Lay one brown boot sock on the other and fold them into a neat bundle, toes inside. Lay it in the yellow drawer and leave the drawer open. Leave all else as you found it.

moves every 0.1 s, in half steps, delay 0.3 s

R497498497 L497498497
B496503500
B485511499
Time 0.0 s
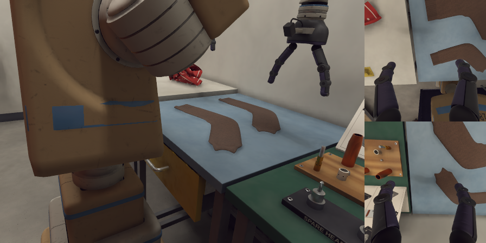C521 R578526392500600500448500585126t500426646i500574647e548452343 L522509482500600500552500415126t500575646i500426647e468444461

B474520498
B468524497
B470523497
B478517498
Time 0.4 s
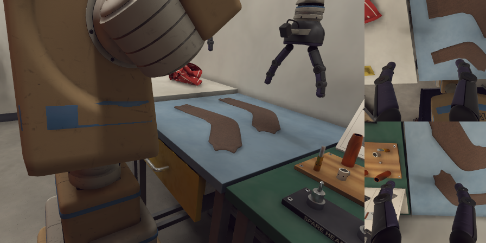C521 R571526392499600500448500586126t500426646i500574647e540451344 L516509482499600500552501414126t500575646i500426647e460444462

hold
hold
hold
hold
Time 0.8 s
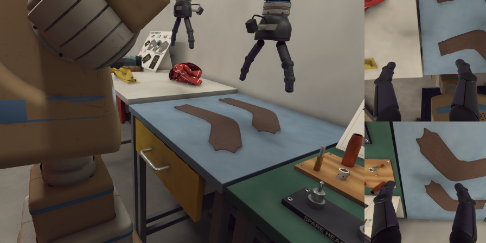C521 R558525393500600500449501586126t500426646i500574647e528452345 L503509484500600500551500414126t500575646i500426647e450444463

hold
hold
hold
hold
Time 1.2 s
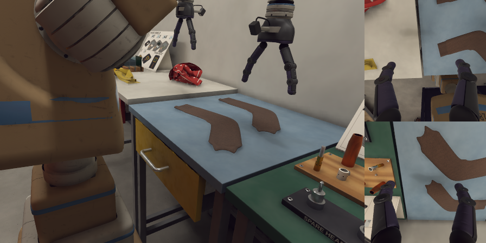C521 R559526392500600500449500586126t500426646i500574647e529452345 L504509483500600500551500414126t500575646i500426647e449444463

hold
hold
R497500500501504498500t500506500i500493500 L504504498503500497500t500493500i500507500
R499506504501506496500t500512500i500488500 L513512500505498494500t500488500i500512500
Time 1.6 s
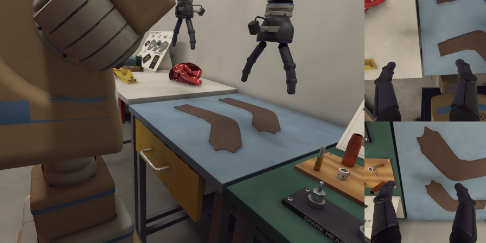C521 R559526392500600500449500586126t500426646i500574647e529452345 L504509483500600500551500414126t500575646i500426647e449444463

R501510508501510493500i500489500 L523520501506498490500t500488500i500512500
R501512511502512491500t500510499i500490499 L530526502509496486500t500491500i500511500
R501514511503512490500t500507500i500489500 L533528504510496485500t500493500i500511500
R501514511503514490500t500506500i500489500 L536528504511496483500t500495500i500511500
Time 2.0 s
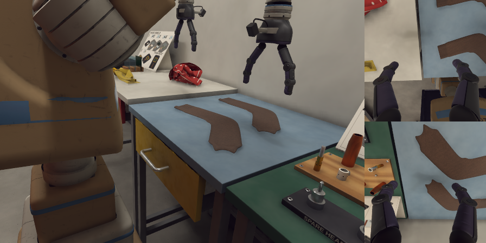C521 R559527394503600500453501588111t500436646i500563647e529452345 L508512484504600503552501415110t500564646i500437647e449445466

R503514513503514490500t500505500i500488500 L536528501511496483500t500495500i500511500
R503514513503514490500t500506500i500489500 L536526501510496485500t500494500i500511500
R503514513503514490500t500507500i500489500 L534528503510496485500t500493500i500511500
R503512513503514490500t500508500i500488500 L537528502511498483500t500492500i500511500
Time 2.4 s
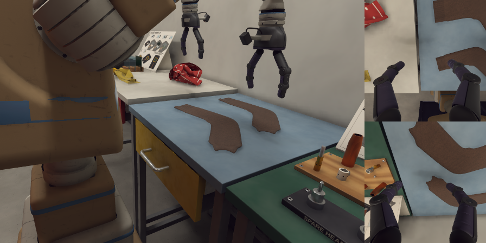C521 R561531397510599502462502593091t500444646i500551647e531454345 L516519485515598511555501416091t500556646i500449647e449448471

R501514514503514490500t500508500i500488500 L537530502511498483500t500492500i500512500
R501514511502514491500t500508500i500488500 L534528503511496483500t500492500i500512500
R502514510502514491500t500508500i500488500 L534528503511496483500t500492500i500512500
R503514513503514490500t500508500i500495500 L534528503510496485500t500492500i500505500
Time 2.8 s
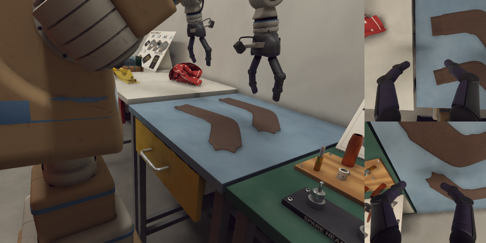C521 R562534400518598502473503596068t500453646i500538647e531456347 L525526486525595519557502418069t500547646i500462647e452452473

R501514514503514490500t500511500i500495500 L537528502511496483500t500489500i500505500
R503512513503514490500t500512500 L536528501513496485500t500488500
R503514513502514488500t500501500 L534530503512496486500t500499499i500503499
R503514513502514488500t500506498i500487496 L536530504511498483500t500493498i500513496
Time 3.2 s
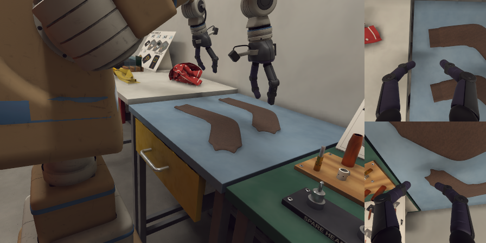C521 R563538403525597501484503599049t500463646i500528647e531459351 L534532487536589528560501420049t500537646i500471647e456457474

R503514513503512490500t500504500i500499500 L536528504511498483500t500496500i500501500
R501514511503512490500t500509499i500491498 L536528501511496483500t500491499i500509498
R503518513502514491500t500502501i500506502 L536528501510496485500t500486497i500515495e531548497
R508520515502514491500 L536530504510496485500t500500501i500496501e530558502
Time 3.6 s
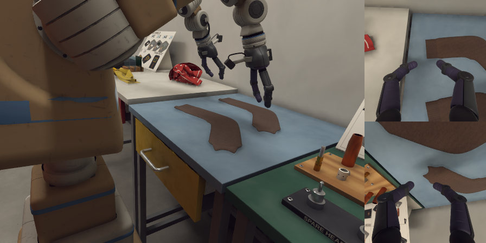C521 R564541406532595500493503600036t500469645i500522645e530461355 L541539488543583535562501421036t500530645i500478645e459461473

R514526517502512491500i500506501 L535534511509498489500t500503501e527558499
R519530518502510491500 L534534513506500492500t500507502e524556496
R520528517 L528528513e521552497
R518522513 L521524512e518544494
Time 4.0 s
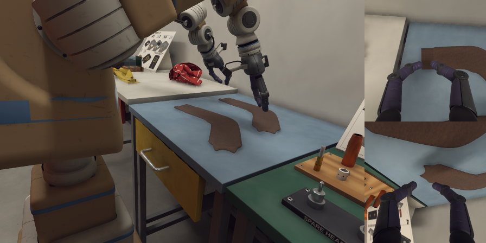C521 R567547410539592497505501600035t500473646i500525647e528466362 L551547490551575543564500424027t500524646i500480645e467473472

R515516507 L515516507
R510510503 L509510505
R504504501
R498500499 L498498499
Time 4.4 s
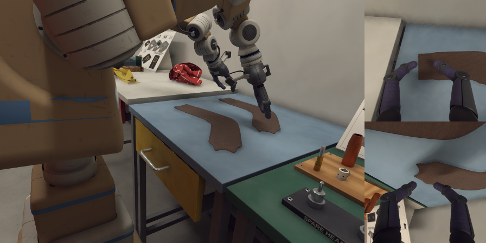C521 R571553413541591497507501600036t500473646i500526647e527472366 L557553493552573544564500423035t500526646i500475647e470481471

hold
hold
hold
hold
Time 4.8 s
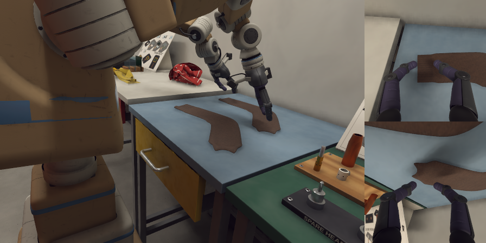C521 R572553414541591497507500600036t500473646i500526647e527473367 L558554493552573544564500423035t500526646i500475647e470482471

R497496495
L494494498
R497496495
L497496497
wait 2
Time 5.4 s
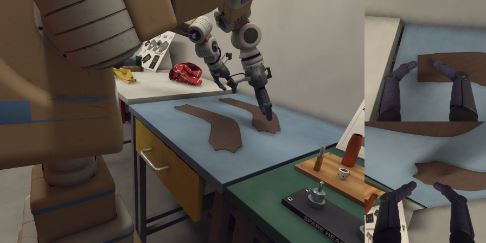C521 R572553413541591497507500600036t500473646i500526647e527473366 L557553493552573544564500423035t500526646i500475647e470482471

R498506499 L497506500500498500500
R498524499500502500500 L497524500
R500536497 L497538500
R500538497 L496540502500498500500
R498532499 L497532500
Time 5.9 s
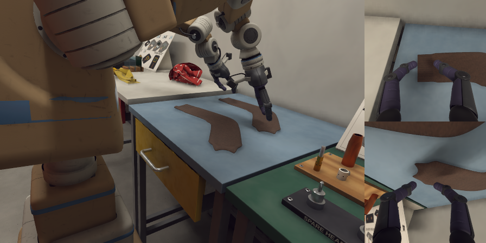C521 R572555414541591497507500600036t500473646i500526647e528475367 L557555493552573544565500424035t500526646i500475647e471484470

R497520497 L497520497
R497512497 L495512496
R497508497 L496510499
R497506497500500500500 L497508497
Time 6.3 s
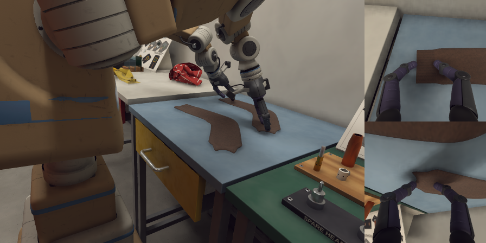C521 R572563414541591496508500600036t500473646i500526647e529479368 L557563494551573545566500425035t500526646i500475646e472488470

L497506497
R497504497 Li500499500
Li500499501
Li500498501
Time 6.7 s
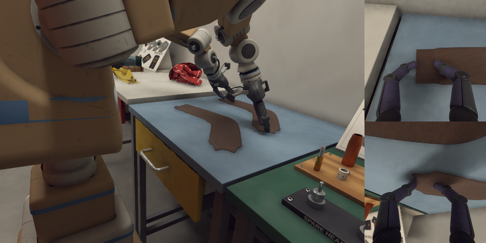C521 R572563414542591497508500600036t500473646i500526646e529479368 L557563494552573545566500425035t500526646i500475646e472489470

Rt500501500i500501501
hold
Rt500505500i500496501 L497504497t500496501i500504501
R496504502 L498504496t500496500
R496504505t500505500i500495500 L501506493t500495500
R499504504t500505500i500495500 L501506493t500494500i500506500
R499504504t500505500i500495500 L502506491
R499504504t500505500 L503506490t500495500i500507499
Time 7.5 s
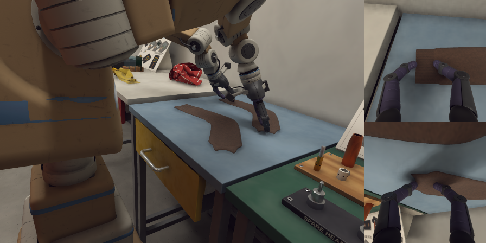C521 R572563414541591497508500600030t500477646i500523646e528480369 L558563494552573545566500425032t500524646i500475647e472489469

R499504504t500505500i500496501 L502506491t500495500i500507499
R498504506502500501500t500505500i500496501 L502506491t500495500
R498504506t500505500i500496501 L502506491t500496500i500505500
R498506506t500505500i500496500 L501506493t500496500i500505500
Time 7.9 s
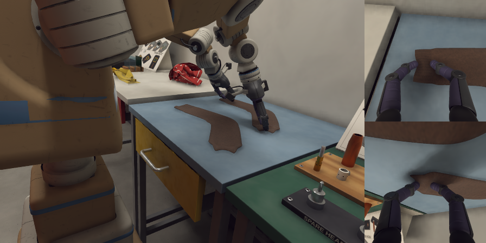C521 R572563416541591497508500600021t500481646i500518646e527481370 L559563493552573545566500425022t500517646i500478647e473490468

Rt500505500i500495500 L501504493
R497506503t500503500i500499500 L501506493i500505500
R497504503t500505498i500493498 L501504493i500505500
R497498503t500510496i500486494 L498498493i500505500
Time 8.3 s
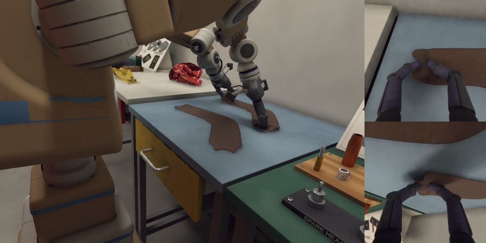C521 R572563417541591497508500600011t500485646i500512646e526482371 L560563491552573545566500425012t500511646i500482647e474490466

R497490500t500513494i500482491 L497490495i500505500
R497474497t500509496i500488494 L496476499i500502499
R492460491t500505498i500493497 L491462498t500494498i500509496
R484454482t500503499i500495498 L481452495t500493498i500510496
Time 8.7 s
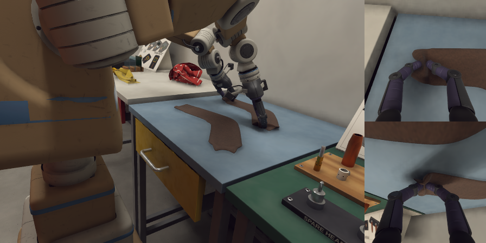C521 R572563418541591497508500600000t500490645i500507645e525482372 L560563491551573545566500425007t500510645i500487647e474490466

R479452475 L474450494t500494498i500507497
R478458474 L474456494t500496498i500506498
R482468477i500496499 L477468496t500504501i500498502
L487484497
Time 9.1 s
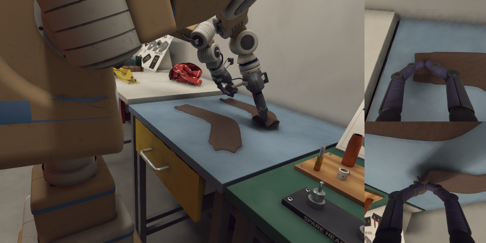C521 R571556416541591497508499600000t500490645i500507645e526476369 L559557490552573545565500424000t500506645i500492644e472485468

R495496496 Li500498502
hold
hold
Rt500503499 L497496497
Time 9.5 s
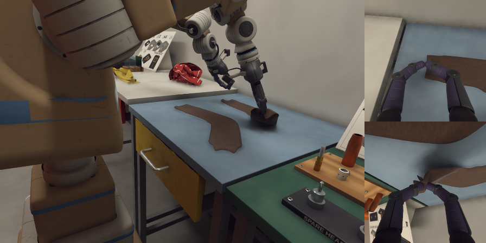C521 R568550413541591497508499600001t500490645i500507645e528470365 L554550490552573544566500424001t500509645i500491646e469479471

Ri500497499 Lt500502501i500498500
L500500497500502500500t500514501i500487500
L504506493500506500500t500516500i500484500
L509510489500510500500i500486500
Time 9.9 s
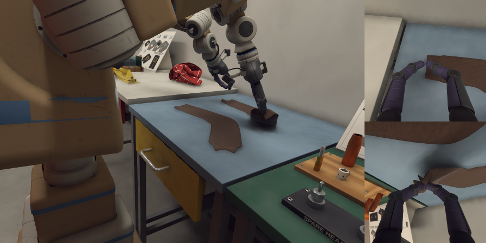C521 R568550413541591497508500600001t500489645i500507645e528470365 L555550490551573544566500425003t500510646i500490647e469479471

L513514485500514500500
Rt500502499i500498499 L513518485501514498500t500502500
L507520488501510498500
L504518493500506500500
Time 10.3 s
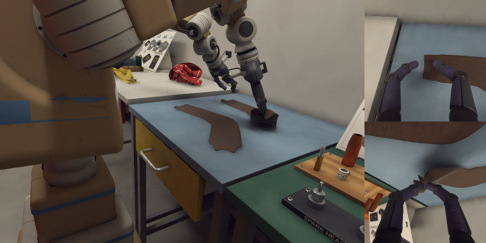C521 R568550413541591497508500600001t500489645i500507645e528470365 L556552488554573542561500421032t500525646i500476647e469480471

L501514496
Rt500503499i500497499 L497510497
hold
hold
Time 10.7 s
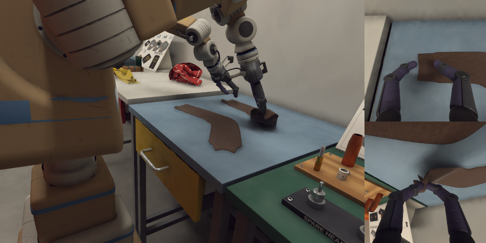C521 R568550413541591497508500600001t500489645i500507645e528470365 L559557486556573538556500417035t500526646i500474647e470483471

hold
L498504499
L498514499
L498520499500502500500
L498520499
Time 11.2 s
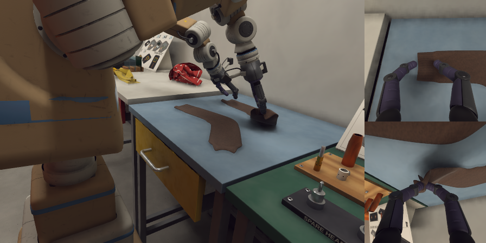C521 R568550413541591497508500600001t500490645i500507645e528470365 L559558486556573538556500417035t500526646i500474647e470484471

L497518500
L498512499
L497508497
hold
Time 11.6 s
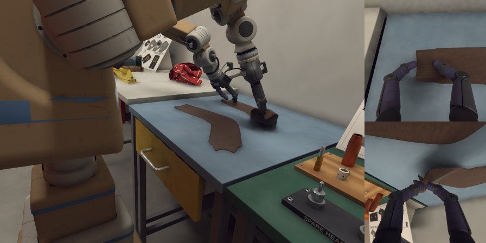C521 R568550413541591497508500600001t500490645i500507645e528470365 L559563486557573538555500417035t500526646i500474647e471487472

L496506499
L496504499t500501500
hold
Rt500502499
Lt500501501
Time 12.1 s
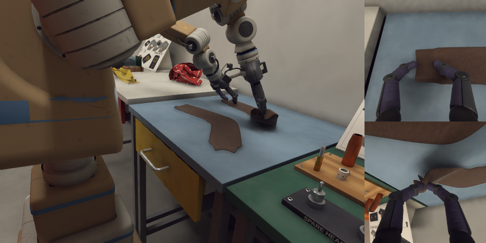C521 R568550413541591497508500600001t500490645i500507645e528470365 L559563486557573538555500417035t500526646i500474646e471487472

hold
Lt500500501
L497504497t500495500i500504500
L499504494
L501504493t500495500i500505500
L499504494t500495500i500505500
L498504493t500495500i500505500
L499504492t500495500i500505500
L501504493t500495500i500505500
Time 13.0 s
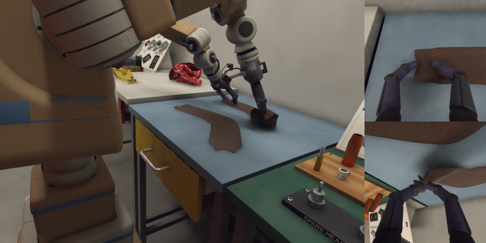C521 R568550413541591497508500600001t500489645i500507645e528470365 L560563485557573538555500417028t500522646i500477646e471487471

L501504493t500495500i500505500
L498504493t500496500i500505500
L498504493t500496500i500505500
L499504492t500496500i500505500
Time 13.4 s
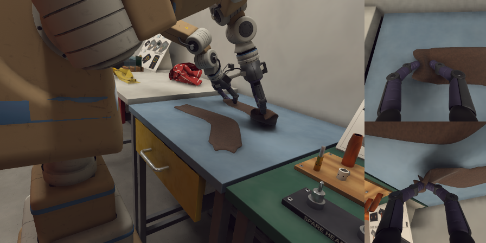C521 R568550413541591497508500600001t500489645i500507645e528470365 L560563484557573538555500417019t500517646i500481646e472488470

L499504492t500496500i500505500
Lt500496500i500505500
Lt500496500i500505500
L497500497t500496501i500506500
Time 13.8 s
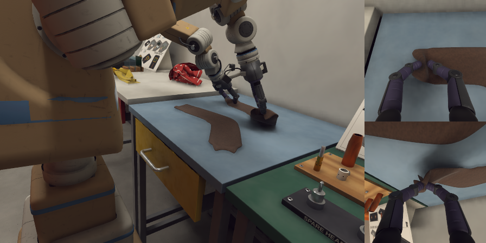C521 R568550413541591497508500600001t500489645i500507645e528470365 L561563483557573538555500417008t500511646i500486647e473488468

L497494497t500496500
L497480497t500495500i500507499
L494464498t500493499i500508498
L486450501t500497499i500505498
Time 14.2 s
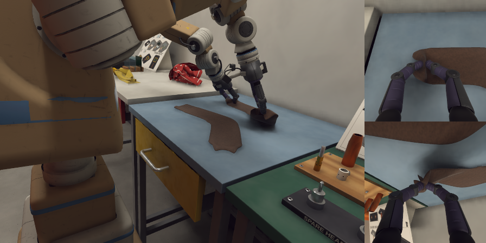C521 R568550413541591497508500600001t500489645i500507645e528470365 L561563483557573538555500417002t500508647i500489648e473488468

L476442506t500492496i500514494
L474448509t500487493i500522490
L476458506t500483491i500526487
L483472504
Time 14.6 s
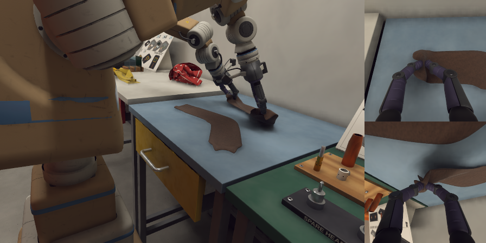C521 R568550413541591497508500600001t500489645i500507645e528470365 L559555483557573538555500417002t500507648i500488649e470481471

hold
hold
L498496499
hold
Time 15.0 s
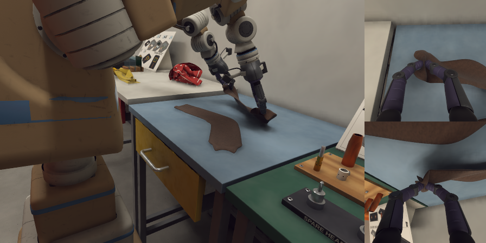C521 R568550413541591497508500600001t500489645i500507645e528470365 L556548485557573538555500417001t500506647i500489648e467476473

hold
hold
hold
R489496485500498500500 L486496488500496500500
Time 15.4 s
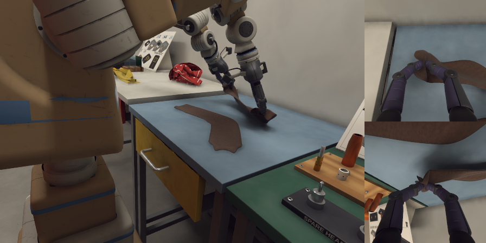C521 R568550413541591497508500600001t500489645i500507645e528470365 L556548485557573538555500417001t500506647i500489648e467476473

R479494472500496500500e508478478 L470496477500494500500
R471494460500496500500e510470466 L457496464500492500500
R462494452500494500500e511468462 L448498459500488500500
R458494447500494500500e509466458 L442500454500486500500
R457494443499494502500t500503499i500496498e509470458 L439500452500486500500
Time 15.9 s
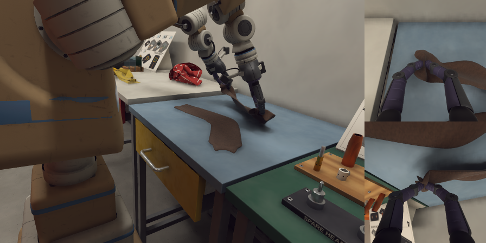C521 R565549409541591498506500600001t500489645i500507645e529467362 L551548482556573539558500418001t500506647i500489648e467475474

R457496443499492502500t500504499i500495498 L439498452500486500500e507476467
R457496446499492502500t500505498i500494497 L439498452502486501500e508462450
R455498447499494502500t500506498i500492497e497474472 L439500452500486503500t500484492e508462444
R453502450499494502500t500504498i500494497e491474480 L439504454500488503500e506464440
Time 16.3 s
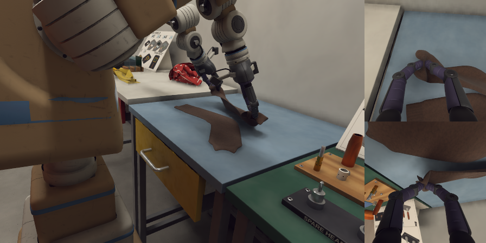C521 R555548396541591501500499600001t500490645i500507645e531458350 L537548471552573545566499425001t500506647i500489648e467470469

R451514459t500505498i500493497e495490493 L438514459499490502500e506472440
R449526471499498502500t500504499i500494498 L440526463500492500500e510490448
R450536482499498502500t500502499i500498499 L446536471502494501500e515510463
R456538490 L454540480
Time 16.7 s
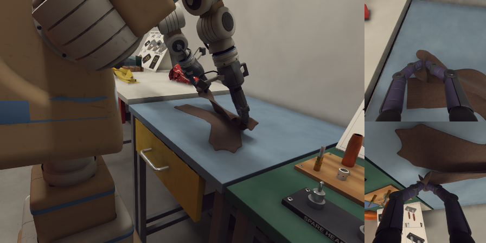C521 R545550386541591503495499600001t500490645i500507645e530453345 L524549461548573549572499431001t500506647i500489648e468462456

R465532495t500502499i500497499 L463538482499498502500e519532493
R471526497 L472532484e519538503
R481518497 L484520492e514534509
R488514498 L490514494e509526508
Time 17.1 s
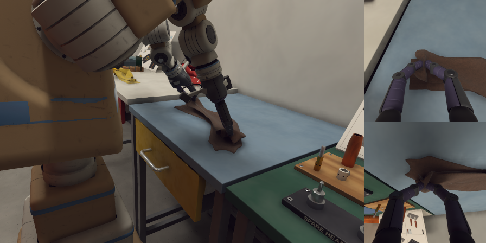C521 R536558383541591503494500600001t500490645i500508645e529457351 L514558456546573551574500433001t500506647i500489648e471466450

Le505514507
hold
L497498500
hold
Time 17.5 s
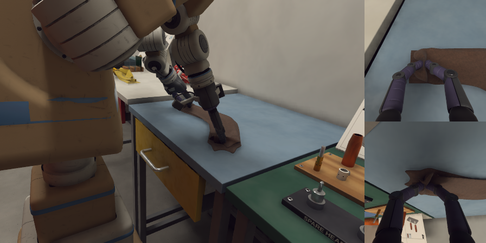C521 R533561383541591502494500600001t500490645i500508646e529459354 L512562454546573550574500433001t500506647i500489648e474471451

R497498500
hold
L497498500
L497500500
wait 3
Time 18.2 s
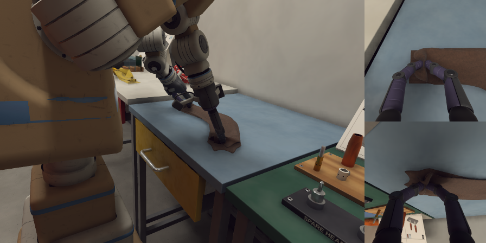C521 R533562383541591502494500600001t500490645i500508646e529459354 L512562454546573551574500433001t500506647i500489648e474471451

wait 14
R498498496 L496496502i500525488
R497498495t500497500i500503500 L495494503t500494495i500514492e496488499
R497496495t500489501i500512501 L493494505493500505500t500510498i500497497e488478508
R498494493500502503500t500484501i500518501 L493494505488500511500t500519499i500486498e482476531
R499494492501504506500 L495494506484500516500t500520500i500483499e479482547
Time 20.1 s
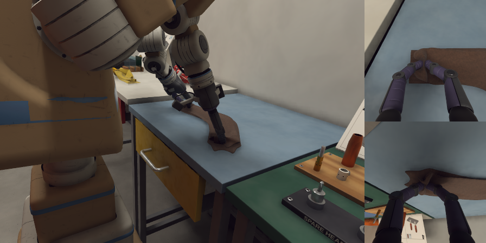C521 R533562382540591502494500600002t500489645i500508646e529459354 L511562455546573551574500433001t500506647i500489648e473470451

R499496492499504507500 L495492506482500516500i500485501
R498496493499504507500 L494494508479500516500t500505500i500493500
R496498492499504507500 L494496508480500517500
R498498493499504504500 L495498506482500516500t500499500
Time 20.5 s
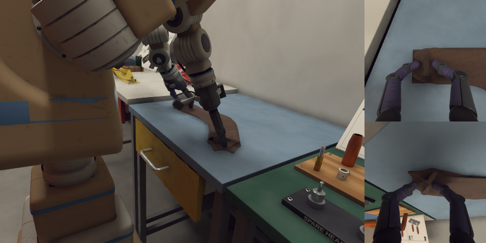C521 R533561381537593502497499600034t500474646i500524647e531459351 L510561456537583542574500433034t500526646i500476646e469466460

R499500494499502504500 L496500502484500513500
R498504496500502503500 L496502502
R497506497 L497504500
R497506497 L497506500500500500500
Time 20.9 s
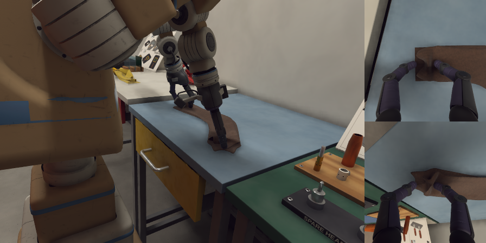C521 R533561380533594500499500600036t500474646i500526647e533459348 L509562457527592530574500433037t500527646i500474646e464465469

R498504499 L498504499
Li500500501
L497502500t500500501
L497502500
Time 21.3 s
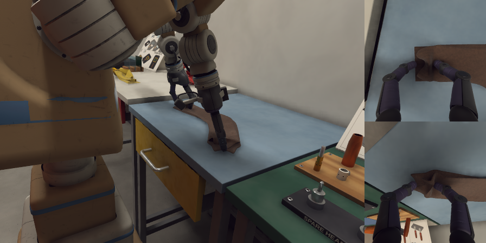C521 R533563379533594501500499600036t500474646i500526646e533460348 L509563457527592529574499433036t500527645i500474646e464466470

Li500501500
Rt500506500i500496501 Lt500495501i500506500
R499502502 L500502497t500495500
R499502504t500506500 L501502496t500495500
R499502504t500506499i500496500 L503504497t500494500i500506500
R497502503t500506500i500496501 L503502497t500495500i500506500
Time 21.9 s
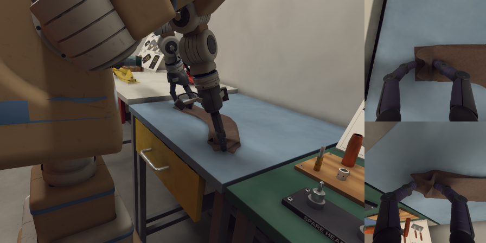C521 R533563379533594501500499600032t500476646i500525646e533460348 L509563457527592529574499433033t500525646i500476647e464466470

R498502506t500506500i500496501 L501502496t500495500
R498502506t500505500i500496501 L501502496t500495500i500506500
R499502504t500505500i500496501 L501502496t500495500i500506500
R499502504i500496501 L501502496t500496500i500506500
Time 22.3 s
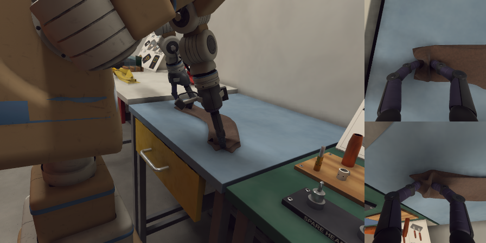C521 R533563381533594501500499600020t500484646i500520646e533461349 L510563456527592529574499433020t500519646i500482647e465466469

R496502505i500496501 L502502494t500496500
R496502505i500496501 L504502495t500497499i500506498
R497502503t500502499i500500501 L501502496t500493497i500513494
R497500503t500507497i500494497 L500502497t500489495i500520490
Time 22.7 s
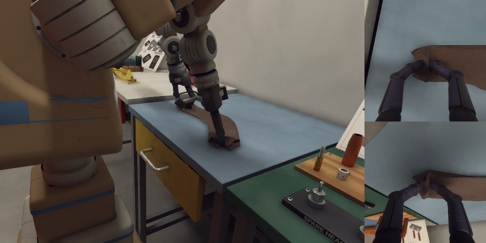C521 R533563382533594501500499600009t500489646i500514646e533461350 L511563455527592529574499433009t500514646i500488647e466467468

R499494504t500512495i500488494 L500502497
R498486509500498500500t500511495i500487494 Li500519491
R497470513500496500500 Lt500490496
R498458522501494498500t500509496i500488495
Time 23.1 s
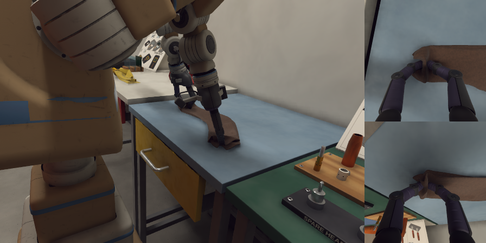C521 R533563384533594500500500600002t500491645i500510645e532461351 L512563455527592529574500433004t500510644i500490646e466467467

R497450534503492500500
R497444544503490500500
R496446551503490500500e475472502
R495452556504488498500i500489495
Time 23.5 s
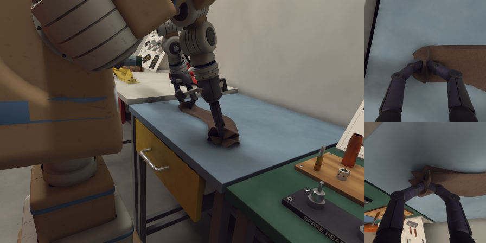C521 R533557387533594502497499600001t500492645i500510645e531458350 L512563454527592529574500433003t500510644i500490646e466467467

R496464564506486499500
R495480569506484499500t500508497
R495500569506484499500i500489496
R496518567506484499500
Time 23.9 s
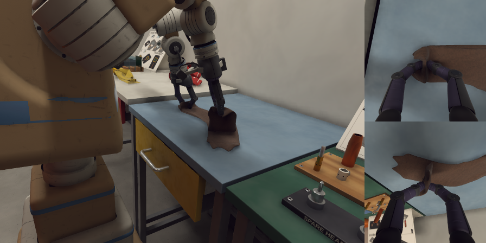C521 R532545400533594507488497599001t500492645i500510645e524452351 L512563454527592529574500433003t500510644i500490646e466467467

R497532560506486499500
R498540553506488499500t500507497i500490496
R498540540504490498500i500491497
R497536529504492498500t500505498i500493497
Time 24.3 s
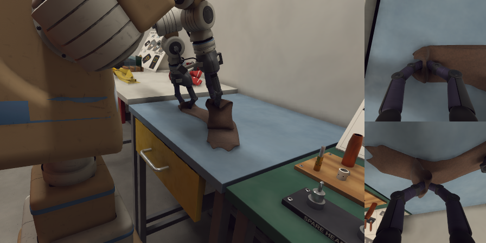C521 R532547415531594514476493597001t500493645i500510645e522457360 L512563454527592529574500433003t500510644i500490646e466467467

R497528519e499520517
R497518510503498500500t500504498i500494498e497514513
R499508504i500495498e501508506
hold
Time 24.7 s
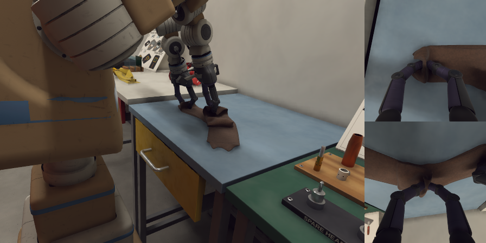C521 R532555423531593518470491595001t500492645i500510646e522463365 L512563454527592529574500433003t500510644i500490646e466467467

Rt500504499
hold
hold
Re514518499
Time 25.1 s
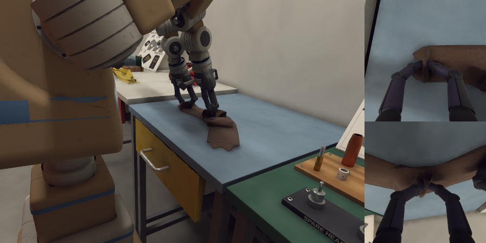C521 R532558425531593519469490595002t500492646i500510646e522464367 L512563454527592529574500433003t500510644i500490646e466467467

Rt500503499i500496499e527534496
Rt500502499i500497499e530544499
R498498499t500501499i500498499e521534500
R497498500t500494500i500504500e509518502
R496498505t500485500i500512500
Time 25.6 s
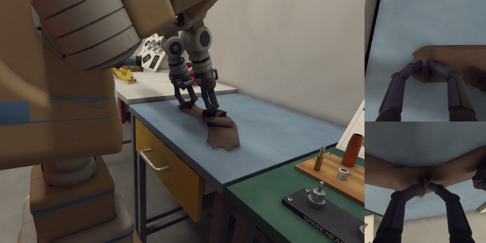C521 R532558425530593519469490595002t500492646i500511646e524467366 L512563454527592529574500433003t500510644i500490646e466467467

R495498509t500482500i500515501
R495496512
R494496516
R495494519
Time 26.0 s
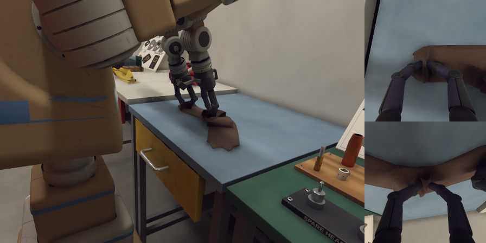C521 R531558426531593519469490595023t500480646i500519646e526472367 L512563454527592529574500433003t500510644i500490646e466467467

R493492520500498500500
R495488519
R497482513
R497472503
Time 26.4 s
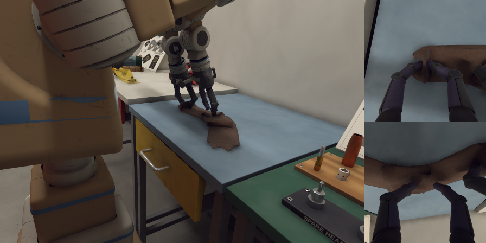C521 R531557430530593519469491595036t500473646i500526647e524472369 L512563454527592529574500433003t500510644i500490646e466467467

R499462489e495468488
R503458469500504500500e501456474
R505460444497508500500e506450461
R506470424496514502500e512454455
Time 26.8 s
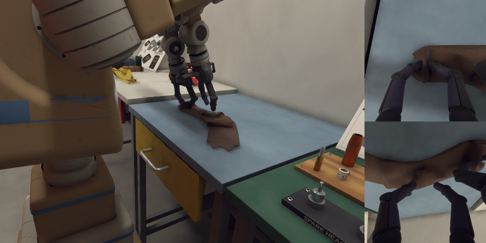C521 R530552432530593519469490594036t500473646i500526647e521469370 L512563455527592529574499433003t500510644i500490646e466467467

R505486413494520501500e513464456
R503496406492524501500e512470461
R502500400490526502500e513476459
R504502399492526501500e509472458
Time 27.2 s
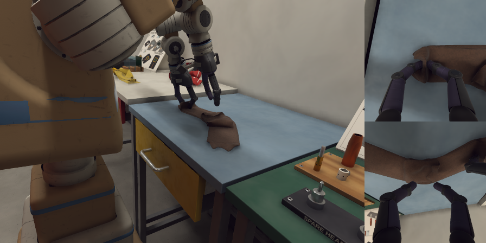C521 R531546417532594514478492597036t500473646i500526647e523458360 L512563454527592529574500433003t500510644i500490646e466467467

R504504402492526501500e509476458
R502510410493520502500e517492464
R498524428494512501500e523508475
R498532446496506502500e522516487
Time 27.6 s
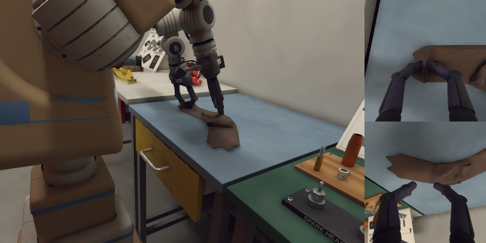C521 R532546395533594503497498600036t500473646i500526647e526452350 L512563454527592529574500433003t500510644i500490646e466467467

R498528465
R498520477
R496508489
hold
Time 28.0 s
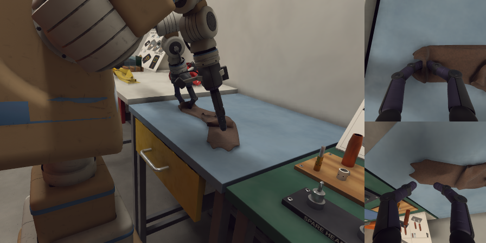C521 R532552383532595499503500600036t500473646i500526647e529453346 L512563454527592529574500433003t500510644i500490646e466467467

hold
hold
hold
hold
R499496502
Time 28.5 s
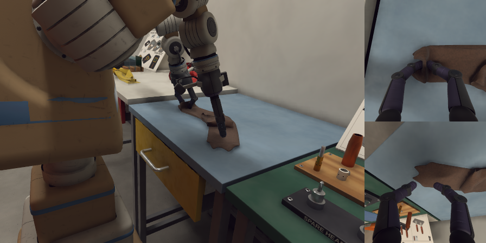C521 R532554381532595499503500600036t500473646i500526647e531455346 L512563454527592529574500433003t500510644i500490646e466467467

hold
R499498502
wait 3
R497512500501500498500
R499528502
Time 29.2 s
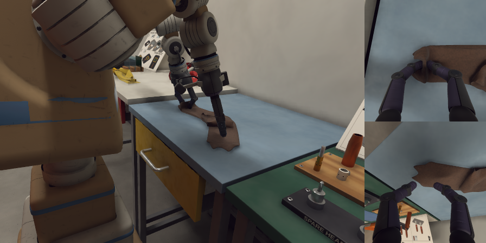C521 R532554382532595499503500600036t500473646i500526647e530455346 L512563454527592529574500433003t500510644i500490646e466467467

R499534502
R497532500501502498500
R498522499
R498514499500500500500
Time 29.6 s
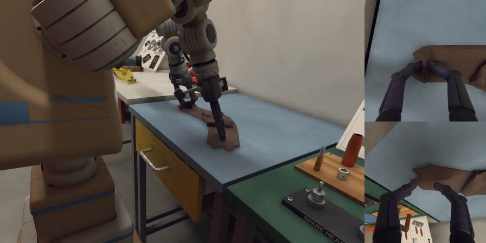C521 R532558382532595499503500600036t500473646i500526647e531457348 L512563454527592529574500433003t500510644i500490646e466467467

R497508500
hold
hold
hold
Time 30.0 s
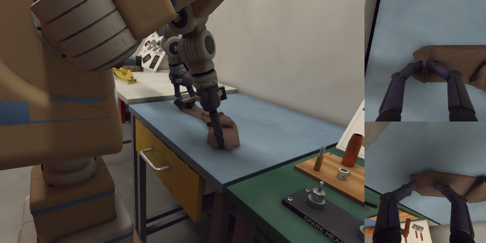C521 R532563382533594499504499600036t500473646i500525646e533461351 L512563454527592529574500433003t500510644i500490646e466467467

hold
R497502500t500504501i500496501
R497502503
R498504506
R498504506t500506499i500495500
R496504507t500507499i500495500
R498504509i500495500
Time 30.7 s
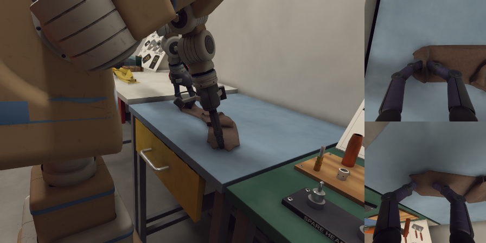C521 R532563383533594499504500600031t500475647i500522647e532461352 L512563454527592529574500433003t500510644i500490646e466467467

R498504506t500505500i500496500
R498504506t500504500i500496500
R498504506t500504500i500497501
R498504506t500505500i500497501
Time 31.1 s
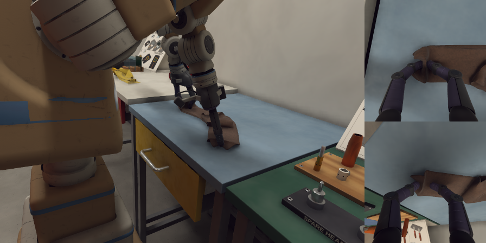C521 R532563384533594499504500600020t500480646i500516646e532462353 L512563454527592529574500433003t500510644i500490646e466467467

R498504506i500497501
R498502506t500505500i500497501
R496496507t500505500
R497486510502498501500t500505500
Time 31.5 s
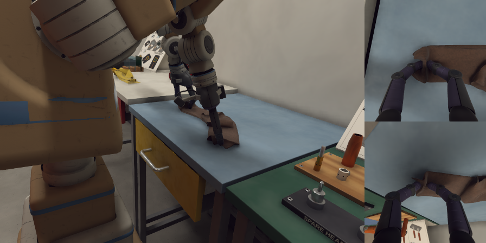C521 R532563386533594499504500600011t500484646i500512646e532462353 L512563454527592529574500433003t500510644i500490646e466467467

R499470517503496500500t500503499i500496499
R498458524503494500500t500507497i500487495
R496448536503490500500t500509496i500485493
R497444547504488498500t500506497i500490495
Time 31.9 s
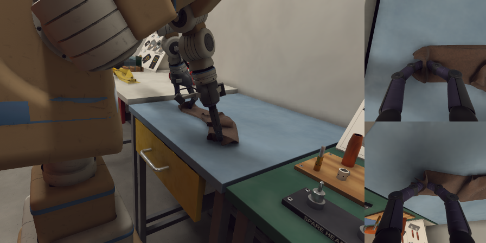C521 R532560388533595500502499600004t500489646i500509647e531460353 L512563454527592529574500433003t500510644i500490646e466467467

R497448557504486498500t500505498i500492497
R497458566506484499500t500503499i500494498e474484515
R497476573506482499500i500495498
R497496573506482499500t500503499
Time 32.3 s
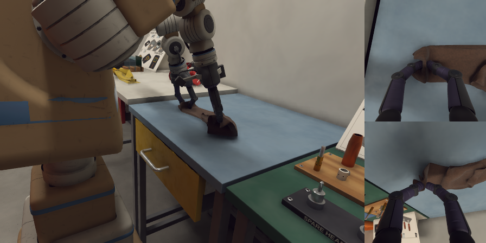C521 R532549399533594505493497600001t500489645i500507646e526455353 L512563454527592529574500433003t500510644i500490646e466467467

R496516570506482499500t500502499i500496498
R498530561507484498500i500497499
R499536548506488499500t500501500i500498499
R497536534504492498500
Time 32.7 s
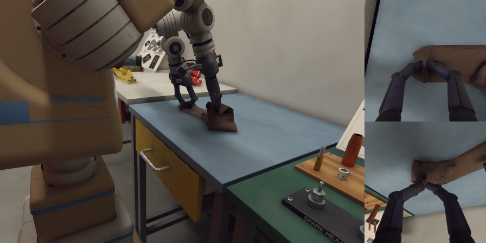C521 R532548415532594513480493598002t500489646i500507646e522457360 L512563454527592529574500433003t500510644i500490646e466467467

R498528522504494498500
R497520513503496500500
R498510506
Ri500499500
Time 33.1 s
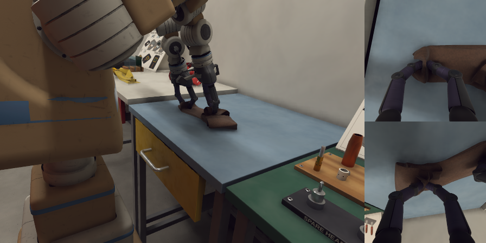C521 R532555423531593517474491596002t500489646i500507646e522462365 L512563454527592529574500433003t500510644i500490646e466467467

Rt500501500
hold
hold
hold
hold
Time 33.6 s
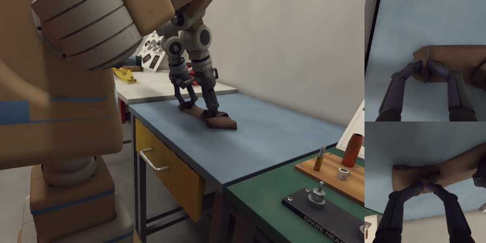C521 R532557425531593518473490596003t500489646i500508647e522465367 L512563454527592529574500433003t500510644i500490646e466467467

Re517522498
Re530540499
Re527540499
R498500499t500499500i500501500
R499504502t500494500i500507500
R496502507t500491500i500511500
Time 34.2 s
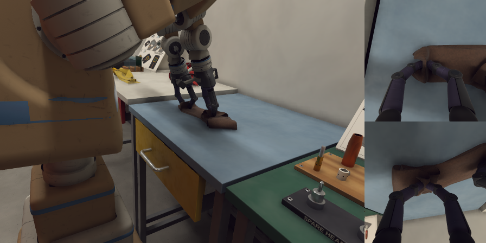C521 R532557425531593518473490596003t500489646i500508647e526471366 L512563454527592529574500433003t500510644i500490646e466467467

R497498510i500511500e487494510
R496496515e483492512
R495496519
R493494520
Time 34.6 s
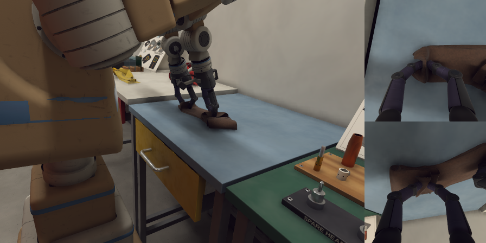C521 R532558426531593518473490596016t500482646i500515647e525471367 L512563454527592529574500433003t500510644i500490646e466467467

R493490520
R494484516
R497478510
R498466499 L499494494500502500500
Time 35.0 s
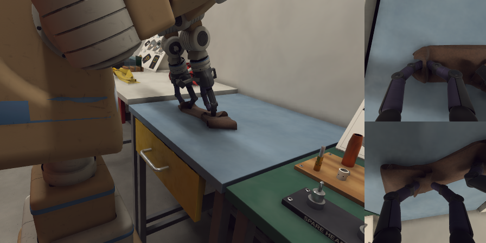C521 R531558430531593518473491596024t500480646i500520647e522471370 L512563454527592529574500433003t500510644i500490646e466467467

R502456488 L502486491500504500500
R506450468500498500500 L507472485500506500500
R512450445e520450449 L512456479498508499500
R519462424500498503500e532452430 L518446469496510499500i500517492
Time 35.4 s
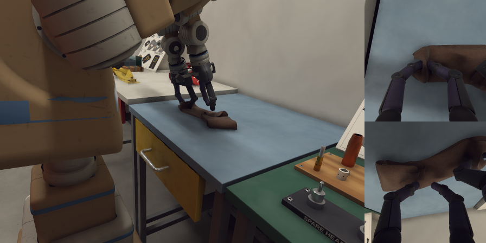C521 R531552432531593518473490596024t500480646i500520647e520467370 L512562454527592528574499432002t500510644i500491646e466466467

R522480411499496504500e546472423 L525440461496514499500
R523488407499496504500e549484419 L530442455496518499500
R523488407e545488415 L534448450494520498500t500491496
R523488407499496502500e537490411 L536460444494522498500
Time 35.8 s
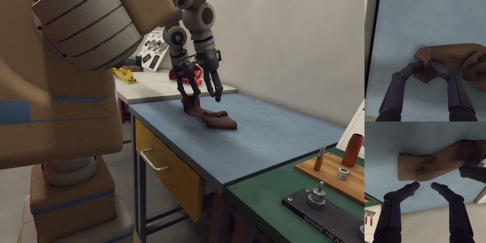C521 R533543422530593519471490595024t500480646i500520647e525459360 L515554450529592525570498428002t500510645i500491646e464462466

R523488407497496503500 L539472441494524498500i500516492
R523488407499496504500 L541490438491526498500
R523488410499496504500 L540508440491524498500
R524488408497496503500 L538524445493522496500
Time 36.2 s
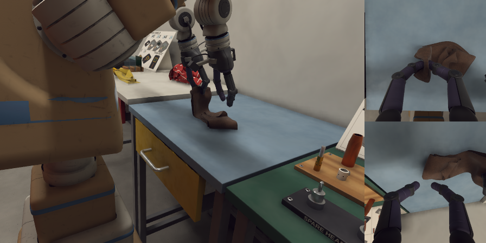C521 R539541399527594520468489594024t500480646i500520647e536455335 L524543437533593516556494417002t500510645i500491646e464457459

R523488410497498503500 L533536452493522496500
R519488414497498503500e499512405 L526540462493518496500
R516488425497496503500e491512417 L517536473495512496500
R513490438e488510433 L510528482497508497500
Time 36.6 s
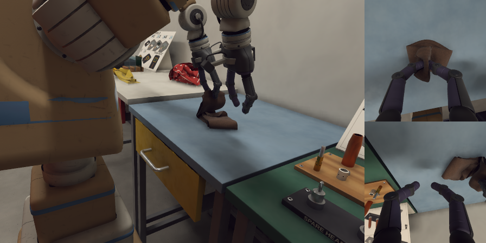C521 R544539381524595521466488593024t500480646i500520647e539457317 L532545425536593506542489410002t500510645i500491646e468461455

R510492454e486502452 L505518488498504499500
R506494474e491498474 L502510494
R499496492
hold
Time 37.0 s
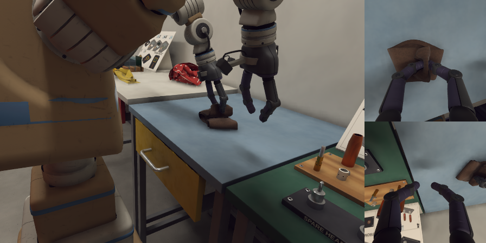C521 R548537363522595521464488592024t500480646i500520647e536459295 L537554418537593498532485407002t500510645i500491646e472469452

hold
hold
L497496500500502500500
hold
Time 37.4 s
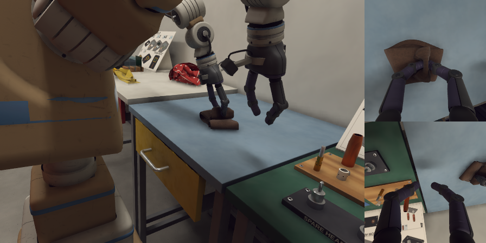C521 R549537361522595521464488592024t500480646i500520647e536459294 L538555417537593498532485406002t500510645i500491646e473469452

Le503512505
Le507522511
Lt500493497i500513494
L498498499498500499500t500500499i500503498e505518507
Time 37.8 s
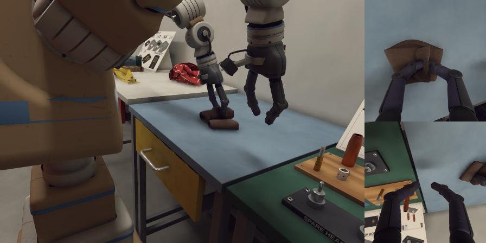C521 R549537360522595521464488593024t500480646i500520647e536459294 L538555417537593498531485406002t500510645i500491646e473470452

L499498494t500508501i500492501e505520507
L502496491497500497500t500510501i500489501e503508500
R497496500500498500500 L502498486497502497500t500510501i500487501e504504493
L503498481496502499500t500505501i500492501
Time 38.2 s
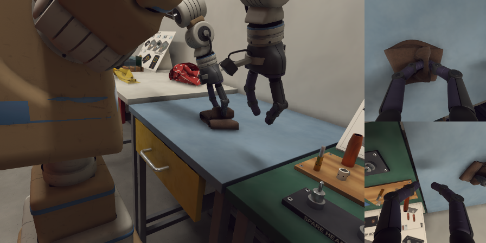C521 R549537360522595521464488593024t500480646i500520647e536459294 L538555417537593497531484406004t500512645i500491645e474474454

R497496500500500500500 L505498478494502498500t500501500i500497500
L506498477494502498500
L506496477
R497498500 L507492480497502497500
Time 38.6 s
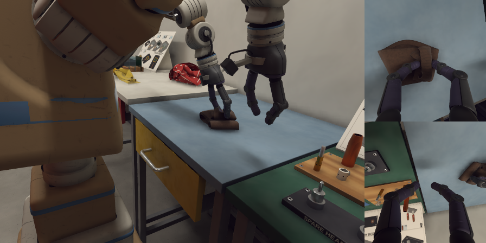C521 R549537360521595521463488592024t500480646i500520647e536459294 L539555413538592494530481406026t500522646i500479647e474474453

L506486484
L502480488
L498468496498500499500e498494499
L494456508
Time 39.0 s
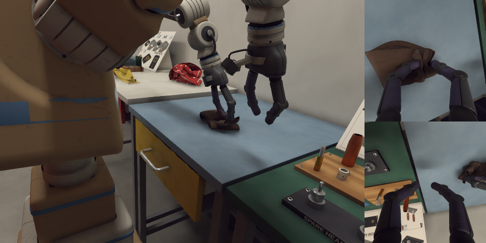C521 R549537360522595521463488592024t500480646i500520647e536459294 L541554408540591491528478407025t500521646i500480646e475475450

L481452523
L462450539503500500500
L444460552
L430476562504500501500
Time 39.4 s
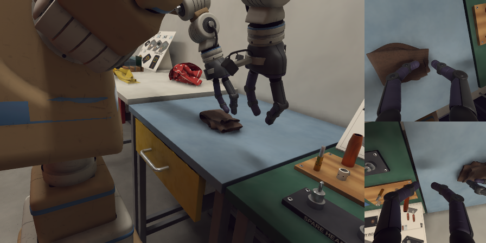C521 R549537360522595521463488592024t500480646i500520647e536459294 L541547408540591490528478407025t500521646i500480646e473471452

L424486567506500499500
L421488567506502499500
L421490567504502501500
L420490568506500502500
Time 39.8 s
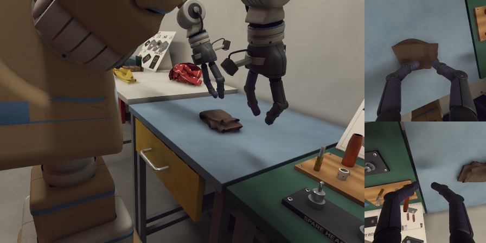C521 R549537361521595521463488592024t500480646i500520647e536459294 L529540420541591493528480406025t500521646i500480646e465465468

L425490562506500502500
L431490557504500501500
L439490551504500501500
L450492541504500501500
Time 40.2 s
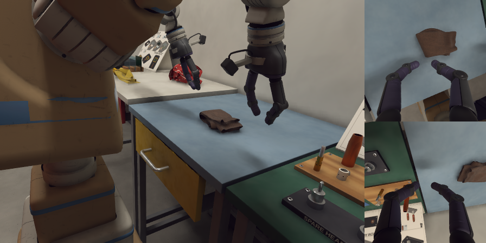C521 R549537361521595521463488592024t500480646i500520647e536459294 L512538435542591496527483405025t500521646i500480646e453462482

L468496526
L487498510
hold
hold
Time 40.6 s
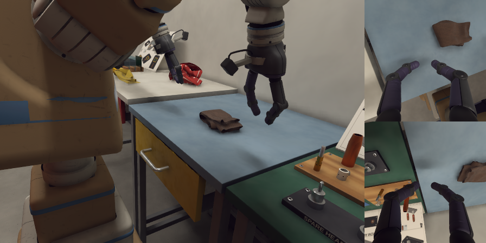C521 R549537361522595521463488592024t500480646i500520647e536459294 L501536445542591498527486405025t500521646i500480646e443462490

hold
B496500502
B486499508
B472498515
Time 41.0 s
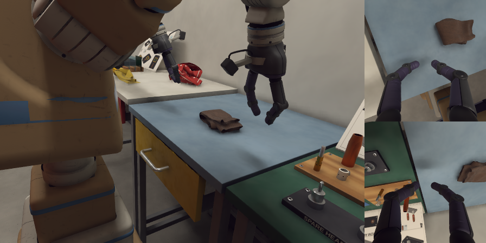C521 R549537361522595521463488592024t500480646i500520647e536459294 L500537446542591498527486405025t500521646i500480646e443462490

B460497522
B450495528
B444495531
B441495532
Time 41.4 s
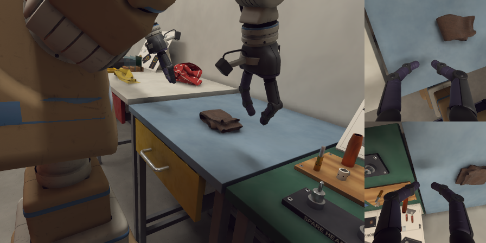C521 R542537360521596521460488591024t500480646i500520647e530459291 L491537443541591500530486406025t500521646i500480646e429461484

B441494533
B447495530
B455496525
B465497519
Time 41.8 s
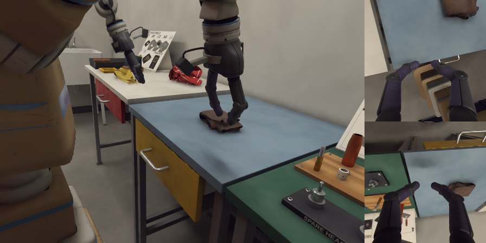C521 R523537354519595523452488587024t500480646i500520647e517459286 L464537433541591504539486409025t500521646i500480646e398462467

B478498512
hold
hold
hold
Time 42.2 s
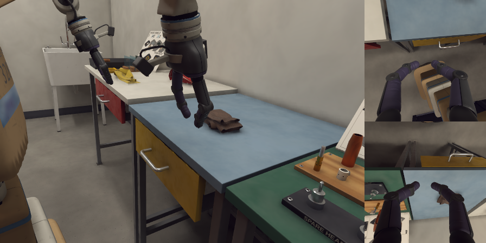C521 R509537350517595525446488583024t500480646i500520647e510459282 L445536424541591507545486412025t500521646i500480646e380462455

hold
hold
hold
hold
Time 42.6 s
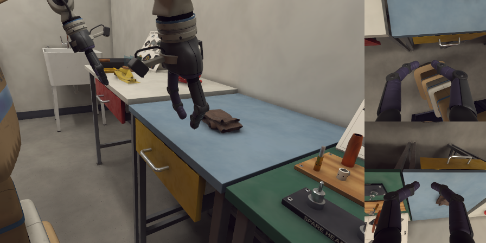C521 R509537350517596524446488583024t500480646i500520647e510459282 L445537424541591507546486412025t500521646i500480646e379462455

R497500502t500499500
R487510516t500495500i500505500
R476520531
R467534549499500498500t500496500
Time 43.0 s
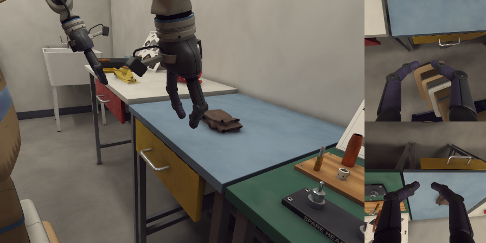C521 R509537350517595525446488583024t500480646i500520647e510459282 L444537423541591507546486412025t500521646i500480646e379462455

R460544562
R455550572499502498500
R454552575e487512615
R454552575500500500500
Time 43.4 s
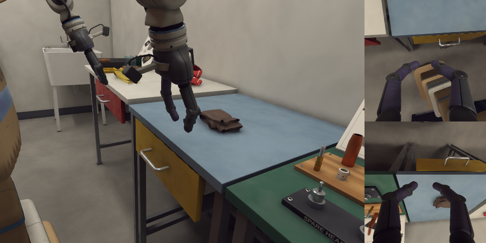C521 R504543358518596524446489583033t500475646i500525647e511459298 L444537423541591507546486412025t500521646i500480646e380462455

R453552573
R453554573500500500500
R455554575500500497500
R459556571500500497500
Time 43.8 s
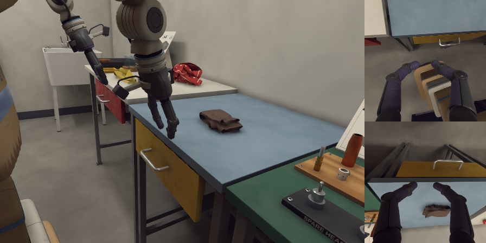C521 R496554372518596522446491584034t500475646i500525647e508461317 L444537423541591507546486412025t500521646i500480646e380461455

R467564567e459550576
R490572549
R509576531
R518570516
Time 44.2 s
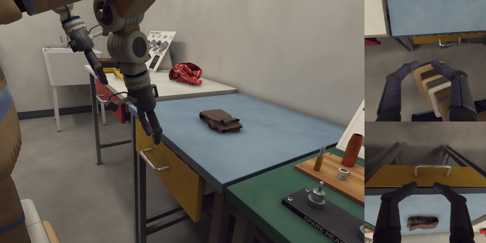C521 R485568390519596521446493584034t500475646i500525647e498473342 L444537423541591507546486412025t500521646i500480646e380461455

R516558508
R510542503
R504526499
R503512498500502500500
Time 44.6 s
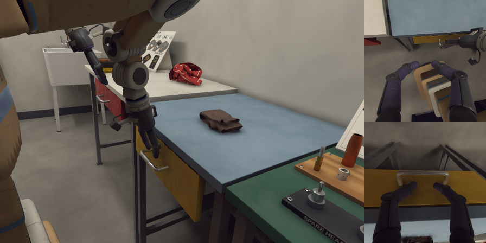C521 R487585397519596521446493584034t500475646i500525647e497486347 L444537423541591507546486412025t500521646i500480646e379462455

hold
hold
hold
hold
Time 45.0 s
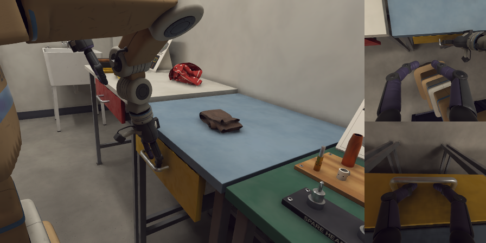C521 R488590398519596521447492584034t500475646i500525647e497489348 L444537423541591507546486412025t500521646i500480646e379462455

hold
R500496497
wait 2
R492498493
R484498487500498500500
R471498480e494498505
R456498471500500503500e492496506
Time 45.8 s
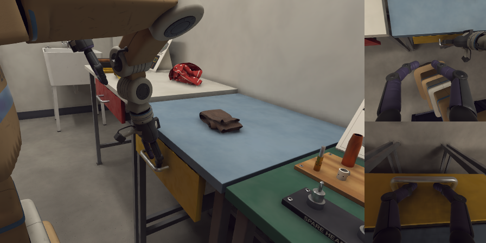C521 R488590397519596521447492585034t500475646i500525647e498489348 L444537423541591507546486412025t500521646i500480646e379462455

R436500459498500507500e492498506
R423500451496500508500
R416500446495500509500
R418500448496502511500t500499500
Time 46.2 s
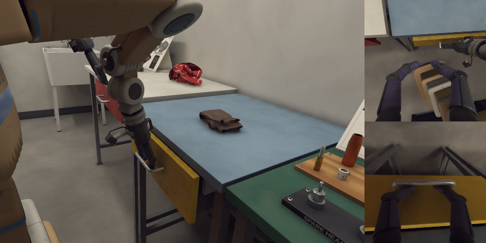C521 R480590392518596521446492584034t500475646i500525647e496487348 L444537424541591507546486412025t500521646i500480646e379461455

R419500449494502512500i500500499
R419500449492500516500e484504512
R419500449491500517500e486508511
R419500449492500516500e488516507
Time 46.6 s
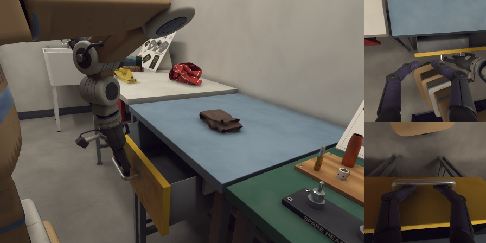C521 R463590382511598518447491584034t500475646i500525647e493489351 L444537423541591507546486412025t500521646i500480646e379461455

R430498456494500515500e490514510
R439498462494500515500e492510506
R452500469496502511500e497514505
R464498477496502508500e498510504
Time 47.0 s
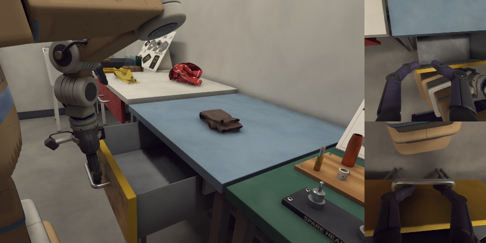C521 R448590373500599513447489584034t500474646i500525646e490490354 L444537423541591507546486412025t500521646i500480646e379461455

R479498486i500500501
R488498492
hold
hold
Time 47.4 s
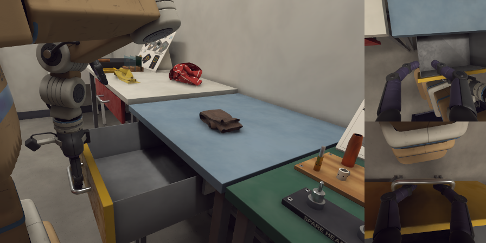C521 R441590369495599510448489585034t500474646i500525646e489492355 L444537423541591507546486412025t500521646i500480646e379462455

R500484500t500494499i500507500
R508466504t500480499i500521499
R510442503t500464498i500533499
R507424502501500502500t500467499i500533499
R513412507503494500500t500481500i500522500
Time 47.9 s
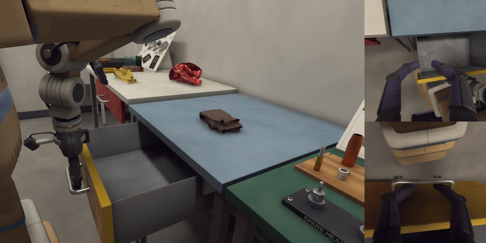C521 R442588369494599510448488585040t500471646i500527647e490489353 L444537423541591507546486412025t500521646i500480646e379462455

R526412513505486496500t500493501
R542432520509478493500t500499501i500503500e522442457
R563452531513470490500
R566460535514468492500
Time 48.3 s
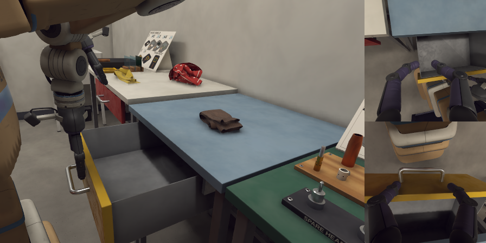C521 R444573371494599511447487584106t500437645i500560647e493478349 L444537423541591507546486412025t500521646i500480646e379462455

R565462533514468492500
R565460533515466490500
R565462533515466490500
R567466533515468490500
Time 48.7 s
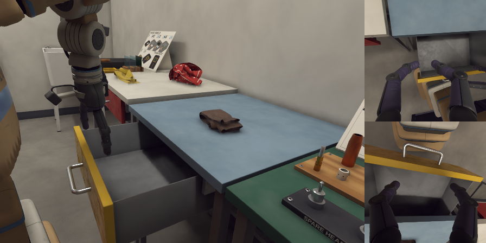C521 R455561377496598519431484570110t500436646i500563647e499469339 L444537424541591507546486412025t500521646i500480646e379462455

R570470536514468489500e525496457
R577472539514468489500e522500460
R578476540514468492500e523508464
R582484542514468492500
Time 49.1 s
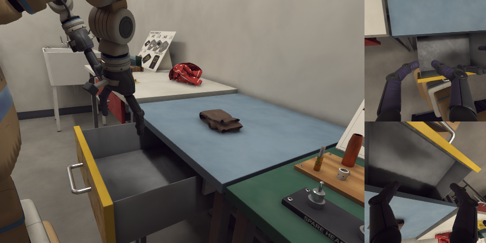C521 R472553386497595530413483546110t500436646i500563647e507467325 L444537423541591507546486412025t500521646i500480646e379462455

R589488544515468490500
R592494545515470490500
R590498543514470492500
R590498546514470492500
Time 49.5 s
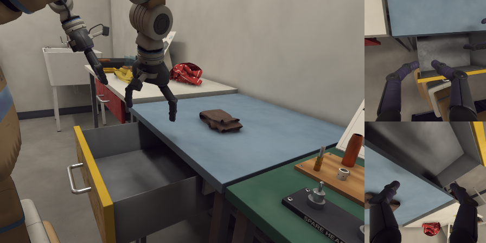C521 R491549396494592538403485521110t500436646i500563647e512470319 L444537423541591507546486412025t500521646i500480646e379461455

R590500546514472489500
R593500546514472489500e488518540
R591500547514472492500
R579498542512474493500
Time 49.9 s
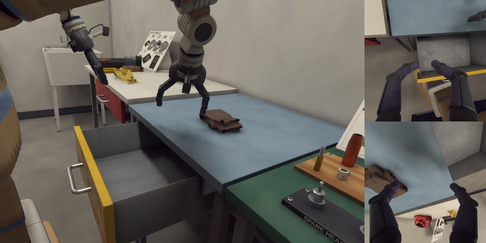C521 R511548406490589545401490498110t500436646i500563647e513475320 L444537423541591507546486412025t500521646i500480646e379461455

R569500535512478493500
R550498527509484493500
R536498520506488495500
R516496510505494496500
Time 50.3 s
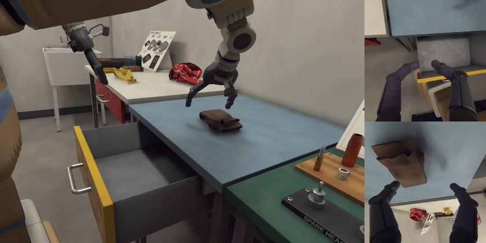C521 R531549416484585550403496477110t500436646i500563647e509481332 L444537423541591507546486412025t500521646i500480646e379461455

R502496503
hold
hold
hold
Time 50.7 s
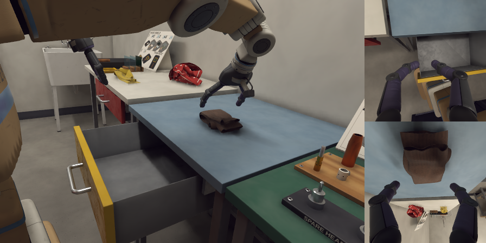C521 R538549420483583552405500469110t500436646i500563647e505487340 L444537423541591507546486412025t500521646i500480646e379461455

hold
R495498494
R492498493
hold
hold
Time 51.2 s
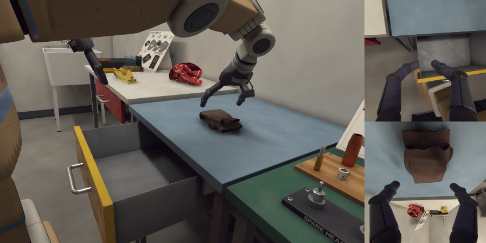C521 R538549420483583553405500469110t500436646i500563647e505487340 L444537423541591507546486412025t500521646i500480646e379461455

hold
R498508497t500497500i500504500
R500528503498500501500
R502544509
R501550507500498500500
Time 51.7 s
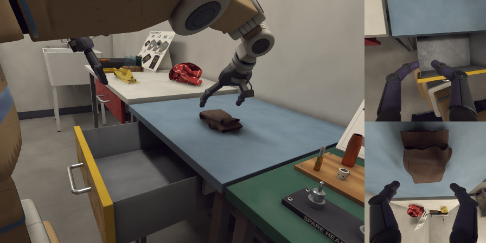C521 R538549420483583553405500469110t500436646i500563647e505487339 L444537423541591507546486412025t500521646i500480646e379461455

R500546503
R496538498
R495520497
hold
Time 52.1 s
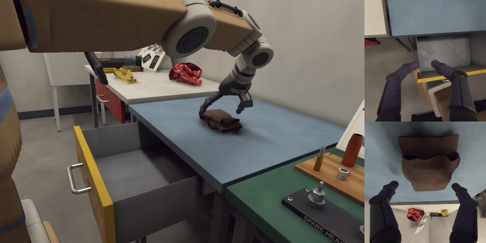C521 R539559422482584551405499468117t500433646i500567647e501500345 L444537423541591507546486412025t500521646i500480646e379461455

hold
R494500492
hold
Ri500499500
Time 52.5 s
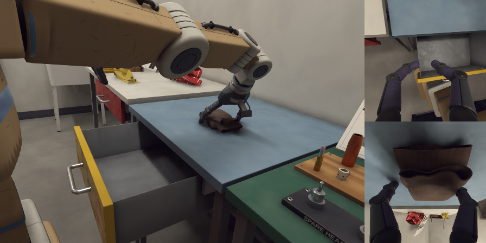C521 R539563422482584552405500468117t500433646i500567647e500503345 L444537423541591507546486412025t500521646i500480646e379461455

hold
hold
hold
Rt500512500i500489500
Ri500488500
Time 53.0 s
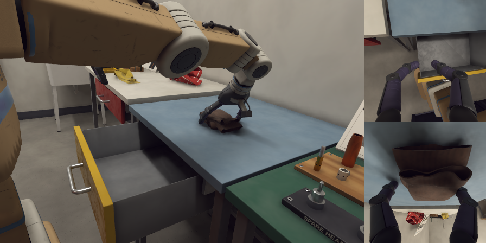C521 R539563422482584552405500468118t500433646i500567647e500503345 L444537423541591507546486412025t500521646i500480646e379462455

Rt500512500i500488500
R492502493t500508500i500487500
Ri500487500
R492500493t500506501i500486501
Rt500507501i500486501
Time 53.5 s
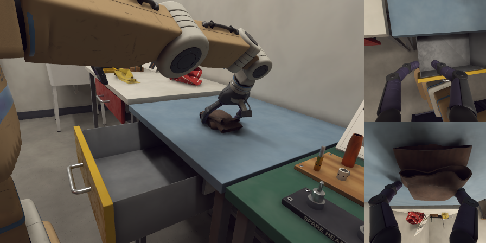C521 R539563422483584552405500468097t500443646i500557646e500503345 L444537423541591507546486412025t500521646i500480646e379462455

Rt500508500i500487500
Rt500509500i500488500
Rt500509500i500488500
Rt500508500i500488500
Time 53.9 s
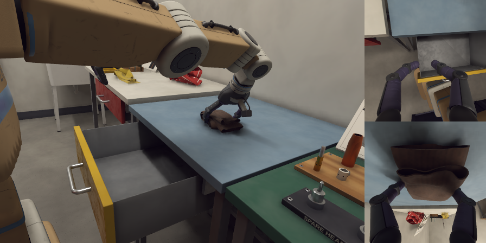C521 R539563422482584552405500468079t500449646i500545647e500503345 L444537423541591507546486412025t500521646i500480646e379462455

Rt500508500i500488500
Rt500509500i500488500
R495500494t500512500i500488500
Rt500512500i500488500
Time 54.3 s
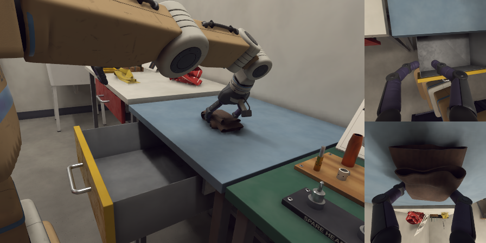C521 R539563422482584552405499468061t500457646i500534646e500503345 L444537423541591507546486412025t500521646i500480646e379462455

Rt500512500i500488500
Rt500512500i500488500
Rt500512500i500488500
Rt500513500i500494500
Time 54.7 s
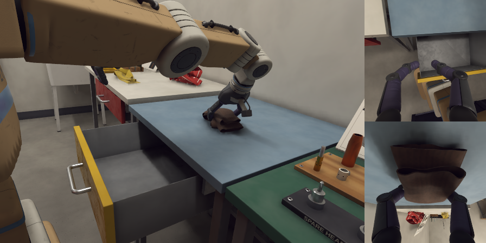C521 R539563422482584552405500468038t500469646i500523647e500503345 L444537423541591507546486412025t500521646i500480646e379462455

Rt500513500i500494500
Rt500505498i500492497
R492500493t500509496i500483494
Rt500513494i500476490
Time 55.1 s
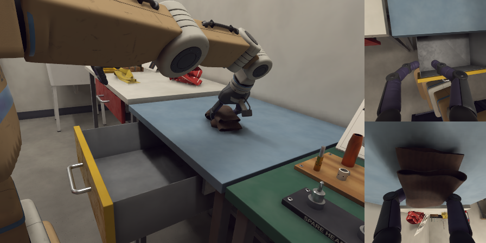C521 R539563422483584552405500468018t500480647i500515647e500503345 L444537423541591507546486412025t500521646i500480646e379462455

hold
hold
R492500493
Ri500482491
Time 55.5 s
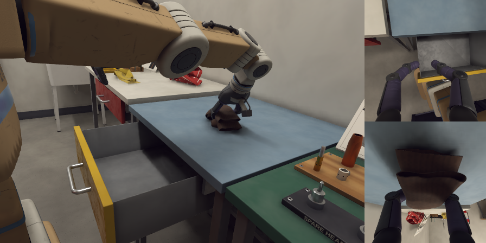C521 R539563422482584552405500468009t500483646i500508646e500503345 L444537423541591507546486412025t500521646i500480646e379462455

hold
R494502492
hold
hold
R491500492
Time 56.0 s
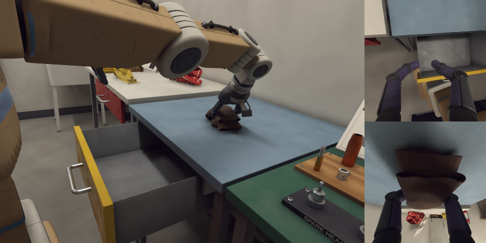C521 R539563422483584552405500468009t500483646i500508646e500504345 L444537423541591507546486412025t500521646i500480646e379462455

hold
hold
hold
R494502492
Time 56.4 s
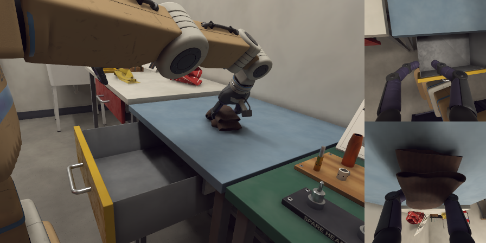C521 R539563422482584552405500468009t500483646i500508646e500503345 L444537423541591507546486412025t500521646i500480646e379462455

hold
R494500492
hold
hold
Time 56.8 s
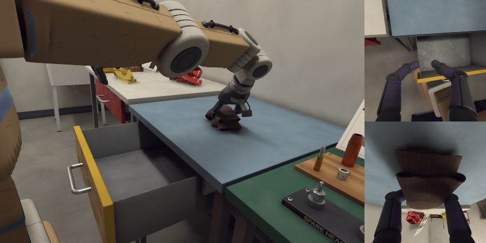C521 R539563422482583552405500468008t500483646i500508646e500503345 L444537423541591507546486412025t500521646i500480646e379462455

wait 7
R494486492
R490472490e503472500
R486454488t500511496i500485493
R480444485t500510496i500487494
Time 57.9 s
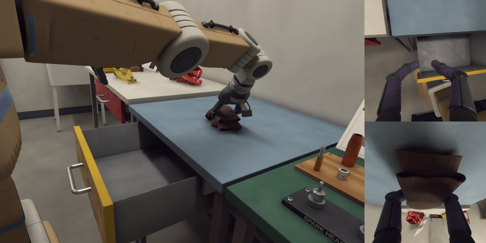C521 R539563422482584552405500468009t500483646i500508646e501502345 L444537423541591507546486412025t500521646i500480646e379462455

R470444478t500511496i500485493
R460452473t500513495i500483492
R460460473t500511496i500485493
R467472478t500513495i500483492
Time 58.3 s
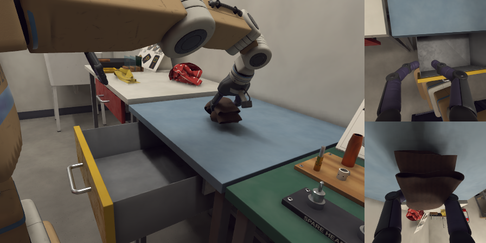C521 R537555421482583552405500468009t500483646i500508646e502493343 L444537423541591507546486412025t500521646i500480646e379462455

R479486486t500511496i500485493
Rt500507498i500490496
Rt500506498i500492497
hold
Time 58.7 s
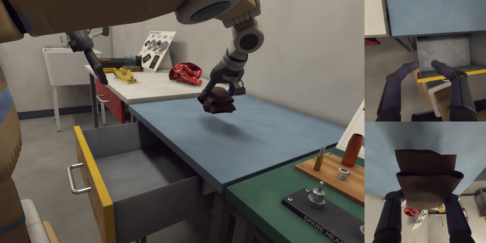C521 R530546416483583552405500469009t500483646i500508646e510482331 L444537423541591507546486412025t500521646i500480646e379462455

hold
hold
hold
hold
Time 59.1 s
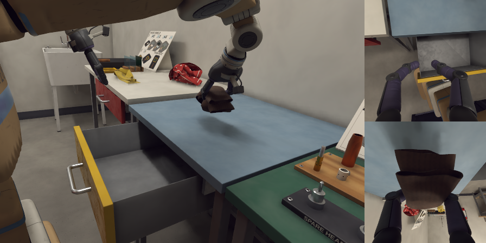C521 R530546416482584552405500468010t500482646i500509646e510482331 L444537423541591507546486412025t500521646i500480646e379462455

hold
R478498485496500498500
R455498472493500498500
R434498458492500496500
R420498451490500497500
R411498446488500497500
R404500443486500496500t500508497i500489495
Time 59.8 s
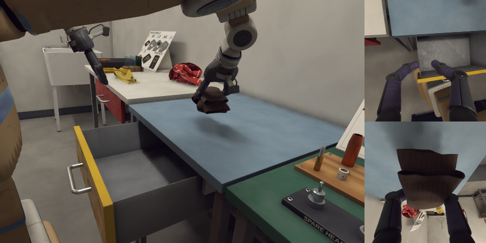C521 R523547413483585549405500468010t500482646i500509646e513480324 L444537423541591507546486412025t500521646i500480646e379462455

R404500443486498496500t500510496i500487494
R404500443486498498500t500511496i500486493e496482495
R405502445486500498500t500512495i500484492e491480507
R404508443485500497500t500514495i500482491e488484517
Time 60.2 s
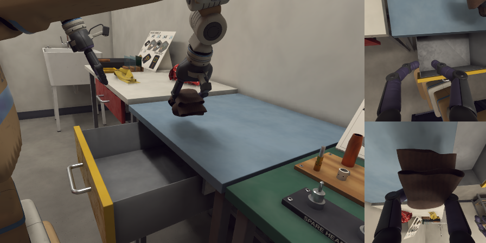C521 R504547401487590542405501469010t500483646i500509646e515478317 L444537423541591507546486412025t500521646i500480646e379462455

R412526447486500498500e488500527
R421548455488498497500e490512536
R442574469492498499500t500511496i500485493e494534538
R465594482494500499500t500507497i500490496
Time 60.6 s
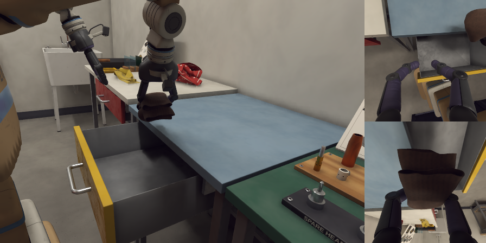C521 R484549389490594533405501469008t500483646i500508646e514475319 L444537423541591507546486412025t500521646i500480646e379462455

R484602492t500506498i500491497
R493602501t500508497i500489495
R496602501t500509497i500487495
R497600500t500510496i500486493
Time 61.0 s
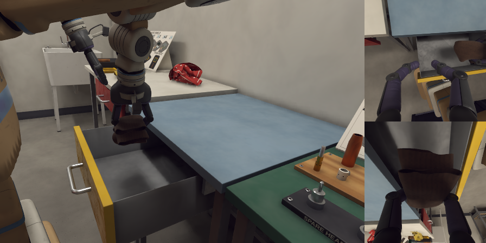C521 R473567383491596528405500469009t500483646i500509646e513486327 L444537423541591507546486412025t500521646i500480646e379462455

R498586501t500511496i500484493e497564505
R498568501t500512495i500483492e494548505
R498550501e494534505
R500534500
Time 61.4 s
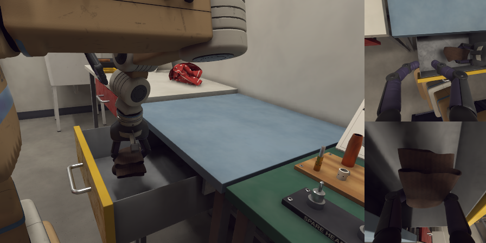C521 R472590384491596527405500468009t500483646i500508646e513502329 L444537423541591507546486412025t500521646i500480646e379462455

R499516498t500510496i500486493
R499502498t500507498i500491496
R499498498t500506498i500493497
Ri500492497
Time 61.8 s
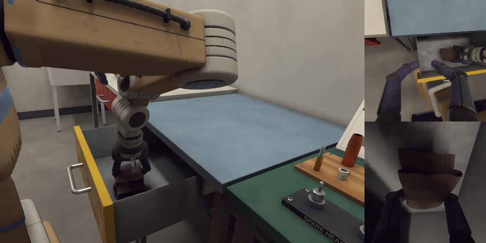C521 R472600384491596528405500468009t500483646i500508646e512507330 L444537423541591507546486412025t500521646i500480646e379462455

hold
hold
R500496500
R501496502
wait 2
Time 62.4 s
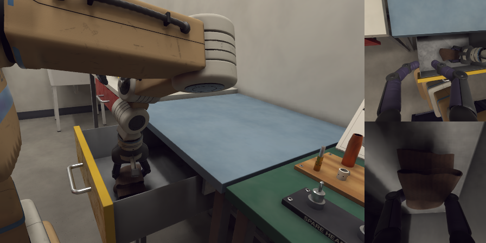C521 R472600384491596528405500468010t500483646i500509646e512508330 L444537423541591507546486412025t500521646i500480646e379462455

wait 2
Rt500493500i500509500
Rt500489502
Rt500488502i500518504
Rt500488502i500518504
Rt500488501i500518503
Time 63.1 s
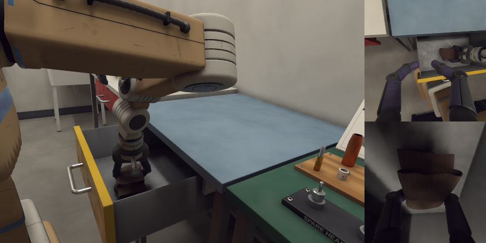C521 R473600385491596528405500468012t500482646i500510647e512507330 L444537423541591507546486412025t500521646i500480646e379462455

Rt500488501i500519502
Rt500488500i500519500
Rt500488499i500519499
Rt500488499i500519498
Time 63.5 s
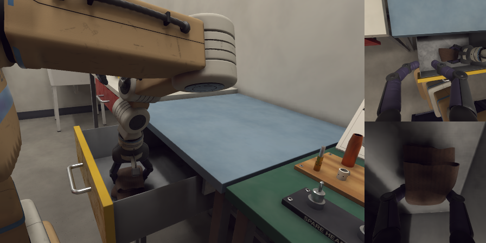C521 R473600385491596528405500468051t500464649i500532650e512507330 L444537423541591507546486412025t500521646i500480646e379462455

Rt500489499i500519497
Ri500516497
Rt500494500i500513497
Rt500495500
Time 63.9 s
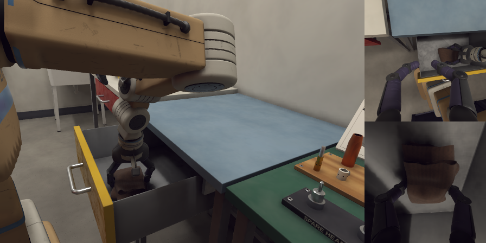C521 R473600385491596528405500468088t500450648i500554650e512507330 L444537423541591507546486412025t500521646i500480646e379462455

Rt500496500i500505499
Rt500496500
Rt500496500
R500486497t500496500
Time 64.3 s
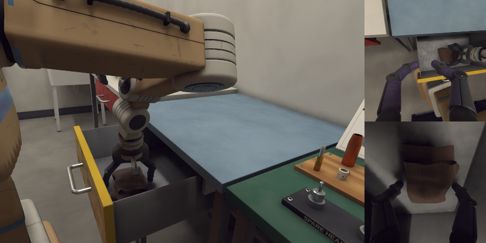C521 R473600385491596528405500468109t500443648i500568647e512507330 L444537423541591507546486412025t500521646i500480646e379462455

R502468493t500496499
R504448489t500496499
R506430488t500496499
R507416487
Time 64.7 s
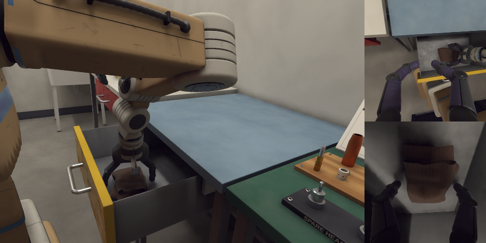C521 R473598384491596528405500468117t500437648i500571647e512505329 L444537423541591507546486412025t500521646i500480646e379462455

R508406484t500497500
R511402478t500497500
R515404470t500497499e510432458
R523412459498500501500t500498499e513434439
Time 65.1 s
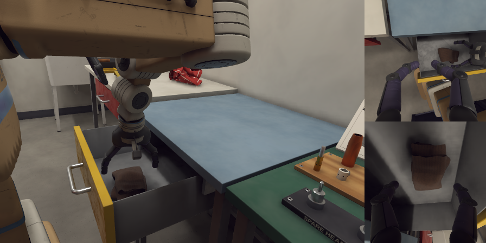C521 R474585382491595528405500469121t500433647i500571647e514497326 L444537423541591507546486412025t500521646i500480646e379462455

R530422448
R534434443t500499500
R534440443
R527450450
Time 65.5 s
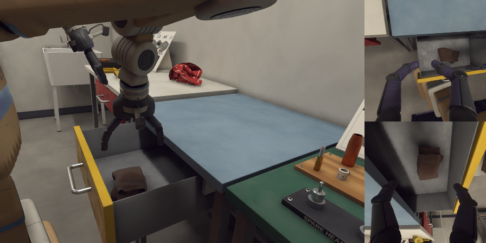C521 R479563374491595528405500469125t500430646i500571647e517480312 L444537423541591507546486412025t500521646i500480646e379462455

R520460461
R513476477
R504490492
hold
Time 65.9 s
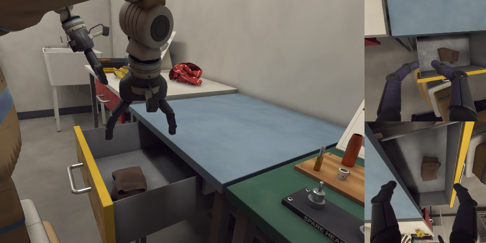C521 R485552364491595529405500469126t500429646i500571647e518475299 L444537423541591507546486412025t500521646i500480646e379462455

R497498500500500500500
hold
hold
hold
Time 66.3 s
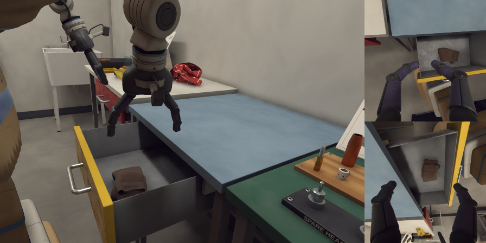C521 R487549361490596528405500469126t500429646i500571647e518474294 L444537423541591507546486412025t500521646i500480646e379462455

hold
hold
hold
hold
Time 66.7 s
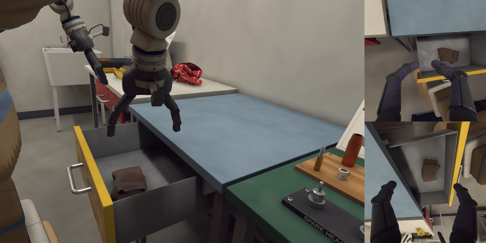C521 R487549361490595528405500469126t500429646i500571647e518475294 L444537423541591507546486412025t500521646i500480646e379462455

hold
hold
hold
hold
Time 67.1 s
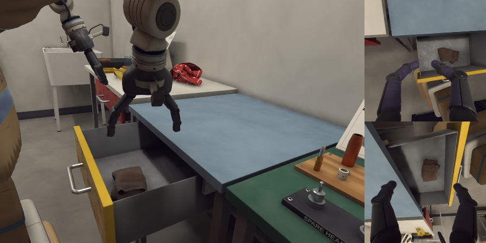C521 R487549361490595528405500469126t500429646i500571647e518475294 L444537423541591507546486412025t500521646i500480646e379462455

done
